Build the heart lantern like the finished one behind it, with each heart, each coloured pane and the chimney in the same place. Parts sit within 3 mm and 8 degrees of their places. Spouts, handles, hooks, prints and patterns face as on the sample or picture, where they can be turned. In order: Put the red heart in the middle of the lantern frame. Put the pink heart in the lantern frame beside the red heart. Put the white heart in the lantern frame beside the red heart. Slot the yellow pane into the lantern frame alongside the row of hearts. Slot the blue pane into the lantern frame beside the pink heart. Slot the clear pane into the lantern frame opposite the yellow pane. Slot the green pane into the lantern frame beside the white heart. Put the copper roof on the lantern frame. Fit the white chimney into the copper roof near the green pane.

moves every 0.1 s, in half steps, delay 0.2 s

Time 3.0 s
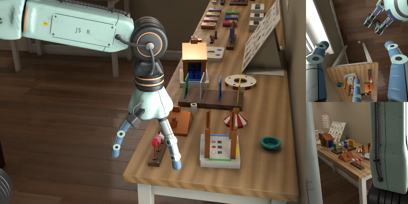C525 R502629459500600500437500578142t500418647i571541647m429541647e417554451

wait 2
B500502498
B501505496
B502507494
B502509492
B503511490
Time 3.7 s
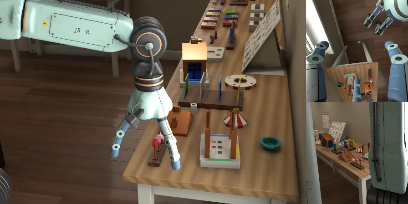C525 R501629460500600500438500578142t500418647i571541647m429541647e417554451

B503513488
B504515486
B504517484
B505519483
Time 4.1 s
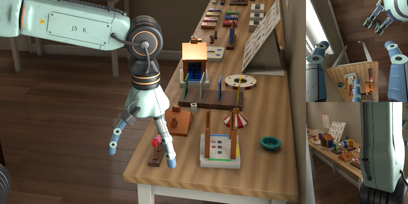C525 R500629462500600500440500580142t500418647i571541647m429541647e415554456

B505521481
B506522479
B506524477
B506526476
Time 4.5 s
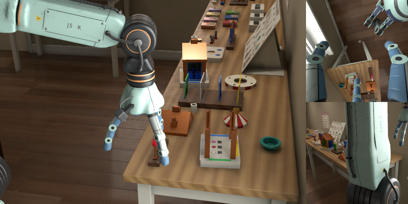C525 R497629465500600500445500583142t500418647i571541647m429541647e412554464

B507527475
B508529473
B508531471
B508532470
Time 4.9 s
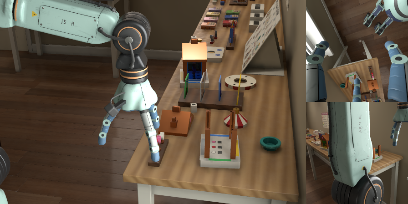C525 R493629470500600500451500587142t500418647i571541647m429541647e408554475

B509533469
B509534469
B509536467
B509537466
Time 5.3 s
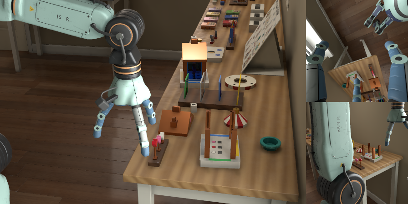C525 R489629476500600500460500591142t500418647i571541647m429541647e405554488

B510537466
B510538465
B511539464
B511539463
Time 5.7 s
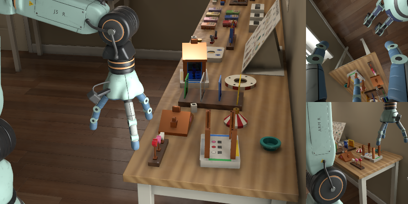C525 R486629484500600500469500595142t500418647i571541647m429541647e403554505

B510539463
B510539464
B511540463
B511540463
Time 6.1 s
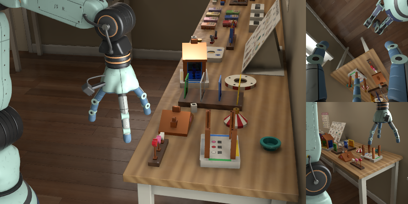C525 R483629493500600500480500598142t500418647i571541647m429541647e403554522

B511540462
B510540463
B510539464
B510539464
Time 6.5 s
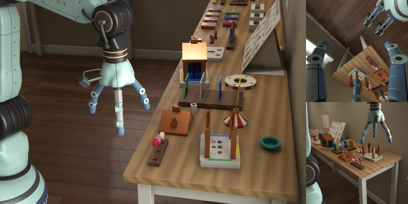C525 R481629502500600500491500600142t500418647i571541647m429541647e405554540

B510538464
B510537465
B510537466
B510537467
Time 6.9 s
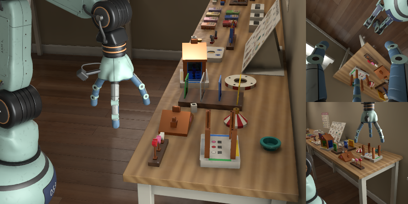C525 R480629511500600500502500600142t500418647i571541647m429541647e409554557

B509536467
B509534468
B509532470
B508531471
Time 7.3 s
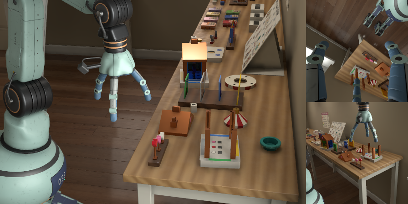C525 R480629519500600500513500599142t500418647i571541647m429541647e414554573

B508530472
B507529473
B507527475
B506525477
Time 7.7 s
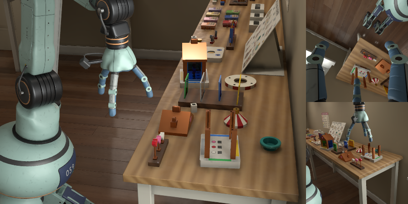C525 R480629526500600500521500598142t500418647i571541647m429541647e420554586

B506524478
B505522480
B505520482
B505518483
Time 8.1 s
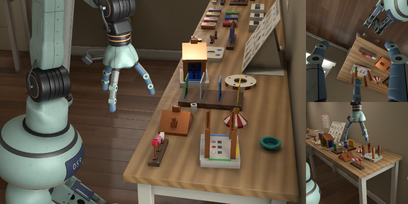C525 R481629532500600500528500596142t500418647i571541647m429541647e425554596

B504517484
B503515486
B503512489
B503510491
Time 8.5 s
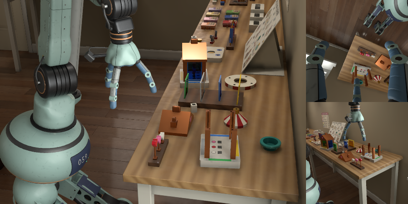C525 R482629536500600500533500594142t500418647i571541647m429541647e430554603

B502508493
B501506495
B501504497
hold
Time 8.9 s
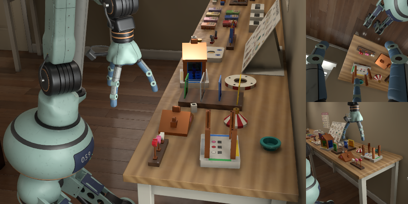C525 R483629538500600500535500594142t500418647i571541647m429541647e432554607

hold
hold
hold
hold
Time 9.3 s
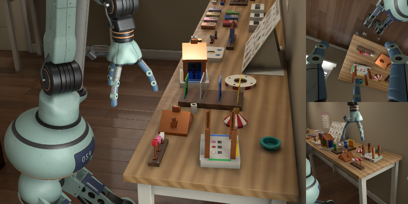C525 R483629538500600500536500593142t500418647i571541647m429541647e433554608

R504494502t500504500i496498500m504498500
R508488503t500512500i490494500m510494500
R518488506i490494500m510494500
R528490510500498500500t500509499i491495499m509495499
R536492514t500506500i491495500m509495500
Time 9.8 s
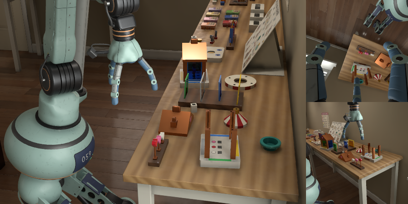C525 R484627539500600500536500593136t500424647i566538647m434538647e433554608

R540498516500498500500t500506500i490495500m510495500
R537504513500496500500t500506500i490494500m510494500
R532510512502496499500t500507500i490494500m510494500
R526520512502496499500t500507500i490494500m510494500
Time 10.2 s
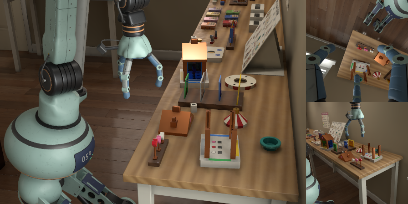C525 R491626542499600499534501594110t500434647i554531647m446531647e434555605

R523532509500496500500t500508500i490494500m510494500
R521544509500496500500t500508500i490494500m510494500
R517554507502494499500t500509500i490494500m510494500
R512560505500494497500t500509500i489494500m511494500
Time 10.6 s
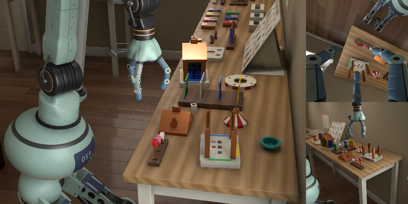C525 R497630544499600500531500595086t500443647i542524647m458524647e436555603

R511564504499494498500t500511500i489494500m511494500
R508566503500494500500t500512500i489494500m511494500
R505568503500494500500t500512500i495497500m505497500
R501566502500494500500t500512500i495497500m505497500
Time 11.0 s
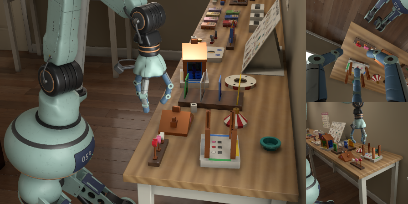C525 R501643545500600500527500596059t500455647i529517647m471517647e439556600

R500562500500496500500t500512500
R500554500499498498500t500503499i493496498m507496498
R500550500t500511495i483490492m517490492
R500540500t500504499i496498498m504498498
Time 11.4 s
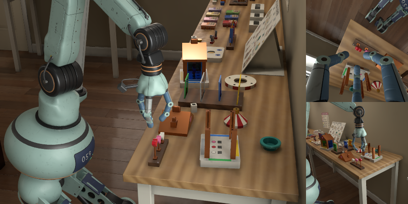C525 R501658545500600500523500597038t500471647i522513647m478513647e443557596

R500532500t500509498i493496497m507496497
R500524500t500498503i509505504m491505504
R500516500
hold
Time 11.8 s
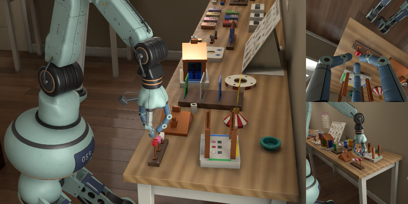C525 R501667545500600500523500597018t500479644i513507643m487507643e447558594

hold
hold
R501520502t500503499i497498499m503498499
R501538502t500507497i492495497m508495497
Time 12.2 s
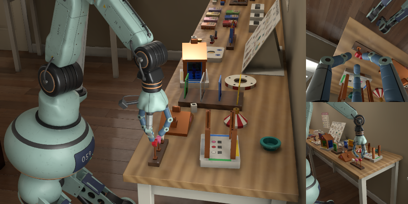C525 R502669545500600500523500597030t500476647i520512646m480512646e447559593

R502538499t500505500i496498500m504498500
R500526500500498500500t500501500i499500500m501500500
R498514501t500505498i494496497m506496497
R500504500t500501500i498499500m502499500
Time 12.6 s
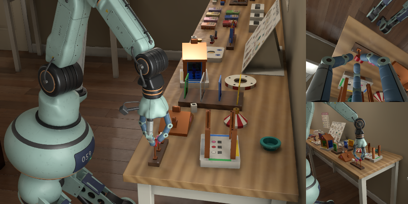C525 R502675545500600500523500597019t500481645i515509645m485509645e450560591

Rt500506498i493496497m507496497
Rt500505498i492496497m508496497
Rt500509496i488493493m512493493
Rt500509496i486493492m514493492
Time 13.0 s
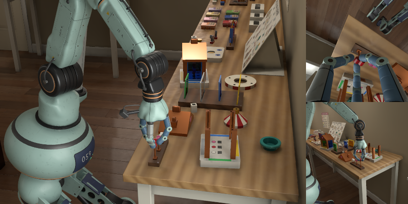C525 R502677545500600500522500598014t500484645i513507645m487507645e451561590

hold
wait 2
R500486500
R500468500
R504446499
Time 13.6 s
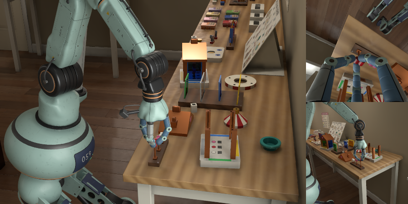C525 R502677545500600500522500598009t500487644i511505644m489505644e451561590

R511430501
R532420507500498500500
R556418512501494502500
R587436518501494502500
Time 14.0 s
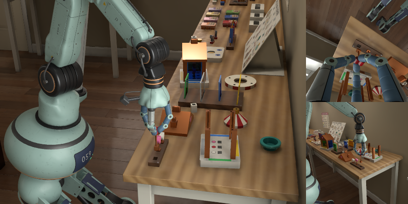C525 R503664546500600500522500598009t500487644i511505644m489505644e447559594

R609462522502494499500
R622484524502494499500
R623500526502494499500
R620518526502494499500
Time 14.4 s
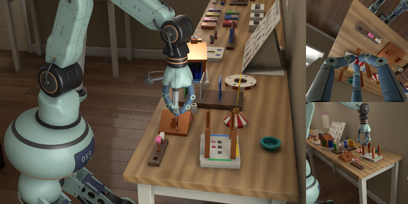C525 R523651550500600500517500598009t500487644i511505644m489505644e451560593

R613534524500494497500
R587554518500494497500i486495492m514495492
R557566511
R529560506
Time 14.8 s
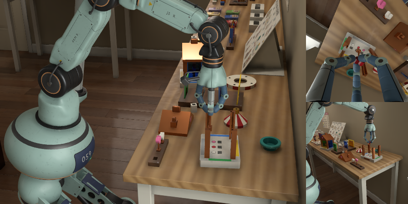C525 R548656555500600500513500599009t500487644i511505644m489505644e469570588

R511546504
R501526502
R500508500500498500500
hold
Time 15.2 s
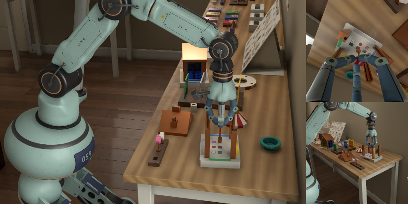C525 R554668557500600501512499599009t500487644i511506644m489506644e478577586

hold
hold
R500512500
R500522500
R502524499
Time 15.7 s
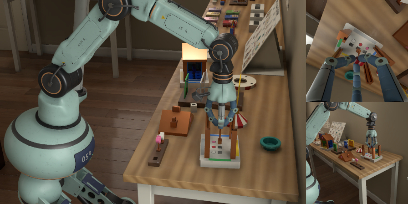C525 R554668556500600501511499599009t500487644i511506644m489506644e478577586

R500518500
R500514500
R500512500
R500508500
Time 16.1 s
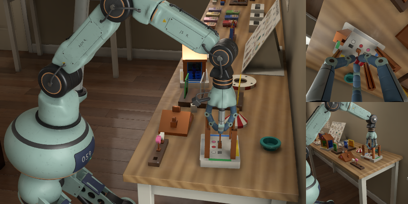C525 R554673556500600501511499599009t500487644i511506644m489506644e479578585

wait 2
Rt500505497i489497494m511497494
Rt500502499i496499498m504499498
Rt500499500i501500500m499500500
Rt500497500i503501500m497501500
Rt500496500i503501500m497501500
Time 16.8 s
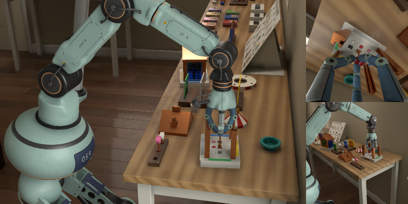C525 R554674556500600501511499599011t500487644i512506644m488506644e480579585

R500502500
Rt500497501i502502501m498502501
Rt500496501i503503501m497503501
Rt500496502i503503502m497503502
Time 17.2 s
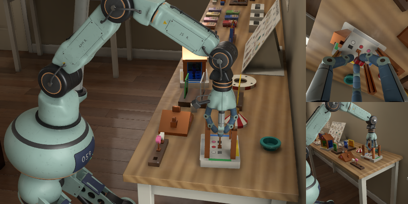C525 R554674556500600501511499599018t500483644i515507644m485507644e480579585

Rt500497502i503502502m497502502
Rt500498501i502502501m498502501
hold
Rt500499500i501501500m499501500
R500496500
R500478500
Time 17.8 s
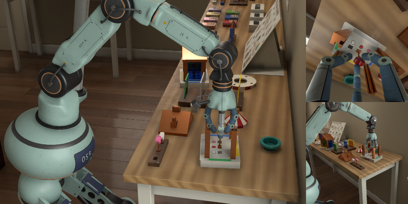C525 R554674556500600501511499599028t500478646i519511646m481511646e480579585

R497458500500502500500
R483440502500514500500
R461430504500528500500
R428440509500548500500
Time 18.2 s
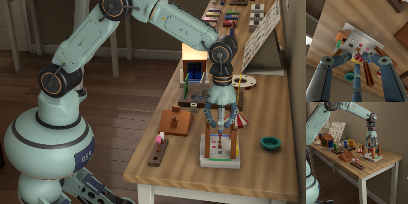C525 R554668556500600501513499599029t500478646i519511646m481511646e478577586

R399458511498566501500
R381478513500576503500
R374494514501578502500
R377514514501578502500
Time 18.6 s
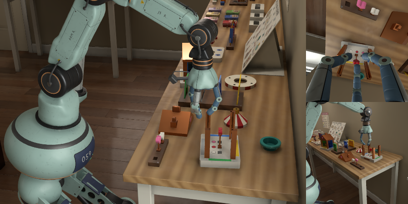C525 R536657558501600500551500586029t500478646i519511646m481511646e464566590

R384532513501574502500
R413554509501562502500
R444568506500546503500
R471562504500526503500
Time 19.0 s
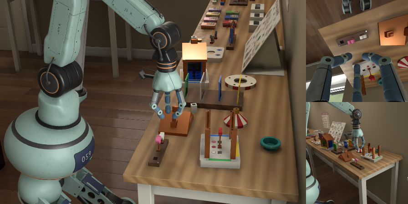C525 R511661561501600500589499545029t500478646i519511646m481511646e445557598

R490546501
R497526500500502500500
hold
hold
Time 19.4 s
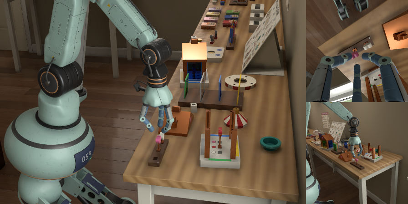C525 R505674562500600500596500529029t500478646i519511646m481511646e446558597

hold
R502518499
R502534499t500501500
R500536500t500504499i495497498m505497498
R500526500500498500500t500502500i498498500m502498500
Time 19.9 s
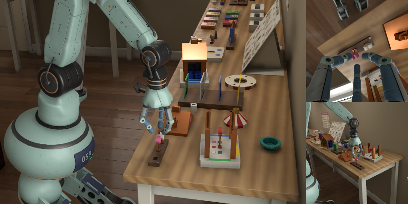C525 R505675562501600500596499529029t500478646i519511646m481511646e447558596

R500514500t500504499i494496498m506496498
Rt500499501i501501501m499501501
Rt500504499i495497498m505497498
Rt500503501i498499501m502499501
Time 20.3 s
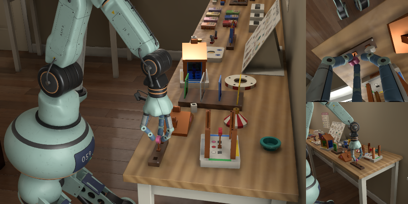C525 R505681562500600500595500530022t500481646i516509646m484509646e451560594

hold
Rt500503501i499499502m501499502
Rt500501500i501500500m499500500
Rt500506497i493496496m507496496
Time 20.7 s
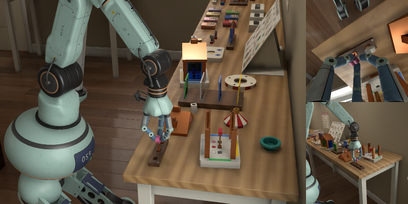C525 R505681562500600500595500530015t500484646i513508646m487508646e451560594

Rt500511494i486492491m514492491
Rt500514492i483490489m518489489
Rt500511495i489494494m513491492
Rt500508496i492496496m510493494
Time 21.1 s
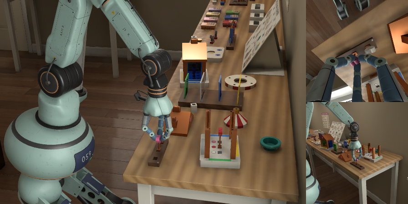C525 R505681562500600500595500530009t500487646i510505644m489507645e451560594

hold
Rm510492495
R500498500
R500484500
R502466499
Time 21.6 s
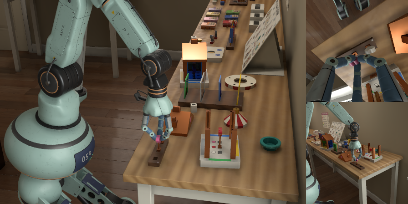C525 R505681562500600500595500530008t500487645i509505644m489507645e451560594

R503442500
R510422502
R530408504500496500500
R553406507501494502500t500510495i490495494m512490492
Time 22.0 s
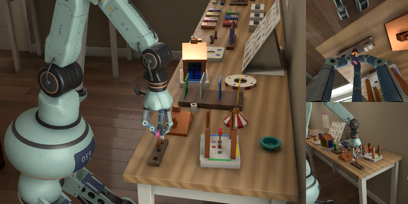C525 R506674562501600500595499530008t500487645i509505644m489507646e447558596

R584422509501494502500t500511495i488494493m513489491
R607452513500494500500t500513493i487493491m515488489
R622480516500492500500i487493492
R631496516500492500500
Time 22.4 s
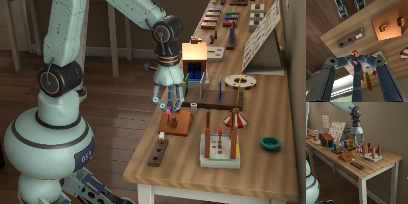C525 R517654563500600500594500533008t500487645i509505644m489507646e446558598

R625512516500494500500
R611522515500494497500
R579536511500496497500
R548548506
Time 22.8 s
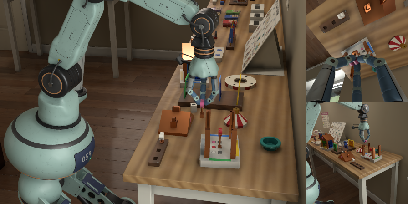C525 R544652566499600500592501538007t500487645i508504644m489507645e465567593

R520550501
R506544500t500511495i490495495m512489492
R500526500t500508496i493496496m509490494
hold
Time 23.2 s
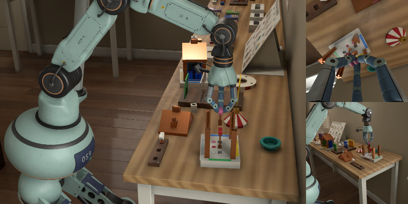C525 R556661568499600500592501540007t500487645i508504644m489507645e476574591

hold
Rt500509496
hold
hold
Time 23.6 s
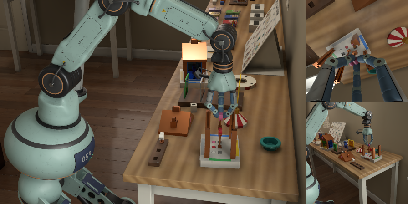C525 R556665568500600500592500540008t500486646i508504644m488506646e477575591

R500518503497500500500
R500538503494498500500
R501548504494498500500
R500548503494498500500
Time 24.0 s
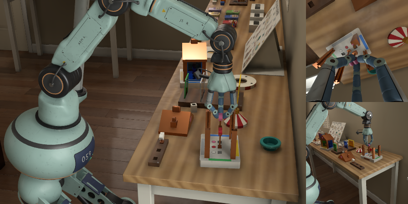C525 R556666568500600499592500540008t500486646i508504644m488506646e477575591

R500536500494498500500
R499524498
R499516498
R500514500
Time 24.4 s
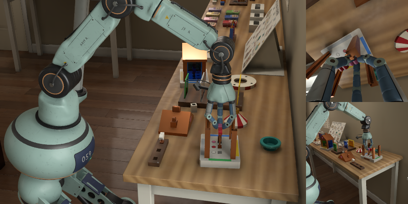C525 R556676569500600495591502541008t500486646i508504644m488506646e480577591

R500510500t499510495i494497496
hold
Rt499511495i493496496m511490493
Rt499512494i491495495m512489491
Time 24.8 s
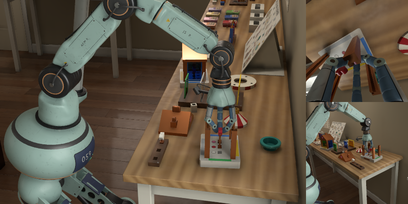C525 R556679568500600494591502541008t500486646i508504644m488506646e481578591

Rt499510495i493495495m510491493
Rt500503499i498498499m503497498
Rt500499500i501501500m499501500
Rt500496500i503502500m497501500
Rt500496500i503502500m497501500
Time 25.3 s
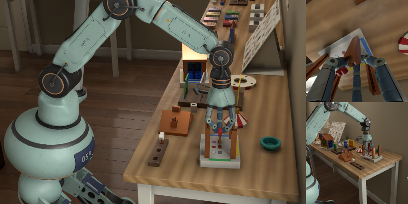C525 R556679568500600494591502541009t500486646i509505644m488506646e480578591

hold
Ri502501501m498501500
Rt500499500i503502501m498502500
Ri504503502m498502501
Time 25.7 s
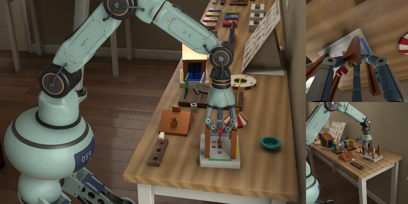C525 R556679568500600494591502541017t500482646i512507644m485508646e481578591

Ri504503502
Rt500499501
Ri502501501
Rt500499500
R500496500
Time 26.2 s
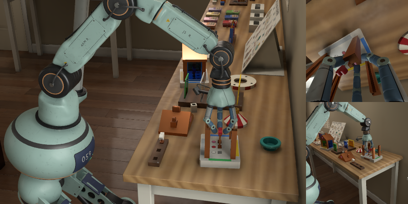C525 R556679568500600494591502541023t500480647i516510646m483510647e481578591

R500478500
R500456500
R500432500
R496416501500498500500
R472420501501488502500
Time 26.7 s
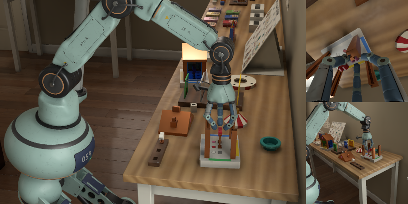C525 R556674568500600494591502541023t500480646i517510647m483510647e479576591

R445432500501474502500
R411454501503458503500
R386474503504446505500
R374492504503440503500
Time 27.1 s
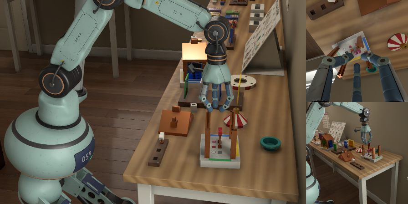C525 R549657568501600495587502550023t500480646i517510647m483510647e469569593

R374508504503440503500
R385534505504442505500
R403558504504446502500
R433578502504454502500
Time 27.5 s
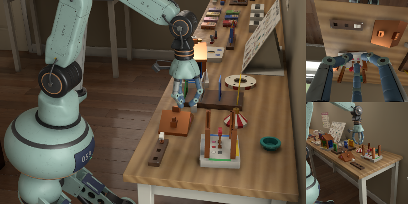C525 R523655569501600497558502582023t500480646i517510647m483510647e448558598

R460588500501464502500
R482576500500478503500
R494550500
R500524500500498500500
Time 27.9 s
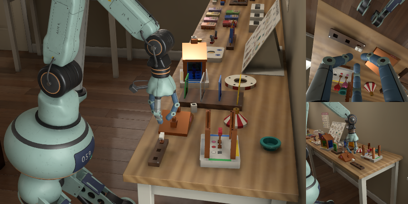C525 R508671570501600500526500597023t500480646i517510647m483510647e444557599

hold
hold
R499518498
R500534497t500501500m501500500
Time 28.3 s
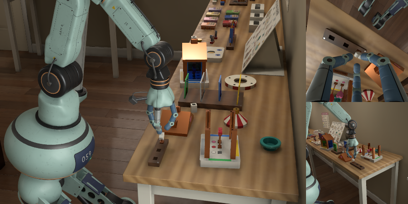C525 R507678570500600500522500598023t500480646i517510647m483510647e448558597

R500536497t500504499i495497498m506497498
R500526500t500502500i498499500m502499500
R498514501t500504498i493496497m507496497
Rt500499501i501501501m499500501
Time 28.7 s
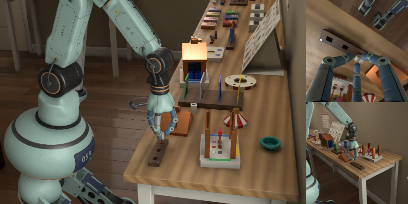C525 R507683569500600500522500598021t500481646i516509646m484509646e451560595

R500500500t500500501m498501501
Rt500502501
Rt500504500
Rt500501499i498499499m502499499
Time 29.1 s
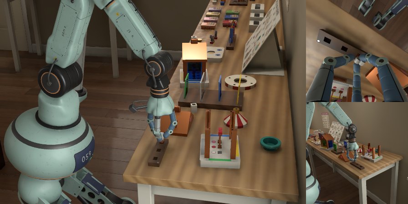C525 R507685570500600500522500598017t500482646i514508646m486508646e452560595

Rt500505497i492495496m509495496
Rt500502500i496497500m504498500
Rt500498501i501500501m500501501
Rt500503499i494497497m506497497
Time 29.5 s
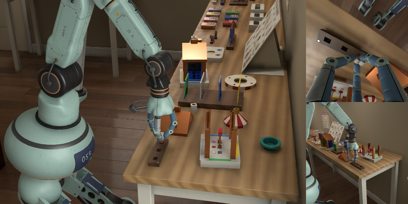C525 R507685570500600500522500598013t500486645i513508645m487507646e452560595

Rt500509495i487493492m514493492
Rt500513493i483491489m517491489
Rt500511494
hold
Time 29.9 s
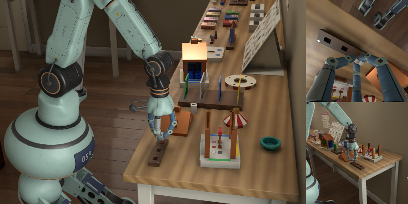C525 R507685570500600500522500598010t500488645i512506645m488506645e452560595

Rt500509495
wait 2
R500486500
R500468500
R502446499
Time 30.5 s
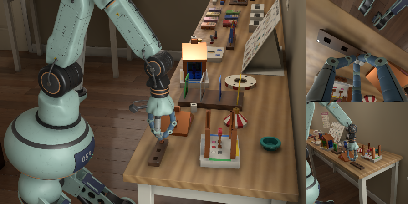C525 R507685570500600500522500598008t500489644i512506645m489505645e452560595

R507428496
R525414489500496500500
R544408480500494500500
R568424468500494500500
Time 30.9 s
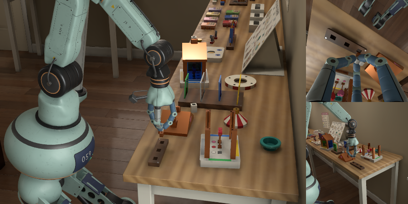C525 R507674569500600500522500597008t500489644i512505645m489505645e446558598

R588446458498494501500
R603474451498494501500
R611494448500494500500
R611506448500494500500
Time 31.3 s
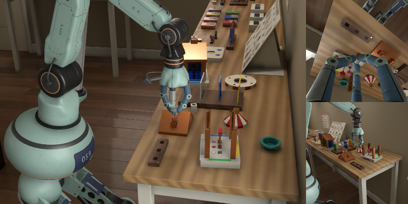C525 R521657563500600500518500598008t500489644i512505645m489505645e450559596

R606514451500492500500i484494490m516493490
R587526459
R560536472
R532538485
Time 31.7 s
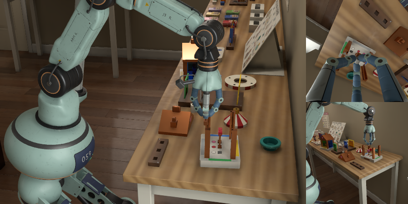C525 R545657552498600500513500599008t500489644i512506645m489505645e470571587

R512536495
R502522499
hold
hold
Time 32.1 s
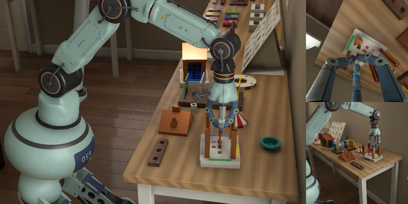C525 R553665548499600500512500599008t500489644i511506645m489505645e479579583

hold
hold
R501520502502498499500
R500544503
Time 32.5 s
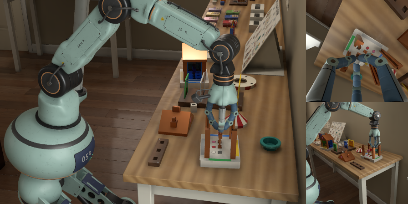C525 R553666548499600500512500599008t500489644i511506645m489505645e478579583

R498558501503498500500i484494491m517494490
R500560500504500499500
R500544500
R500528500
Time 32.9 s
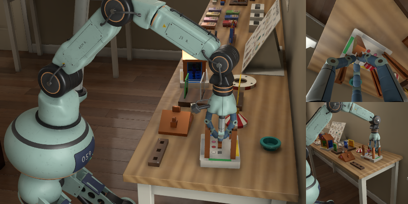C525 R553676548500600501511499599008t500489644i511506645m489506645e480581581

R500518500
R500516500
R500510500
hold
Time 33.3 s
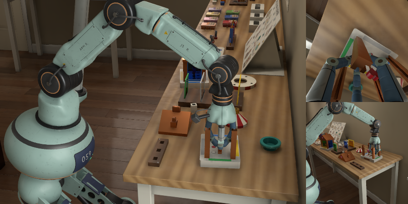C525 R553682548500600502511498599008t500489644i512506645m489506645e482583580

hold
Rt500504498i491497496m509497496
Rt500499500i499500500m501500500
Rt500498500i502501500m498501500
Rt500496500i503502500m497502500
hold
Rt500498500
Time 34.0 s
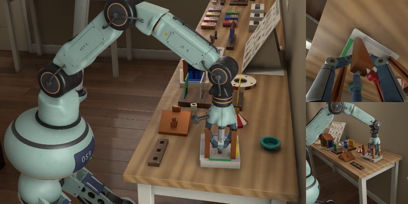C525 R553683548500600502511498599011t500487645i513506645m488506646e483583580

Rt500498500m498501500
Rt500497502i502502501m497502501
Rt500496502
Ri502502501
hold
Rt500499500
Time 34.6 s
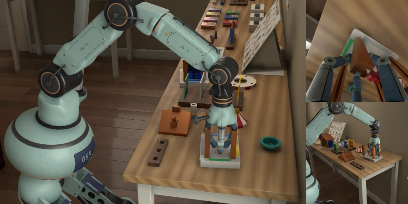C525 R553683548500600502511498599022t500481646i517509646m483509646e483583580

Rm499501500
R500488500
R500468500
R500442503
R502418506500502500500
R507410523500510500500
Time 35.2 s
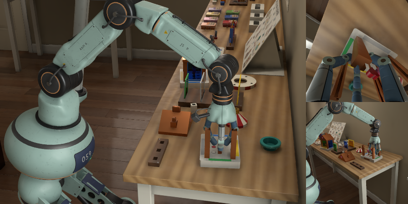C525 R553680548500600502511498599024t500480646i517510646m482510646e482582581

R516416549500522500500
R526440578500538503500
R534464606500554503500
R538482620501562502500
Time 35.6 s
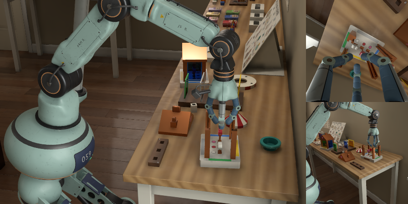C525 R555662554501600502519498598024t500480646i517510646m482510646e477577585

R539494625501564502500
R538500623501566502500
R539502625500566500500
R539500625500566500500
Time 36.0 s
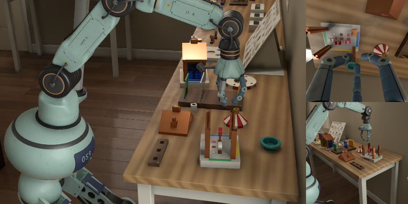C525 R563656579500600501559499580024t500480646i517510646m482510646e480576594

R538500623500564500500
R538502626501566502500
R541502626501566502500
R539502625500566500500
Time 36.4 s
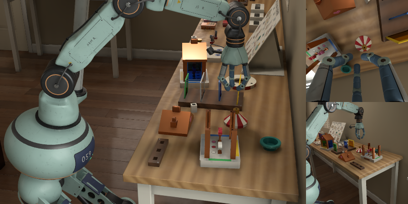C525 R571656606500600500590500543024t500480646i517510646m482510646e486580604

R538504623500562500500
R536510615502550499500
R531522597502534499500
R521528570500520500500
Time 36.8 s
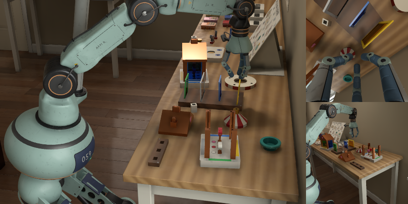C525 R580656633499600500600501495024t500480646i517510646m482510646e495592617

R512532535
R505526512502502499500
R503514503
R500504500
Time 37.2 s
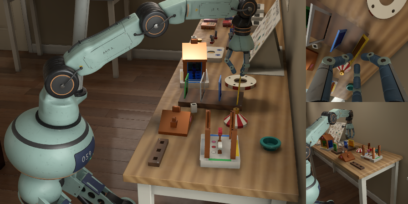C525 R584662649499600499598501478024t500480646i517510646m482510646e501604626

R500500500
hold
hold
R505516496501500504500
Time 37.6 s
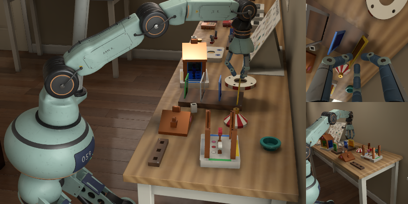C525 R585664649500600500597500478024t500480646i517510646m482510646e501604626

R509532492502500509500t500504500i497498500m504498500
R508538493501500507500
R503528497t500504500i496498500
R500514500t500504500i496498500m504498500
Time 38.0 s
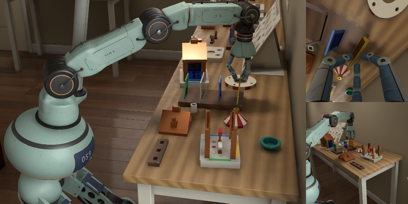C525 R586668648496600501597504478021t500482646i516509646m484510646e504609626

R500504500t500504500i496498500m504498500
Rt500504500i496498500m504498500
Rt500504500i496498500m504497500
Rt500504500i496497500m504497500
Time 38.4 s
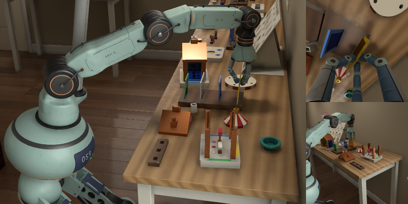C525 R586671648496600501597504478011t500487646i512507646m488507646e505611626

Rt500499500i500499500m504497500
Rm505497500
Rm506496499
Rt500505498i495497498m504497497
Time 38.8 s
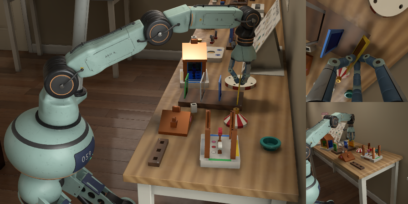C525 R586671648496600501597504478007t500487647i510506647m491505647e505611626

Rt500512495i488493493m510494492
R500498500t500517492i482490489m515490488
R500486500t500516491i483490488m516489487
R500470500502500499500t500515492i484489489
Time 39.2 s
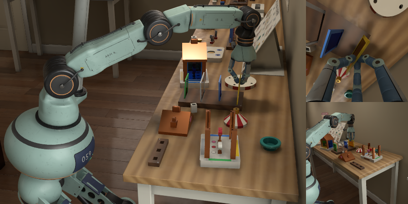C525 R586671648496600501597504478002t500489646i507505646m494504646e505611626

R500458500503500495500
R499444498502500493500i485489489m515488488
R498422491501500492500t500514492i484490488m516489488
R494406481501498492500
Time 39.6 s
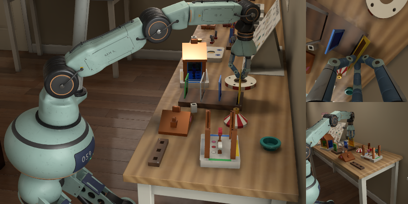C525 R586664648498600502597502478000t500490646i506504645m495504646e504608625

R490400461501496492500
R486408438
R481430411498496501500
R476460393497496505500
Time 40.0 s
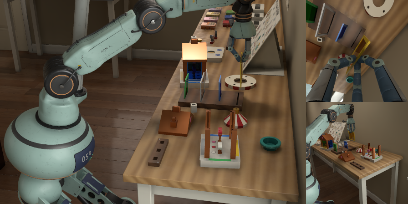C525 R584644642504600503598496480000t500490646i506504645m495504646e499599623

R473482383497496508500
R472494376497496508500
R473500375497496505500
R472500376
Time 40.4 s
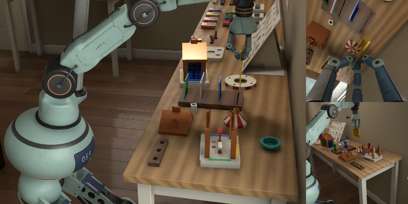C525 R579636618500600501598500483000t500490646i506504645m495504646e495590612

R471500375498496501500
R471500375500496500500
R472500376499496498500
R470500377497496497500
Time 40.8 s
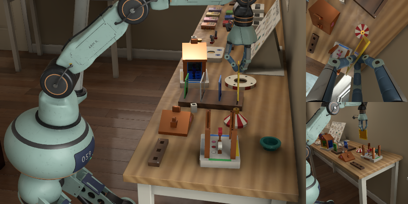C525 R573636591499600501599501486000t500490646i506504645m495504646e489584600

R475502389499496498500
R479506402
R484512429
R489512457
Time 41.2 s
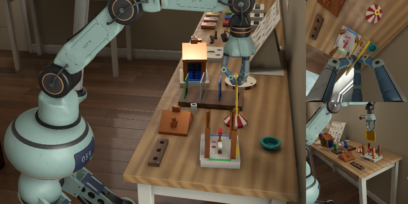C525 R567637565500600501599500488000t500490646i506504645m495504646e484581590

R494506481
hold
hold
R501500502499500498500
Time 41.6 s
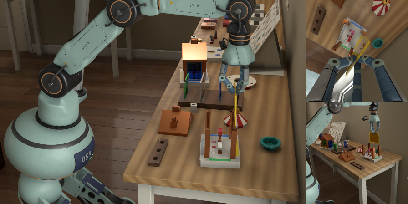C525 R565639557500600500599500488000t500490646i506504645m495504646e484582585

hold
hold
hold
R500500500500500503500
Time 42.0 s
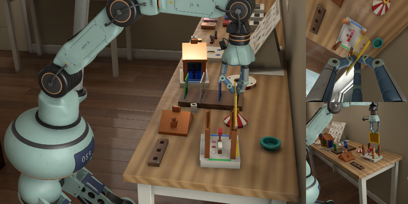C525 R565639557500600500599500488000t500490646i506504645m495504646e483582586

R499504498504498507500
R500508497504498507500
R502510499
R500510500
R500512500
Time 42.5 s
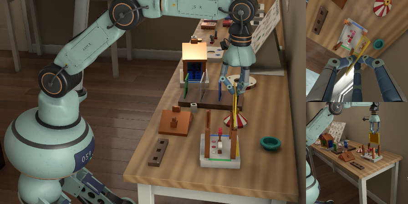C525 R565640556497600501599503489000t500490646i506504645m495504646e486585585

R500512500
R500510500
R500506500
R500504500
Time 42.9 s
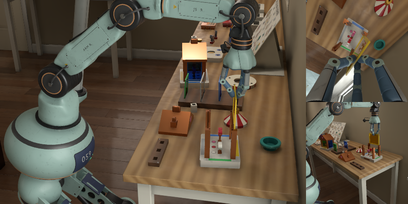C525 R565642556496600501599504489000t500490646i506504645m495504646e486585585

hold
hold
hold
R500490500
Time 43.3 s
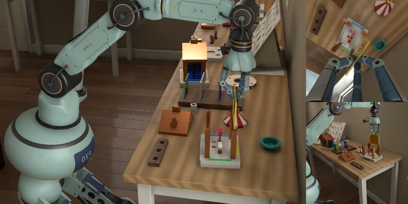C525 R565643556496600501599504489000t500490646i506504645m495504646e486585585

R500480500
R500478500501500502500
R500482500502500506500
R500488500
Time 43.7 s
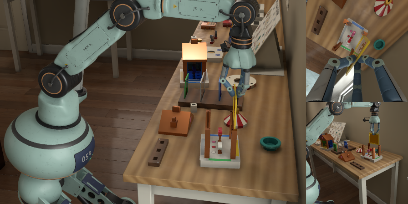C525 R565641557496600501599504489000t500490646i506504645m495504646e486585585

hold
hold
hold
hold
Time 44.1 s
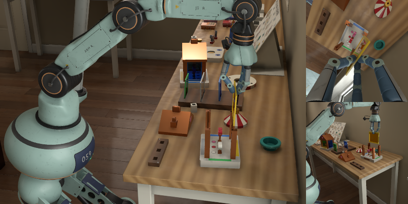C525 R565638557494600502599506489000t500490646i506504645m495504646e488587584

R500504500499500498500
R500506500499500496500
R500508500
R500510500499500498500
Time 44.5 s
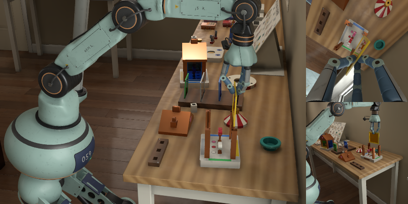C525 R565639557495600502599505489000t500490646i506504645m495504646e487587584

R500512500
R500510500
R500510500
R500510500
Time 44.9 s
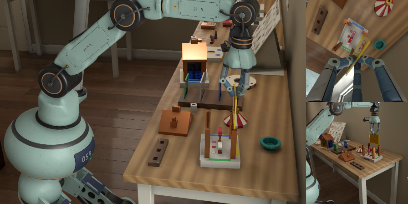C525 R565641557496600501599504489000t500490646i506504645m495504646e486585584

R500506500
R500502500
hold
hold
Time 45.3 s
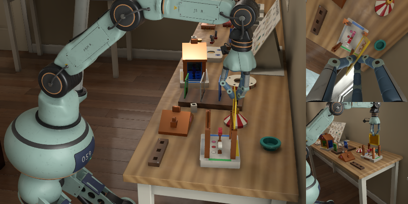C525 R565643557496600501599504489000t500490646i506504645m495504646e486585584

R500490500
R500482500
R500482500501500502500
R502484499502500506500
R502490499
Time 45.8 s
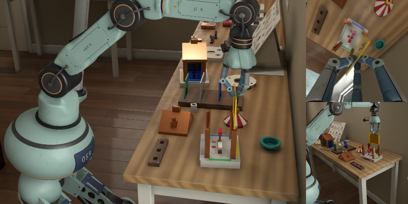C525 R565641557496600501599504489000t500490646i506504645m495504646e486585584

hold
hold
hold
hold
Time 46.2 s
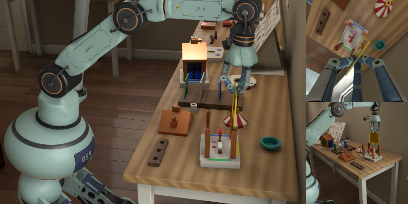C525 R565639556494600502599507489000t500490646i506504645m495504646e488588584

R500502500500500497500
R498502501499500496500
R498504501
R500508500
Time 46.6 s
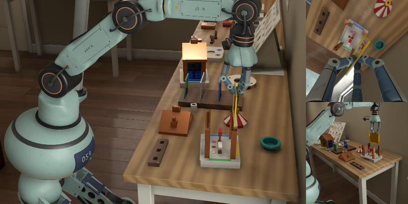C525 R565640556495600502599505489000t500490646i506504645m495504646e488587584

R500512500
R500512500
R500510500
R500510500
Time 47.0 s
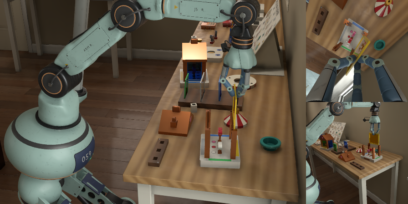C525 R565641557495600502599505489000t500490646i506504645m495504646e487586584

hold
hold
R500500500
hold
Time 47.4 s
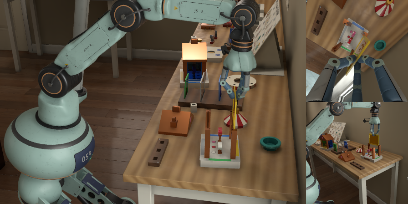C525 R565643557495600502599505489000t500490646i506504645m495504646e486585584

R500504500
R500522500499500498500
R500542500497500497500
R500558500
R499568498
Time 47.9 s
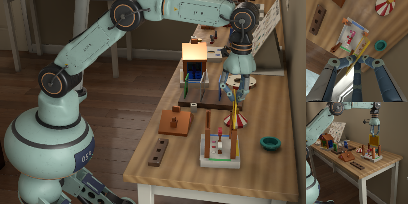C525 R565647556496600501599504489000t500490646i506504645m495504646e486585584

R499570498
R500562500
R500548500
R500528500
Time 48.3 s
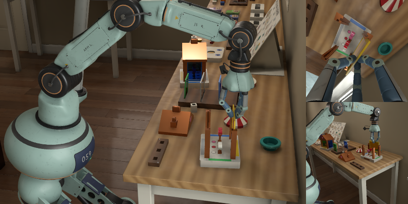C525 R565661556497600501599503489000t500490646i506504645m495504646e486585584

R500512500
hold
hold
Rt500507496i492495495m509495494
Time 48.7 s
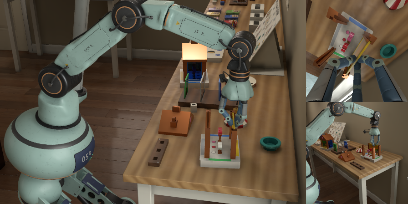C525 R565667556497600501599503489000t500490646i506504645m495504646e487587584

Rt500499500i499500500m501500500
Rt500498500i502501500m498501500
Rt500496500i503502500m496502500
hold
Ri502501500
Rt500501500i503501500m497501500
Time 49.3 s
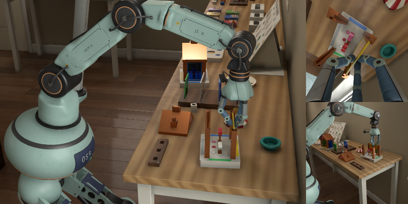C525 R565667556497600501599503489007t500486646i508506645m492506646e487586584

Rt500500501i503501500m496501500
Ri503501501m497501501
Rt500499500m498501501
hold
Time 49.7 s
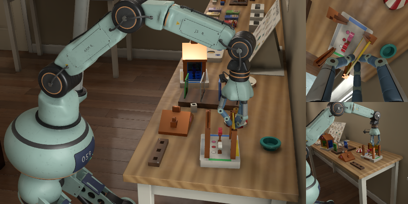C525 R565667556497600501599503489012t500485647i511507645m488507646e487587584

Rm499500500
hold
R500490500
R500470500
R499452511t500497500i503501500m498501500
R501444531
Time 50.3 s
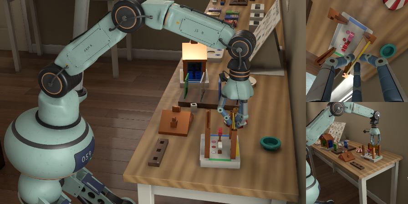C525 R565665556497600501599503489014t500485647i513508646m487508646e487586584

R503450561500502500500t500498500m498501500
R503462592500504500500
R503480616500504500500
R502492625502504499500
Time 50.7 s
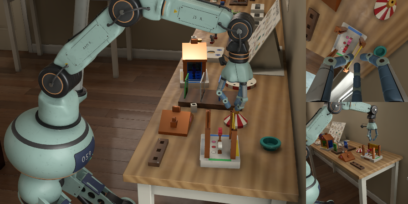C525 R565654566497600501599503488019t500482647i515509646m485509646e485583588

R504498629502504499500
R504500629500504500500
R504500626499504498500
R504500626502506499500
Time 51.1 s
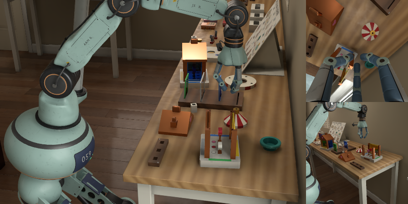C525 R566652594498600500599502485020t500482647i515509646m485509647e482578598

R504500629502506499500
R504500629502504499500
R504504629502504499500
R502510625502504499500
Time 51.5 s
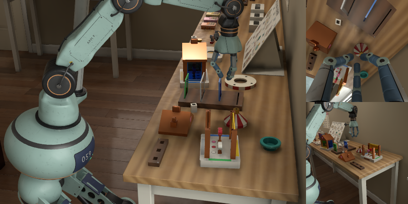C525 R567652622499600500598501481020t500482647i515509646m485509647e483577608

R503522614502504499500
R502540588
R502548557
R501544528502500499500
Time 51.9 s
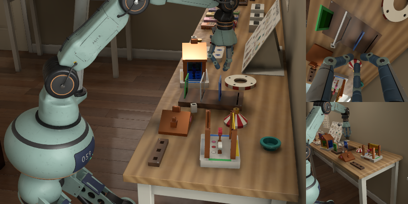C525 R567656648500600500598500478020t500482647i516509646m485509647e486581619

R499532508
hold
hold
hold
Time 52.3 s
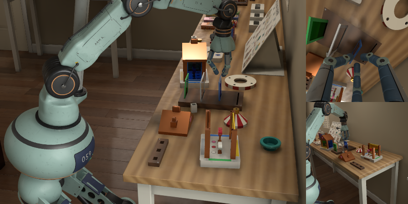C525 R568664653500600500598500478020t500482647i516509646m485509647e488584623

hold
R497518497499500496500
R495534497499500493500t500505500i496498500m504498500
R496534498
R499526498t500505500m504498500
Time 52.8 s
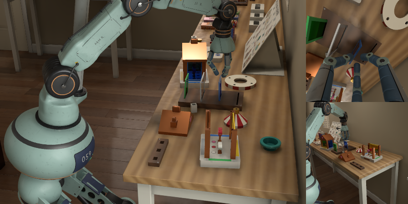C525 R567665653501600500598499478020t500482647i516509646m485509647e488584623

Rt500505500i496498500m504497500
R500504500t500505500i496498500m504497500
Rt500501500i496498500m505497500
Rt500499500i496497500m500500499
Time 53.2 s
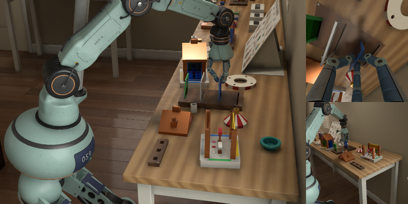C525 R567671653503600500598497478010t500488647i512507646m489507647e488584623

Ri495497499
Rt500500499i495496499
Rt500505498i496497497m505497498
Rt500511495i490493493m512493494
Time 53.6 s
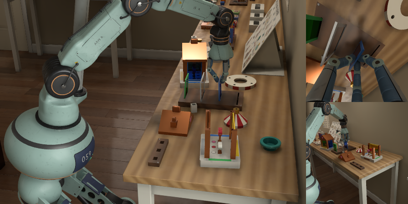C525 R567671653503600500598497478006t500487647i508505647m490506647e488584623

R500498500t500516492i484490488m518489489
R500484500t500516492i483489487m517489489
R502470499i483489487
R502458499
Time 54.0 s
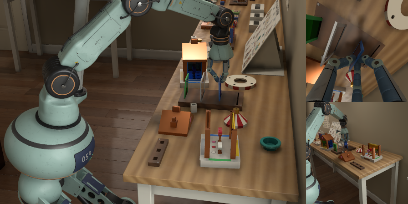C525 R567671653503600500598497478001t500489646i506504646m494505645e488584623

R499444498500504500500m515490489
R498422491500514500500t500515491
R499402480500528500500
R496400459501542502500
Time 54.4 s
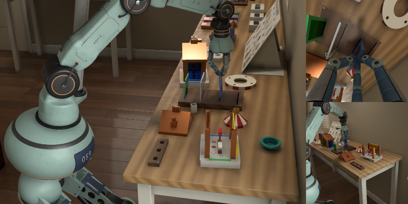C525 R567662652503600500597497477000t500490647i505504646m494504645e486582622

R492410436501554502500
R487436408501560502500
R485460388501564502500
R483482377501564502500
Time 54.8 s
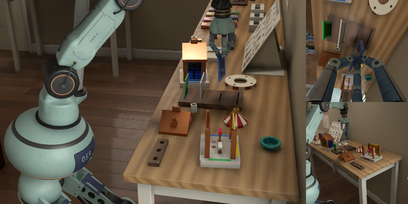C525 R566641644503600500586497449000t500490646i505504646m494505645e481577618

R483496374500564503500
R482500373500564503500
R482500373500564503500
R484500371498564501500
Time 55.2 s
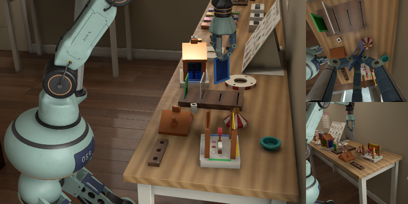C525 R562636618502600500552499415000t500490646i505504646m494505645e475571608

R482502373498562501500
R484504384498550501500
R487506400498536501500
R491510426498520501500
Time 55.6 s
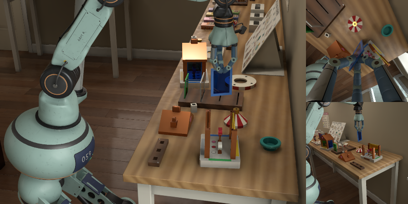C525 R558636590501600500506500400000t500490646i505504646m494505645e472570599

R493512453
R496508480
Rt501515492i484488488
hold
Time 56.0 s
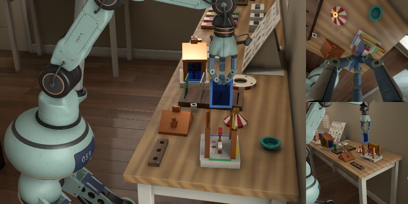C525 R556638573500600500489500401000t500490646i505504646m494505645e472571593

R501500502500502500500
hold
hold
hold
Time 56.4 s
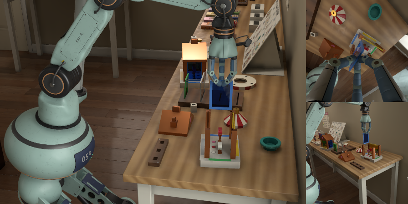C525 R556639572500600500488500401000t500490646i506504646m494504645e472571593

R500500500503500500500
R500504497507500499500
R500508497507500499500
R502510499504502499500
R500512500
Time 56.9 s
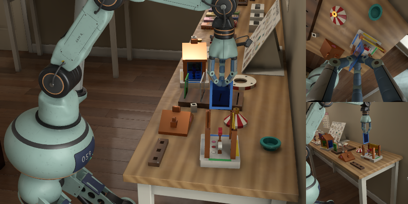C525 R556639572500600502488502401000t500490646i506504646m494504645e472571593

R500512500
R500510500
R500510500t501515491
R500508500
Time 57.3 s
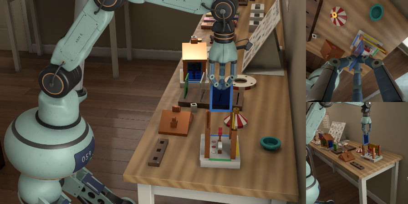C525 R556642572501600504487504401000t500490646i506504646m494504645e473571592

hold
Rt501515491
R498500501t501515491i485488488
Rt501515491
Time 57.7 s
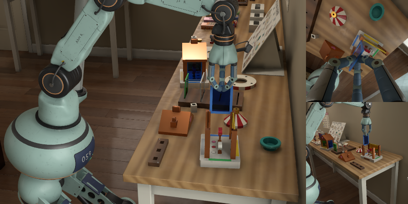C525 R556643572501600504487504401000t500490646i506504646m494504645e473571592

R500500500t501515491
R500512500t501515491
R500532500t501515491
R500552500t501515491
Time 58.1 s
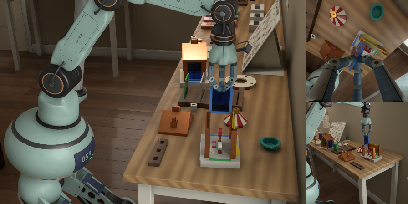C525 R556644572501600504487504401000t500490646i506504646m494504645e473571592

R500564500t502515492
R499568498t502515492
R499568498t502515492
R500556500t502516491
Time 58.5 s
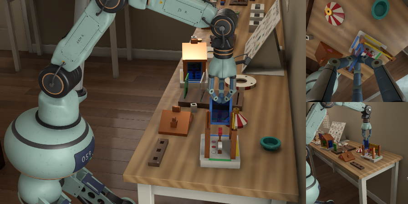C525 R556656572500600504487504401000t500490646i506504646m494504645e474573592

R500536500t502516491i485489489m515490489
R498520501t502516491
Rt502516491
Rt502516491
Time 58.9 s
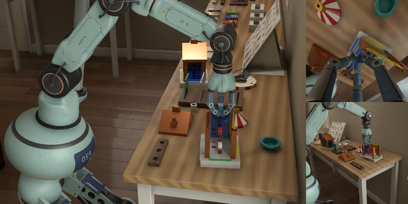C525 R556666572500600504487504401000t500489646i506504646m494504645e477575591

Rt502516491
Rt502516491
Rt501508496i492495495m508495495
Rt500499500i499500500m501500500
Rt500498500i502501500m498501500
R500502500t500496500i503502500m496502500
hold
Ri502501500
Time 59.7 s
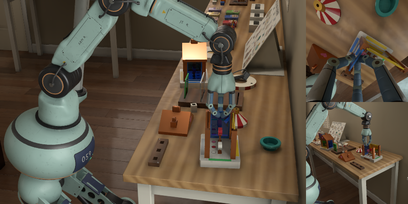C525 R556667572501600504487504401005t500487647i507505646m493506645e477575591

Ri504501500m498501501
Ri504501500m497501501
hold
Rm497500501
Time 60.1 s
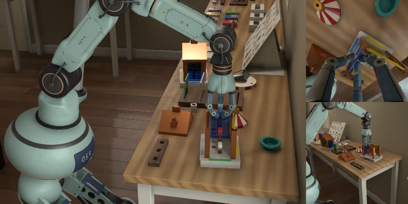C525 R556667572501600504487504401011t500485647i511507646m490507646e477575591

hold
hold
R500480500
R500460503t500497500i503502500m497502500
R499442514500494500500
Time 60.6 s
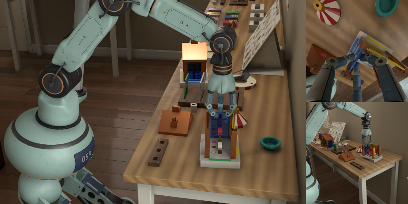C525 R556666572500600504487504401014t500485647i513507646m487507647e477575591

R499434530500486500500
R497440561500472500500
R495454589499456498500
R492474610499446498500
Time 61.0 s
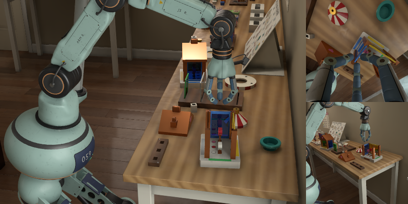C525 R556654577501600504495504400020t500482647i516509646m484509647e474572593

R493488620499440498500
R493498620499438498500
R493500623499438498500
R491500621500440500500
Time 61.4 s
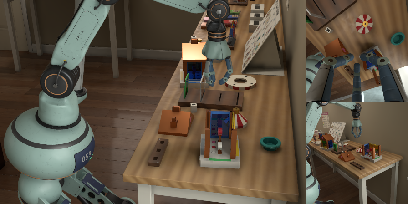C525 R554649601501600502536502407020t500482647i516509646m484509647e470568600

R493500620500438500500
R494502622500438500500
R494504622500440500500
R493516617500440500500
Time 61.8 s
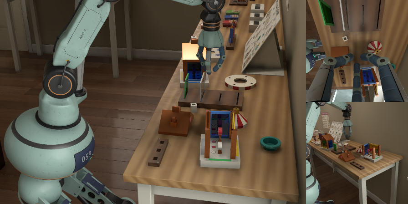C525 R552649627500600501575500434020t500482647i516509646m484509647e469567608

R492530607500446500500
R494546582500462500500
R496558554502476499500
R498554525502488499500
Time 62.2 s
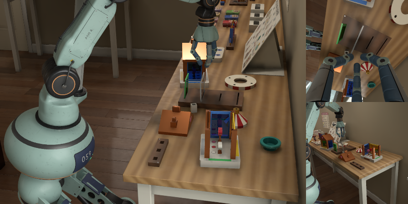C525 R551653652500600500595500470020t500482647i516509646m484509647e473571618

R498542507
R498522501
R500506500
hold
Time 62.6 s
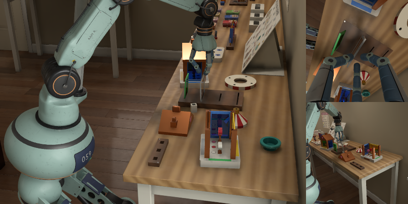C525 R550664657500600500598500478020t500482647i516509646m484509647e476573621

hold
R497518497500500497500
R496534495499500493500t500505500i497498500m504498500
R496534498
R497526500t500505500i497498500m504498500
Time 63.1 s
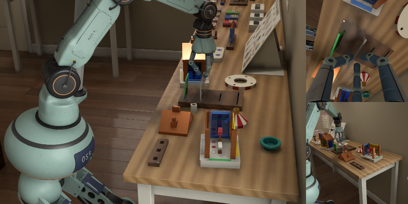C525 R550667657502600500597498478020t500482647i516509646m484509647e477573621

R500516500t500505500i496498500m505497500
Rt500505500
Rt500503500i496498500m505497500
Rt500499499i496497500m500500499
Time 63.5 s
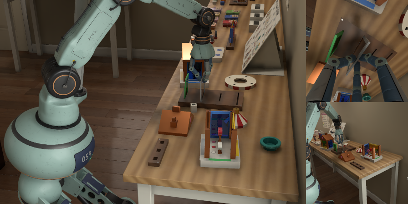C525 R550671657504600500597496478009t500488647i512507646m489507647e477574621

Rt500499499i496497500
Ri495497499
Ri495497500
Rt500503498i496497497m503498498
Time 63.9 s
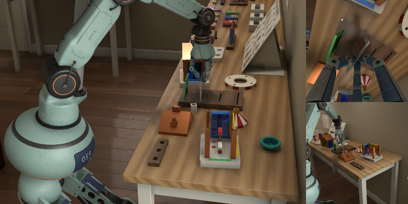C525 R550671657504600500597496478007t500487647i509506647m490506646e477574621

Rt500509495i490493493m511493494
Rt500515493i485490488m517490490
Rt500515492i484489488m516490489
Rm515491490
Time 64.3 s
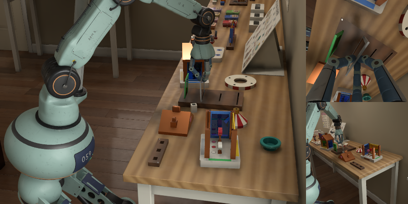C525 R550671657504600500597496478002t500489646i505504646m493505645e477574621

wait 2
R500486500
R500470500
R500458500
R499450498
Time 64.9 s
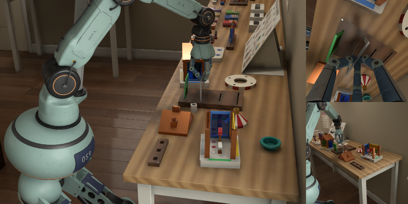C525 R550670657504600500597496478001t500490646i505504646m494504644e477574621

R500428494500498500500
R501410489
R501396473498498501500
R499394453498498501500
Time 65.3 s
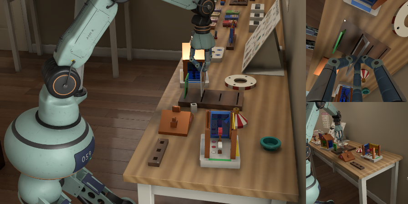C525 R550659656504600500598496478001t500490646i505504646m494504644e473571620

R496414432500496503500
R495440412500496503500i485488489
R498466393
R496486379498496501500
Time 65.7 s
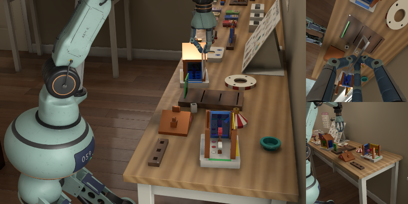C525 R549637646503600500598497480001t500490646i505504646m494504644e468567615

R495496378
R493500376498496501500
R493500376498496501500
R493500376500496503500
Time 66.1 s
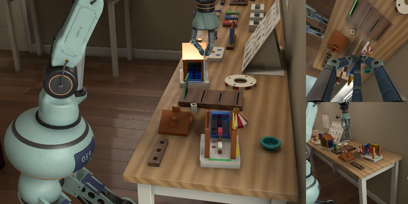C525 R548633621502600500598498483000t500489646i505504646m494504644e462563607

R495500375
R496502376498498501500
R495502378498496501500
R493504379498496501500
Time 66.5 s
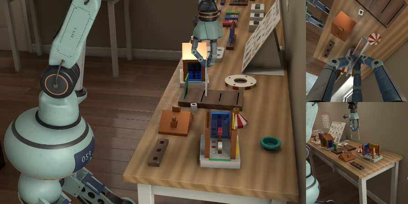C525 R547633594501600501599499486000t500489646i505504646m494504644e460563600

R495512390
R497520405497498500500
R497526439
R498526467i486488488
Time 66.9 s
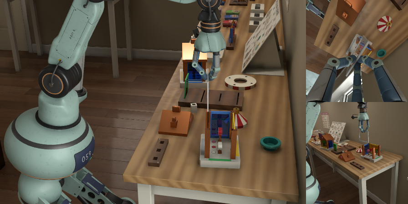C525 R545634568500600501599500488000t500489646i505504646m494504644e463565594

R498516489
R500506497
hold
hold
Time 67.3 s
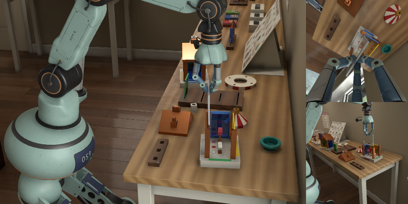C525 R545639559500600500599500489000t500489646i505504646m494504644e465567591

hold
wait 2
R500502500500502503500
R501506502500506506500
R501510502501506504500t499514492i487487489
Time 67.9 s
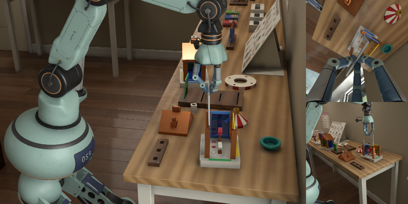C525 R545639559500600500599500488000t500489646i505504646m494504644e465567591

R503510500
R500510500501500502500
R500510500
R500512500
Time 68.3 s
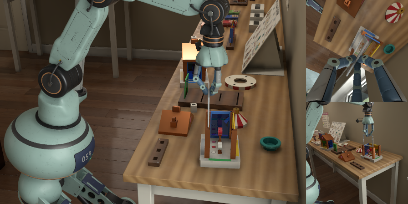C525 R545641559497600500599503485000t500489646i506503646m494504644e467568590

R500512500
R500508500
hold
hold
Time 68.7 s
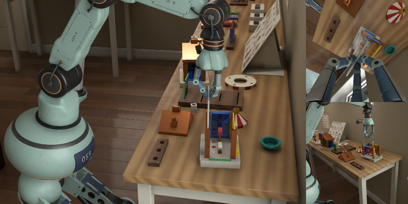C525 R545643559497600500599503486000t500489646i506503646m494504644e468569590

hold
R500522500
R500544500500502500500
R500560500
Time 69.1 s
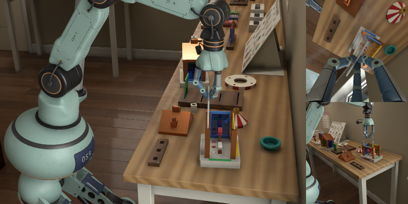C525 R545644559497600500599503486000t500489646i506503646m494504644e468569590

R500566500
R500568500
R499564498
R499548498
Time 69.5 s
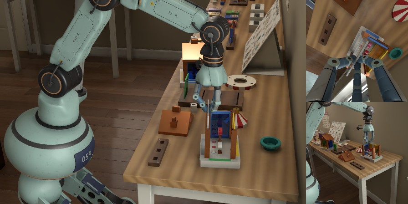C525 R545658559496600501599504485000t500489646i506503646m494504644e470570589

R500528500
R498514501t499514492i487488490
hold
hold
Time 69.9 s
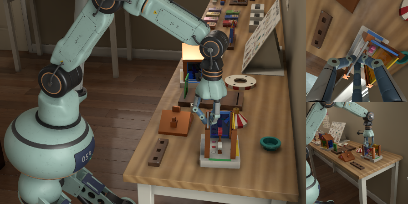C525 R545667559497600501599503485000t500489646i506503646m494504644e473572588

hold
Rt500507496i494494495m507495495
Rt500501500i499500500m501500500
Rt500498500i502501500m498501500
Rt500496500i503502500m497502500
hold
Ri502500500
Rt500501500m499500500
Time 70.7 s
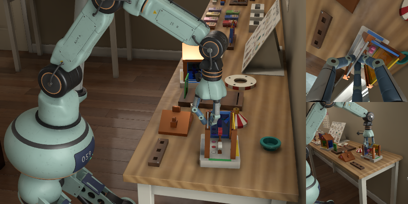C525 R545667559497600501599503485005t500487646i507506646m493506645e473572588

hold
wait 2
Rt500497500i505503500m496501501
Ri506503500m495502501
Rt500497501m495502502
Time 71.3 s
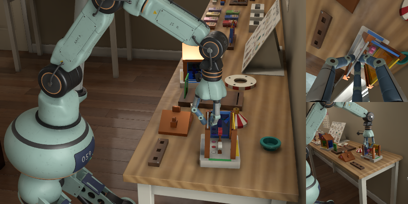C525 R545667559497600501599503485008t500486646i509506646m491507644e473572588

Rt500498501i503501501
Rm498501501
hold
Rm499500500
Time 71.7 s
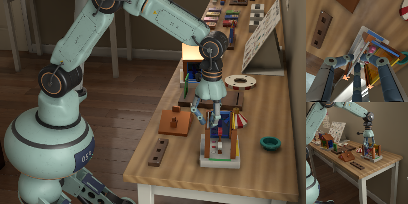C525 R545667559497600501599503485018t500483647i515509646m486509646e473572588

hold
hold
R502482499
R501462502
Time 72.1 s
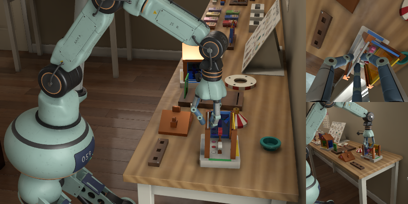C525 R545667559497600501599503485019t500482647i515509647m485509646e473572588

R499448517
R495446536
R492454568500502500500
R489470594
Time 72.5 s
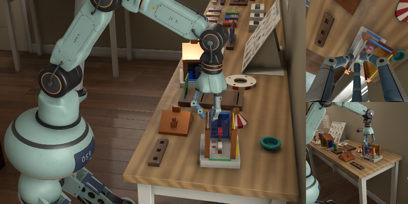C525 R545660560497600501599503485019t500482647i515509647m485509646e470570589

R488484611500502500500
R487492620
R486498621502502499500
R486500621502504499500
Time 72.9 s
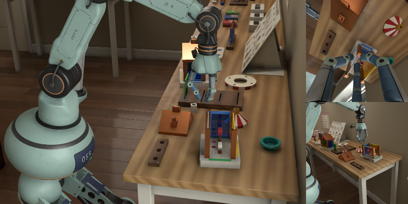C525 R543653579497600500599503483019t500482647i515509647m485509646e464565596

R486500621
R486500621502502499500
R487500620502502499500
R486500621502502499500
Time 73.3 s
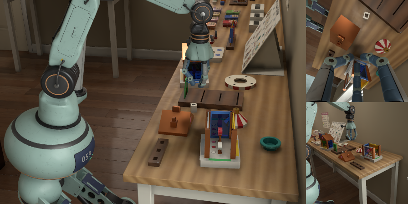C525 R540652606498600500598502481019t500482647i515509647m485509646e459562603

R486502618502502499500
R486504621503504500500
R487508620
R488516614502502499500
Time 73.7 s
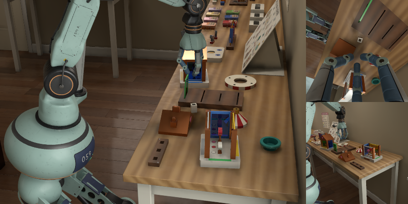C525 R537652632500600499598500480019t500482647i515509647m485509646e459562608

R491532593
R492544568
R496544535
R498538513
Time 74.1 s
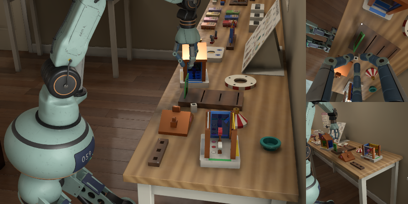C525 R534656656500600499598500478019t500482647i515509647m485509646e463564616

R500522503
hold
hold
hold
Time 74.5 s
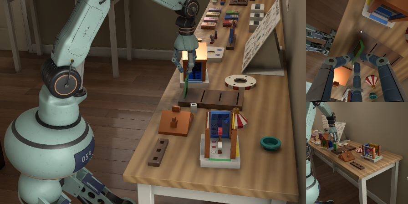C525 R533664661500600500598500478019t500482647i515509647m485509646e466566619

R506518495501500504500
R511534491502500509500t500505500i495497500m504498500
R508536493
R503528497t500506500i495497500m504497500
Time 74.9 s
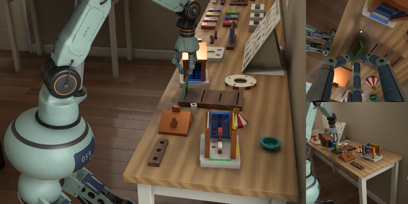C525 R534667660498600501598502478019t500482647i515509647m485509646e468567619

R500516500t500505500i495497500m504497500
Rt500506500i495497500m504497500
Rt500500499i500500499m505497500
Rm505497499
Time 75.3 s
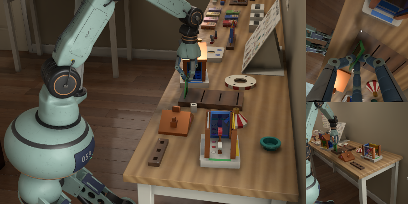C525 R535671660496600501597504478007t500489647i510506647m489506647e471569620

Rm506496499
Rt500509497i492494496m506496496
Rt500515494i485491492m512492492
Rt500519491i481488488m516489487
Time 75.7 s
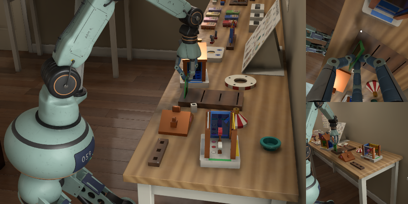C525 R535672660496600501598504478005t500487647i510506646m493505648e471569620

R500498500t500517491m516488487
R500484500
R500470500t500515491
R500458500i484488489m515487488
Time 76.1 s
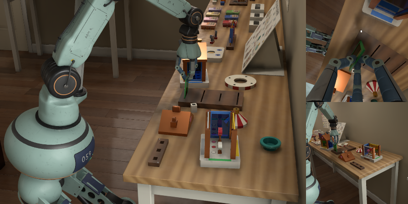C525 R535671660496600501597504478001t500491647i506505645m494505646e471569620

R502446499500502500500
R502422493498508501500
R501400486498514501500
R504392468500524500500i485487489
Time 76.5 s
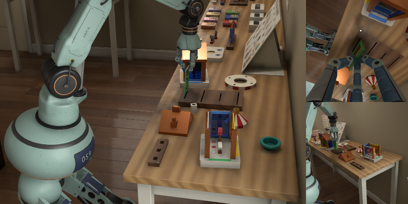C525 R535660660496600501597504477000t500490647i506505646m494504646e468567619

R509396447499534498500
R514418422497540500500
R516446402497542500500
R517472385497544500500
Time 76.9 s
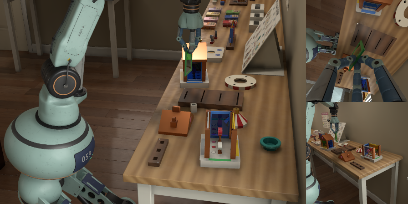C525 R536638650497600501590503457000t500490647i506504646m494504646e461563614

R519490375497546500500
R519500372497546500500i486487488m514487488
R521502371497546500500
R519502370497546500500
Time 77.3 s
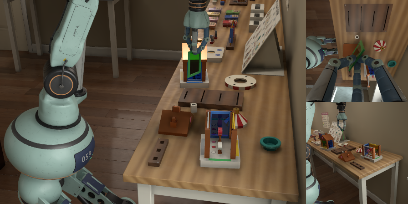C525 R540632625498600501571503429000t500490647i506504646m494504646e458561607

R519502370496544498500
R519502372496544498500
R519502372497546500500t500517491i487486489
R521502371497546500500
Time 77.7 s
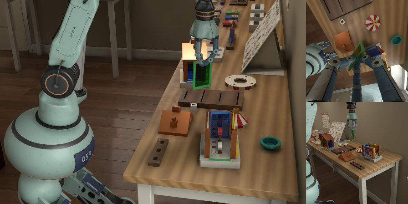C525 R544632597499600501543501410000t500489647i505504645m494504646e459562602

R521502371496544498500m513487489
R521502371497544497500
R519504375497540497500
R517512385497530500500
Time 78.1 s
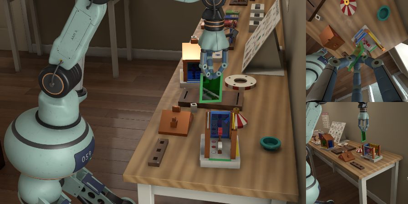C525 R548633569499600500509500400000t500489647i506504645m494503646e465566594

R514520400497520500500
R510526433
R505528464499502498500
R502518487
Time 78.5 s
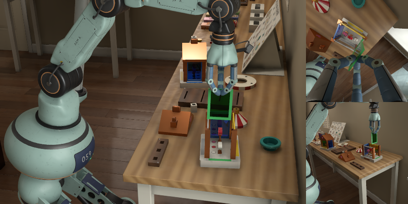C525 R552636545500600500489500401000t500489647i506504645m494503646e474574584

hold
hold
Ri488486489m512487490
R500500500
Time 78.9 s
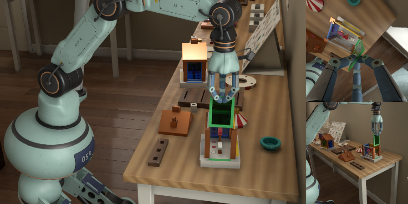C525 R552639542500600500489500401000t500489647i506504645m494503646e475576582

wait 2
R500502500503500500500
R500504497506498498500
R500508497507496496500
R499510498t499518490i489485489m511487490
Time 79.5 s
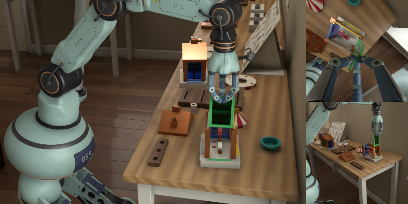C525 R552639542500600501489501401000t500489647i506503645m494503646e475576582

R500512500
R500512500
R500512500
R498510501
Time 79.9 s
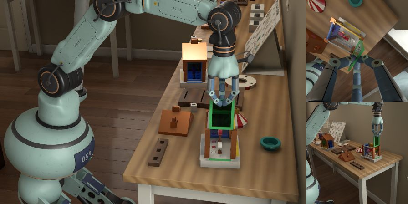C525 R552641542502600504490504401000t500489647i506503645m494503646e475577581

R498508501
hold
hold
Rt499518490i490485490m510487491
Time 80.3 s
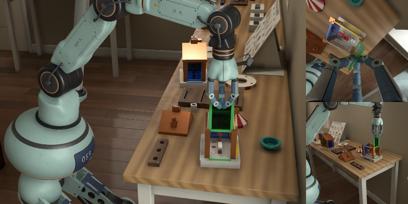C525 R552643542502600504490504401000t500489647i506503645m494503646e475576581

hold
R500512500
R500532500
R500552500
R500564500
R500570500
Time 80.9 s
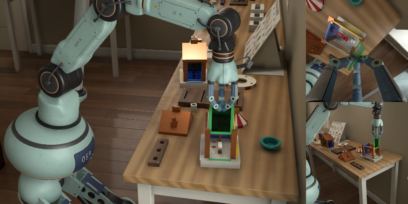C525 R552647542502600504490504401001t500489647i506503645m493503646e475577581

R500568500
R500556500
R499538498
R497520500
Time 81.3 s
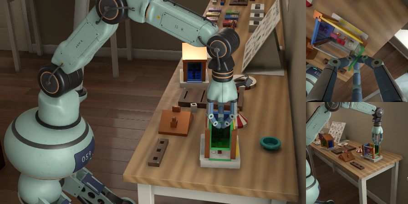C525 R552661542502600504490504401001t500489647i506503645m493503646e477579580

hold
R500502500
hold
hold
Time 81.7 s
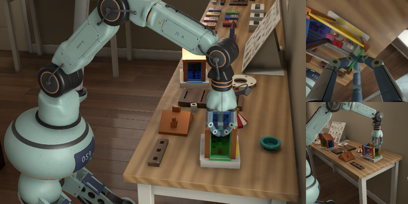C525 R552667542502600504490504401001t500489647i506503645m494503646e478580579

R500500500
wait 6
Rt499519489
Rt499513493i492491494m508492494
Rt500504498i499497498m502497498
Rt500499500i502501500m498501500
Rt500497500i504501500m496501500
Rt500495500i505502500m494503500
Rt500496499i506503501m494503500
Rt500498499
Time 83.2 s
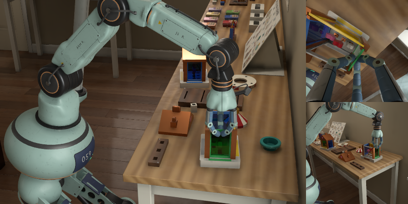C525 R552667542502600504491504401006t500486647i508505645m491505646e478580579

Rt500501500
Rt500501500m500501500
Rt500501500
hold
hold
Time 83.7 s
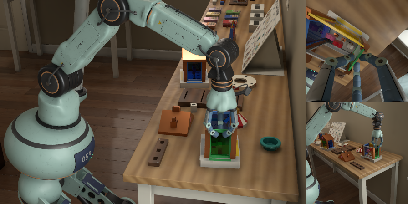C525 R552667542502600504491504401015t500484647i513508646m487508646e478580579

R500482500
R498464501t500494500i505503500m495503500
R493450514
R485448532498496501500
R471454562498490501500
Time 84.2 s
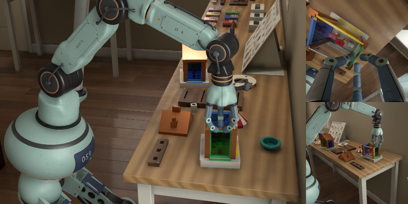C525 R552661542502600503490504401020t500481647i515509646m485509646e477579580

R461468587500486500500
R456480602498484501500
R454492606498482501500
R451498611498480501500
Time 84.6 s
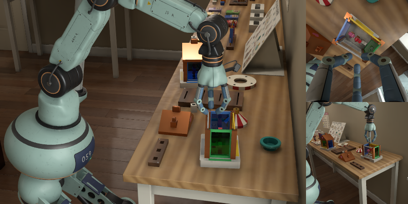C525 R545653557502600502498502400027t500478647i518510646m482511646e469570587

R450498610498482501500
R451500611501482502500
R454506609501482502500
R456522602500482503500
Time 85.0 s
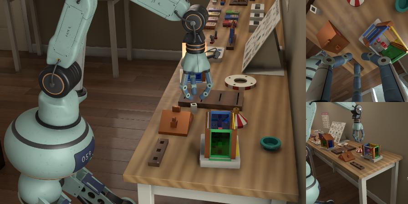C525 R534652581501600500512500401027t500478647i518510646m482511646e456561597

R459538591500482503500
R470554566501486502500
R480564541501492502500
R491558521
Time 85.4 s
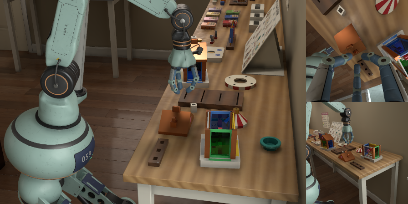C525 R525658602500600499526499403027t500478647i518510646m482511646e448558601

R498542507
R500522500502500499500
hold
R500500500
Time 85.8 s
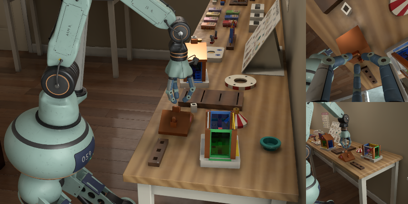C525 R523669606499600500528500404027t500478647i518510646m482511646e451559602

hold
R500502500
R500518497
R502534496t500501500
R502536496t500505498i494497498m505497498
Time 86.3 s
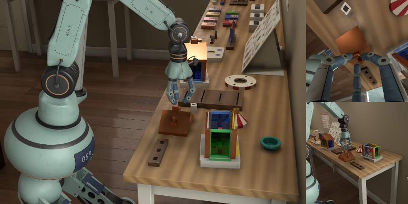C525 R523670606500600500528500404027t500478647i518510646m482511646e452559602

R499528498t500503500i498499500m502498500
R500514500t500506498i493496497m507496497
R500504500t500500501i501500501m500500501
Rt500504498i495497498m505497498
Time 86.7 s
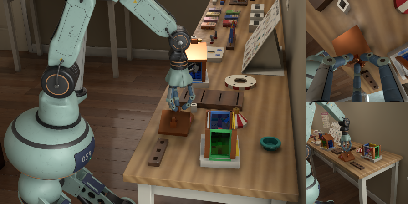C525 R523677605500600500528500404020t500482646i515509646m484509645e456561602

R500500500t500503501i499499502m501500502
Rm502499502
Rt500497501i498499502m497502502
Rt500503498i495497497m505496497
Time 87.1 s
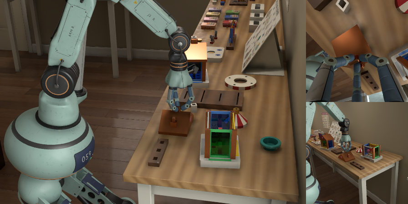C525 R523677605500600500528500404013t500484646i512507645m488507645e456561602

Rt500508495i490495493m510493493
Rt500510496i490495494m511493494
Rt500510496i490494494m512493494
Rt500511495i488493493m514492492
Rt500511495m514491492
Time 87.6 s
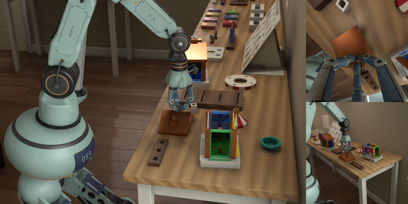C525 R524677605500600500528500404009t500486645i509505645m489507645e456561602

Ri487492493
Rt500512494i487492492m514490491
R500496500i486492491m515490490
R500478500
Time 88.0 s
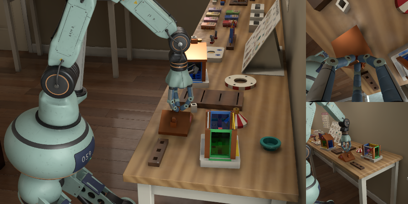C525 R524677605500600500528500404008t500487645i509505645m490507645e456561602

R502454499
R505422496500498500500t500513493i486492491m516489489
R506396492500496503500t500514493i486492491m517488489
R516380481500494506500t500515492i485492490m518488488
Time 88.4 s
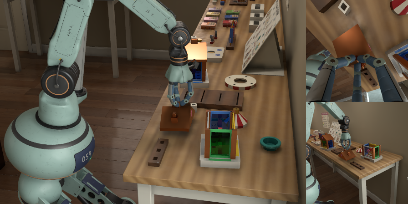C525 R524671605500600500528500404007t500487645i508505645m490507645e453560602

R525382468501494507500m517488488
R539398448501494507500
R550424430501494507500t500514493i486492491
R562454412501494507500
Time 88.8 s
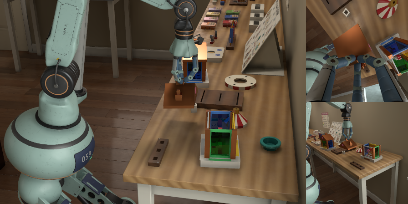C525 R528645600497600501532502405007t500487645i508505645m490507645e447558602

R570480400500494506500
R576498395500494506500m516487489
R576504395500494506500i487493492m515488489
R569512403500496503500t500513493
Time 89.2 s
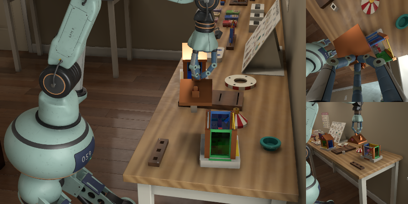C525 R541637580492600501536504407007t500487646i508504645m490507645e460563598

R560520414498496501500i488494493m515488490
R540526442498498501500m514488490
R523528469
R509516489
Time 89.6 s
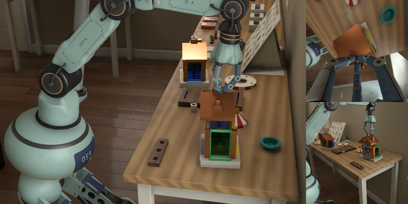C525 R555640560488599502539506408007t500487646i508505645m490507645e479577588

hold
hold
hold
hold
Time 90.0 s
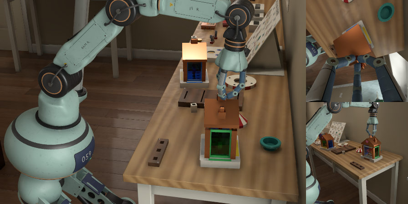C525 R557643558488599501539506408007t500487646i508505645m490507645e483581586

R500500500
R500504500
R500506500502502499500i489494494m514487490
R500504500502504499500
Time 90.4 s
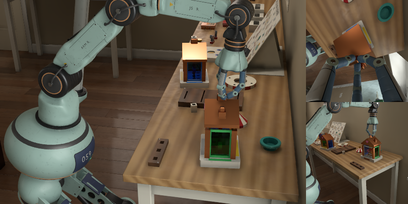C525 R557643558489599501539506408007t500487646i508505645m490507645e483581586

R500504500
R500506500
R500508500i490495494m513487490
R499508498
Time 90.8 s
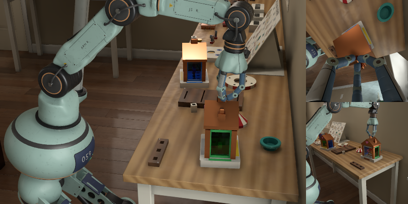C525 R557645558489599502537506407007t500487646i508505645m490507646e483581585

R499506498
R500506500
R500508500
R500508500
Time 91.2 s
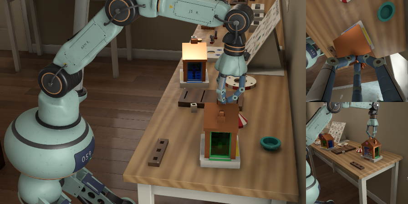C525 R557646557489599502537506407007t500487646i508505645m489507646e483581585

R500504500
R500502500
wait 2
R500498500
hold
Ri491496495
hold
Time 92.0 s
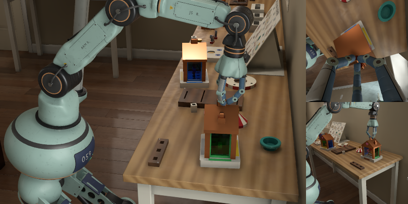C525 R557648558489599502537506407008t500486646i508505645m489507646e483581585

R500500500t500508496i494497497m508492495
Rt500501499i499499499m501499499
Rt500498500i501501500m499501500
Rt500496500i503502500m497502500
Rt500495500i506504500m495502500
Rt500495500i508504501m494502500
Rm496501500
hold
Rt500500501m499500501
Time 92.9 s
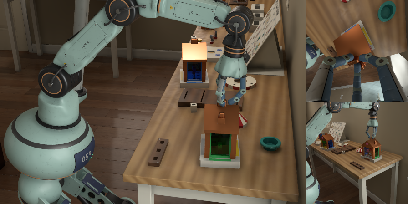C525 R557648558489599502537506407020t500481646i514508645m484509646e483581585

Ri501501501
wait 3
R500484500
R498466504t500494500i504503500m496503500
R494458521t500493500i505503500m495503500
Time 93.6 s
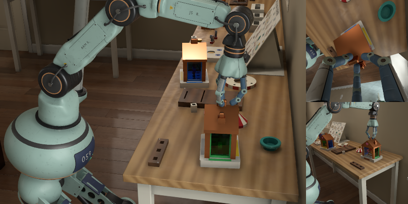C525 R557648558489599502537506407025t500480647i518510647m482510647e483581585

R490460543i505503500
R483470575502498499500
R476482600502496499500m499501500
R472490614500492497500
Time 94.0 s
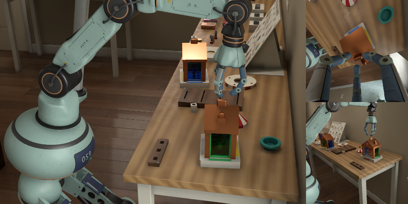C525 R556640562489599502537506407036t500473647i522513647m478513647e481579588

R470496621500492497500
R470498621502492496500
R470498621502492496500
R470500621502492496500
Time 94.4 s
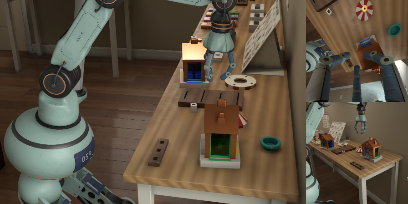C525 R550637586491600501542505409038t500473647i523514647m477513647e470569597

R472504617502492496500
R475520609500492497500
R478542593500492497500
R480572578502492496500
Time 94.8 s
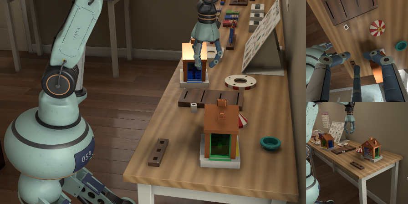C525 R544638613495600501548503412038t500473647i523514647m477513647e462563604

R484594561502492496500
R490610540500492497500
R494620526500492497500
R495612515502494496500
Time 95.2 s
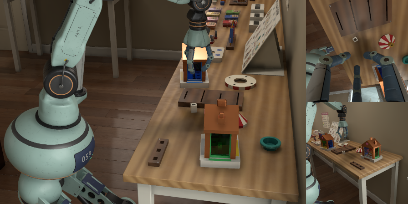C525 R540652630498600500553501415038t500473647i524514647m477513647e462563608

R495594507
R497570503
R500546500
R500524500
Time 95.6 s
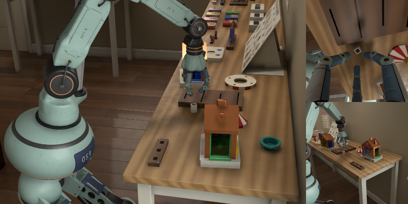C525 R539676634499600500557500418038t500473647i524514647m477513647e470568611

hold
hold
hold
R502518496
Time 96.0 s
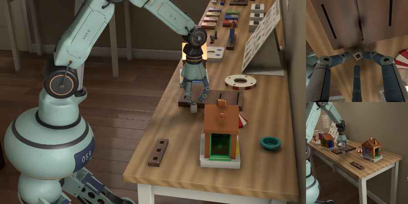C525 R539683634500600500557500418038t500473647i524514647m477513647e472570612

R503536495500498500500t500501500i499499500m501499500
R503536497t500505498i494497498m506497498
R502526499t500503500i497498500m502499500
R500514500t500505499i494497498m506497498
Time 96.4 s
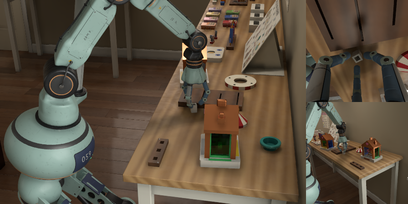C525 R539688634500600500557500418037t500473647i523513647m477513647e474571612

R500506500t500499500i501500500m499500500
Rt500499500
Rt500503501i498499501m502499501
Rt500504501i497499501
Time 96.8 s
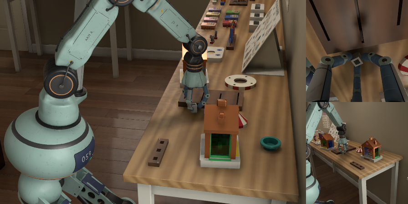C525 R539690634500600500557500418029t500477646i519511646m481511646e476572613

Rt500505500
Rt500501500i496498500m500499500
Rt500504498i497498498m504497498
Rt500508496i491494495m510493495
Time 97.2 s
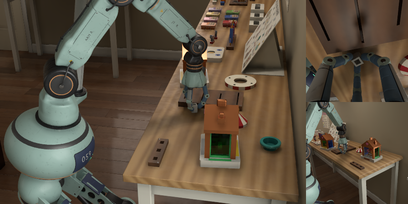C525 R539690634500600500557500418025t500480647i517510647m482511647e476572613

Rt500510496i490494495m512492494
hold
Ri492496496
hold
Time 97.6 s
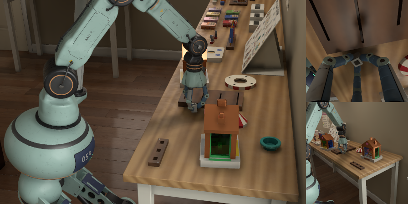C525 R539690634500600500557500418021t500481646i515509645m484510646e476572613

hold
R500480500
R500456500500502500500
R500430497500508500500
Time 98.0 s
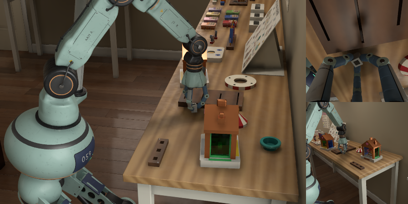C525 R539690634500600500557500418020t500481646i514509645m484510646e476572613

R502408496500518500500
R502392493500532500500t500509496i492495496m512491494
R504382486498544501500t500511495i491494495m513490492
R504380478498552501500t500512494i489494494m515489491
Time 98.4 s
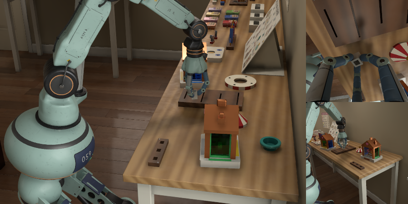C525 R539673633500600500549500413020t500481646i514509645m484510646e469567611

R507382468500556500500t500513494i488494494
R508394454500554500500
R510408438498552501500
R514436422498550501500
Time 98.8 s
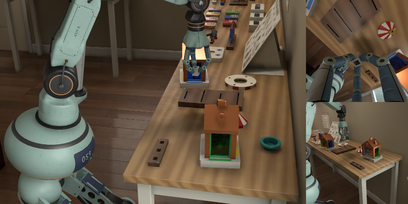C525 R540647627501600500512500401020t500482646i514509645m484510646e460562608

R516464409500548500500
R517484395500550500500
R518496384498554501500t500510496i491495496m512489493
R520502377497556500500t500509496i493496497m511490494
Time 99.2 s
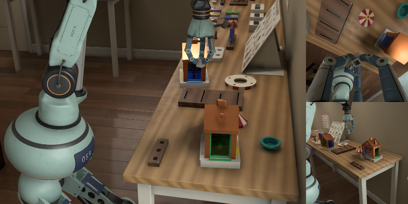C525 R543635609500600501474501403020t500482646i514509645m484510646e457561604

R520502377497556500500t500511495i491495496m512489493
R519500378497556500500t500512494i489494494m514489491
R519502378499556498500t500513494m515488491
R520506377499554498500
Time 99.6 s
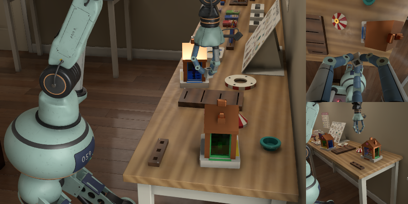C525 R547634583500600500436500423020t500481646i514509645m484510646e462564598

R520512379497550500500
R517524395497538500500
R513536417499524498500
R508540448500510500500
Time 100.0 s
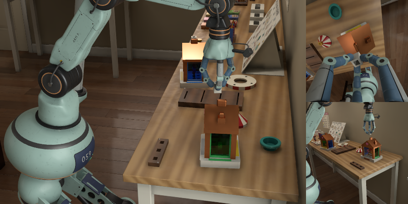C525 R551636557500600500412500453020t500482646i514509645m484510646e470570590

R503536476498504501500t499511495i492496496m512489492
R502520493t499509496i495497498m510490494
R500508500
hold
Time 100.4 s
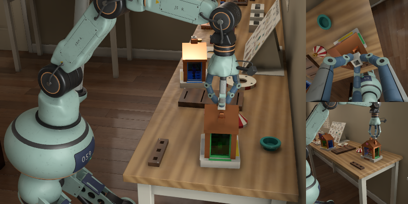C525 R553644547500600500408500461020t500481646i514509645m484510646e475575584

hold
hold
R500502500502500499500
R500504500504500499500
R499508498504500499500
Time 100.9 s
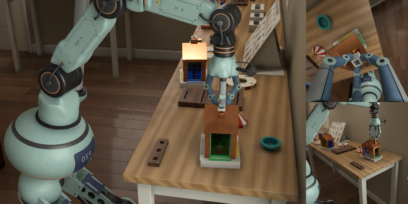C525 R553644547500600499408500461020t500481646i514509646m484510646e475575584

R502510499
R500510500
R500510500
R500508500
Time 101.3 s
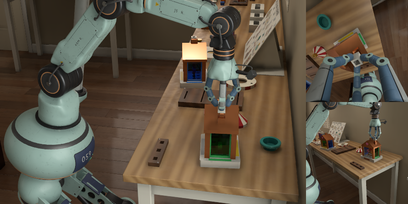C525 R553646547501600502408501461020t500481646i514509646m484510646e475575583

R500508500
R500510500t499509496i495497498m511490493
R500510500
R500510500
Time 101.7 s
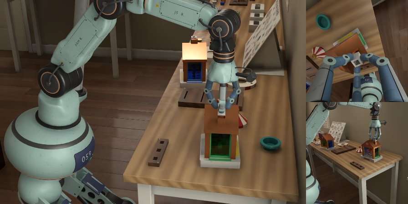C525 R553648547501600502408501461020t500481646i514509646m484510646e475576583

R500510500
R500506500
R500502500
hold
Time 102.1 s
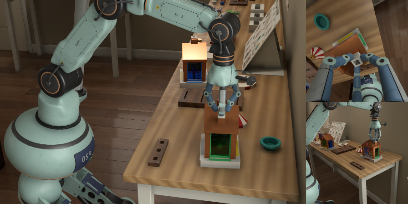C525 R553650547501600502408501461020t500481646i515509646m484509646e475576583

hold
Rt500505498i497499499m506495497
Rt500500501i499500500m501500500
Rt500498500i502501500m498501500
Rt500496500i504502500m497502500
R500502500t500497499
Rm498501500
Rt500499500i503501500
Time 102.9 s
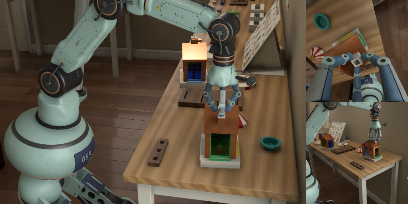C525 R553650547501600502408501461027t500478647i517510646m481511646e475576583

Rm499500500
Ri502501500
Rt500499500m499500500
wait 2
R500482500
R500464500t500494500i506504500m494503500
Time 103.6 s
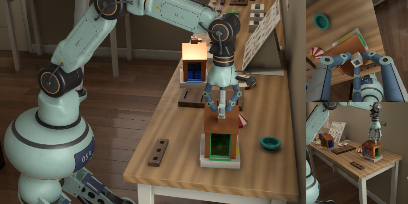C525 R553650547501600502408501461032t500475646i521512646m479512646e475576583

R496446501t500492500i508505500m492504500
R488436505501500502500t500493500
R468440515
R447454525
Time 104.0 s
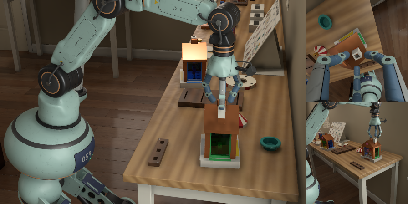C525 R552641547501600502408501461045t500469646i526515646m474515646e474575583

R432470532
R431482533
R447490525
R463496516
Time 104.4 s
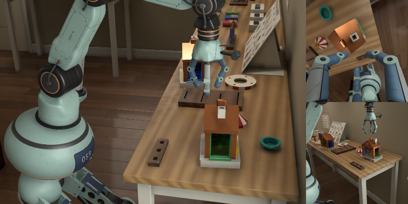C525 R540633553501600502408501461050t500467646i529517646m471516646e464567588

R482500507
hold
hold
hold
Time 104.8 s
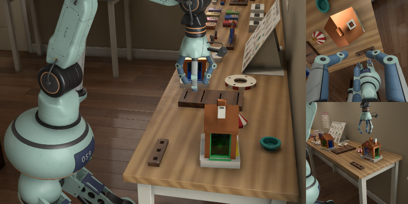C525 R533632556501600502408501461050t500467646i529517646m471516646e456562592

hold
hold
hold
hold
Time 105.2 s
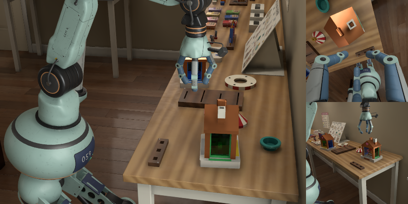C525 R534632556500600502408501461050t500467646i529517646m471516646e456562592

hold
hold
hold
hold
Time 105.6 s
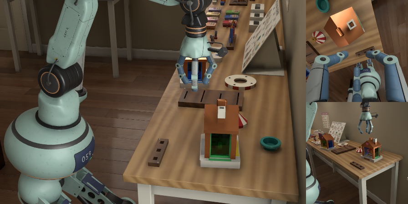C525 R534632556500600502408501461050t500467646i529517646m471516646e456562592

done
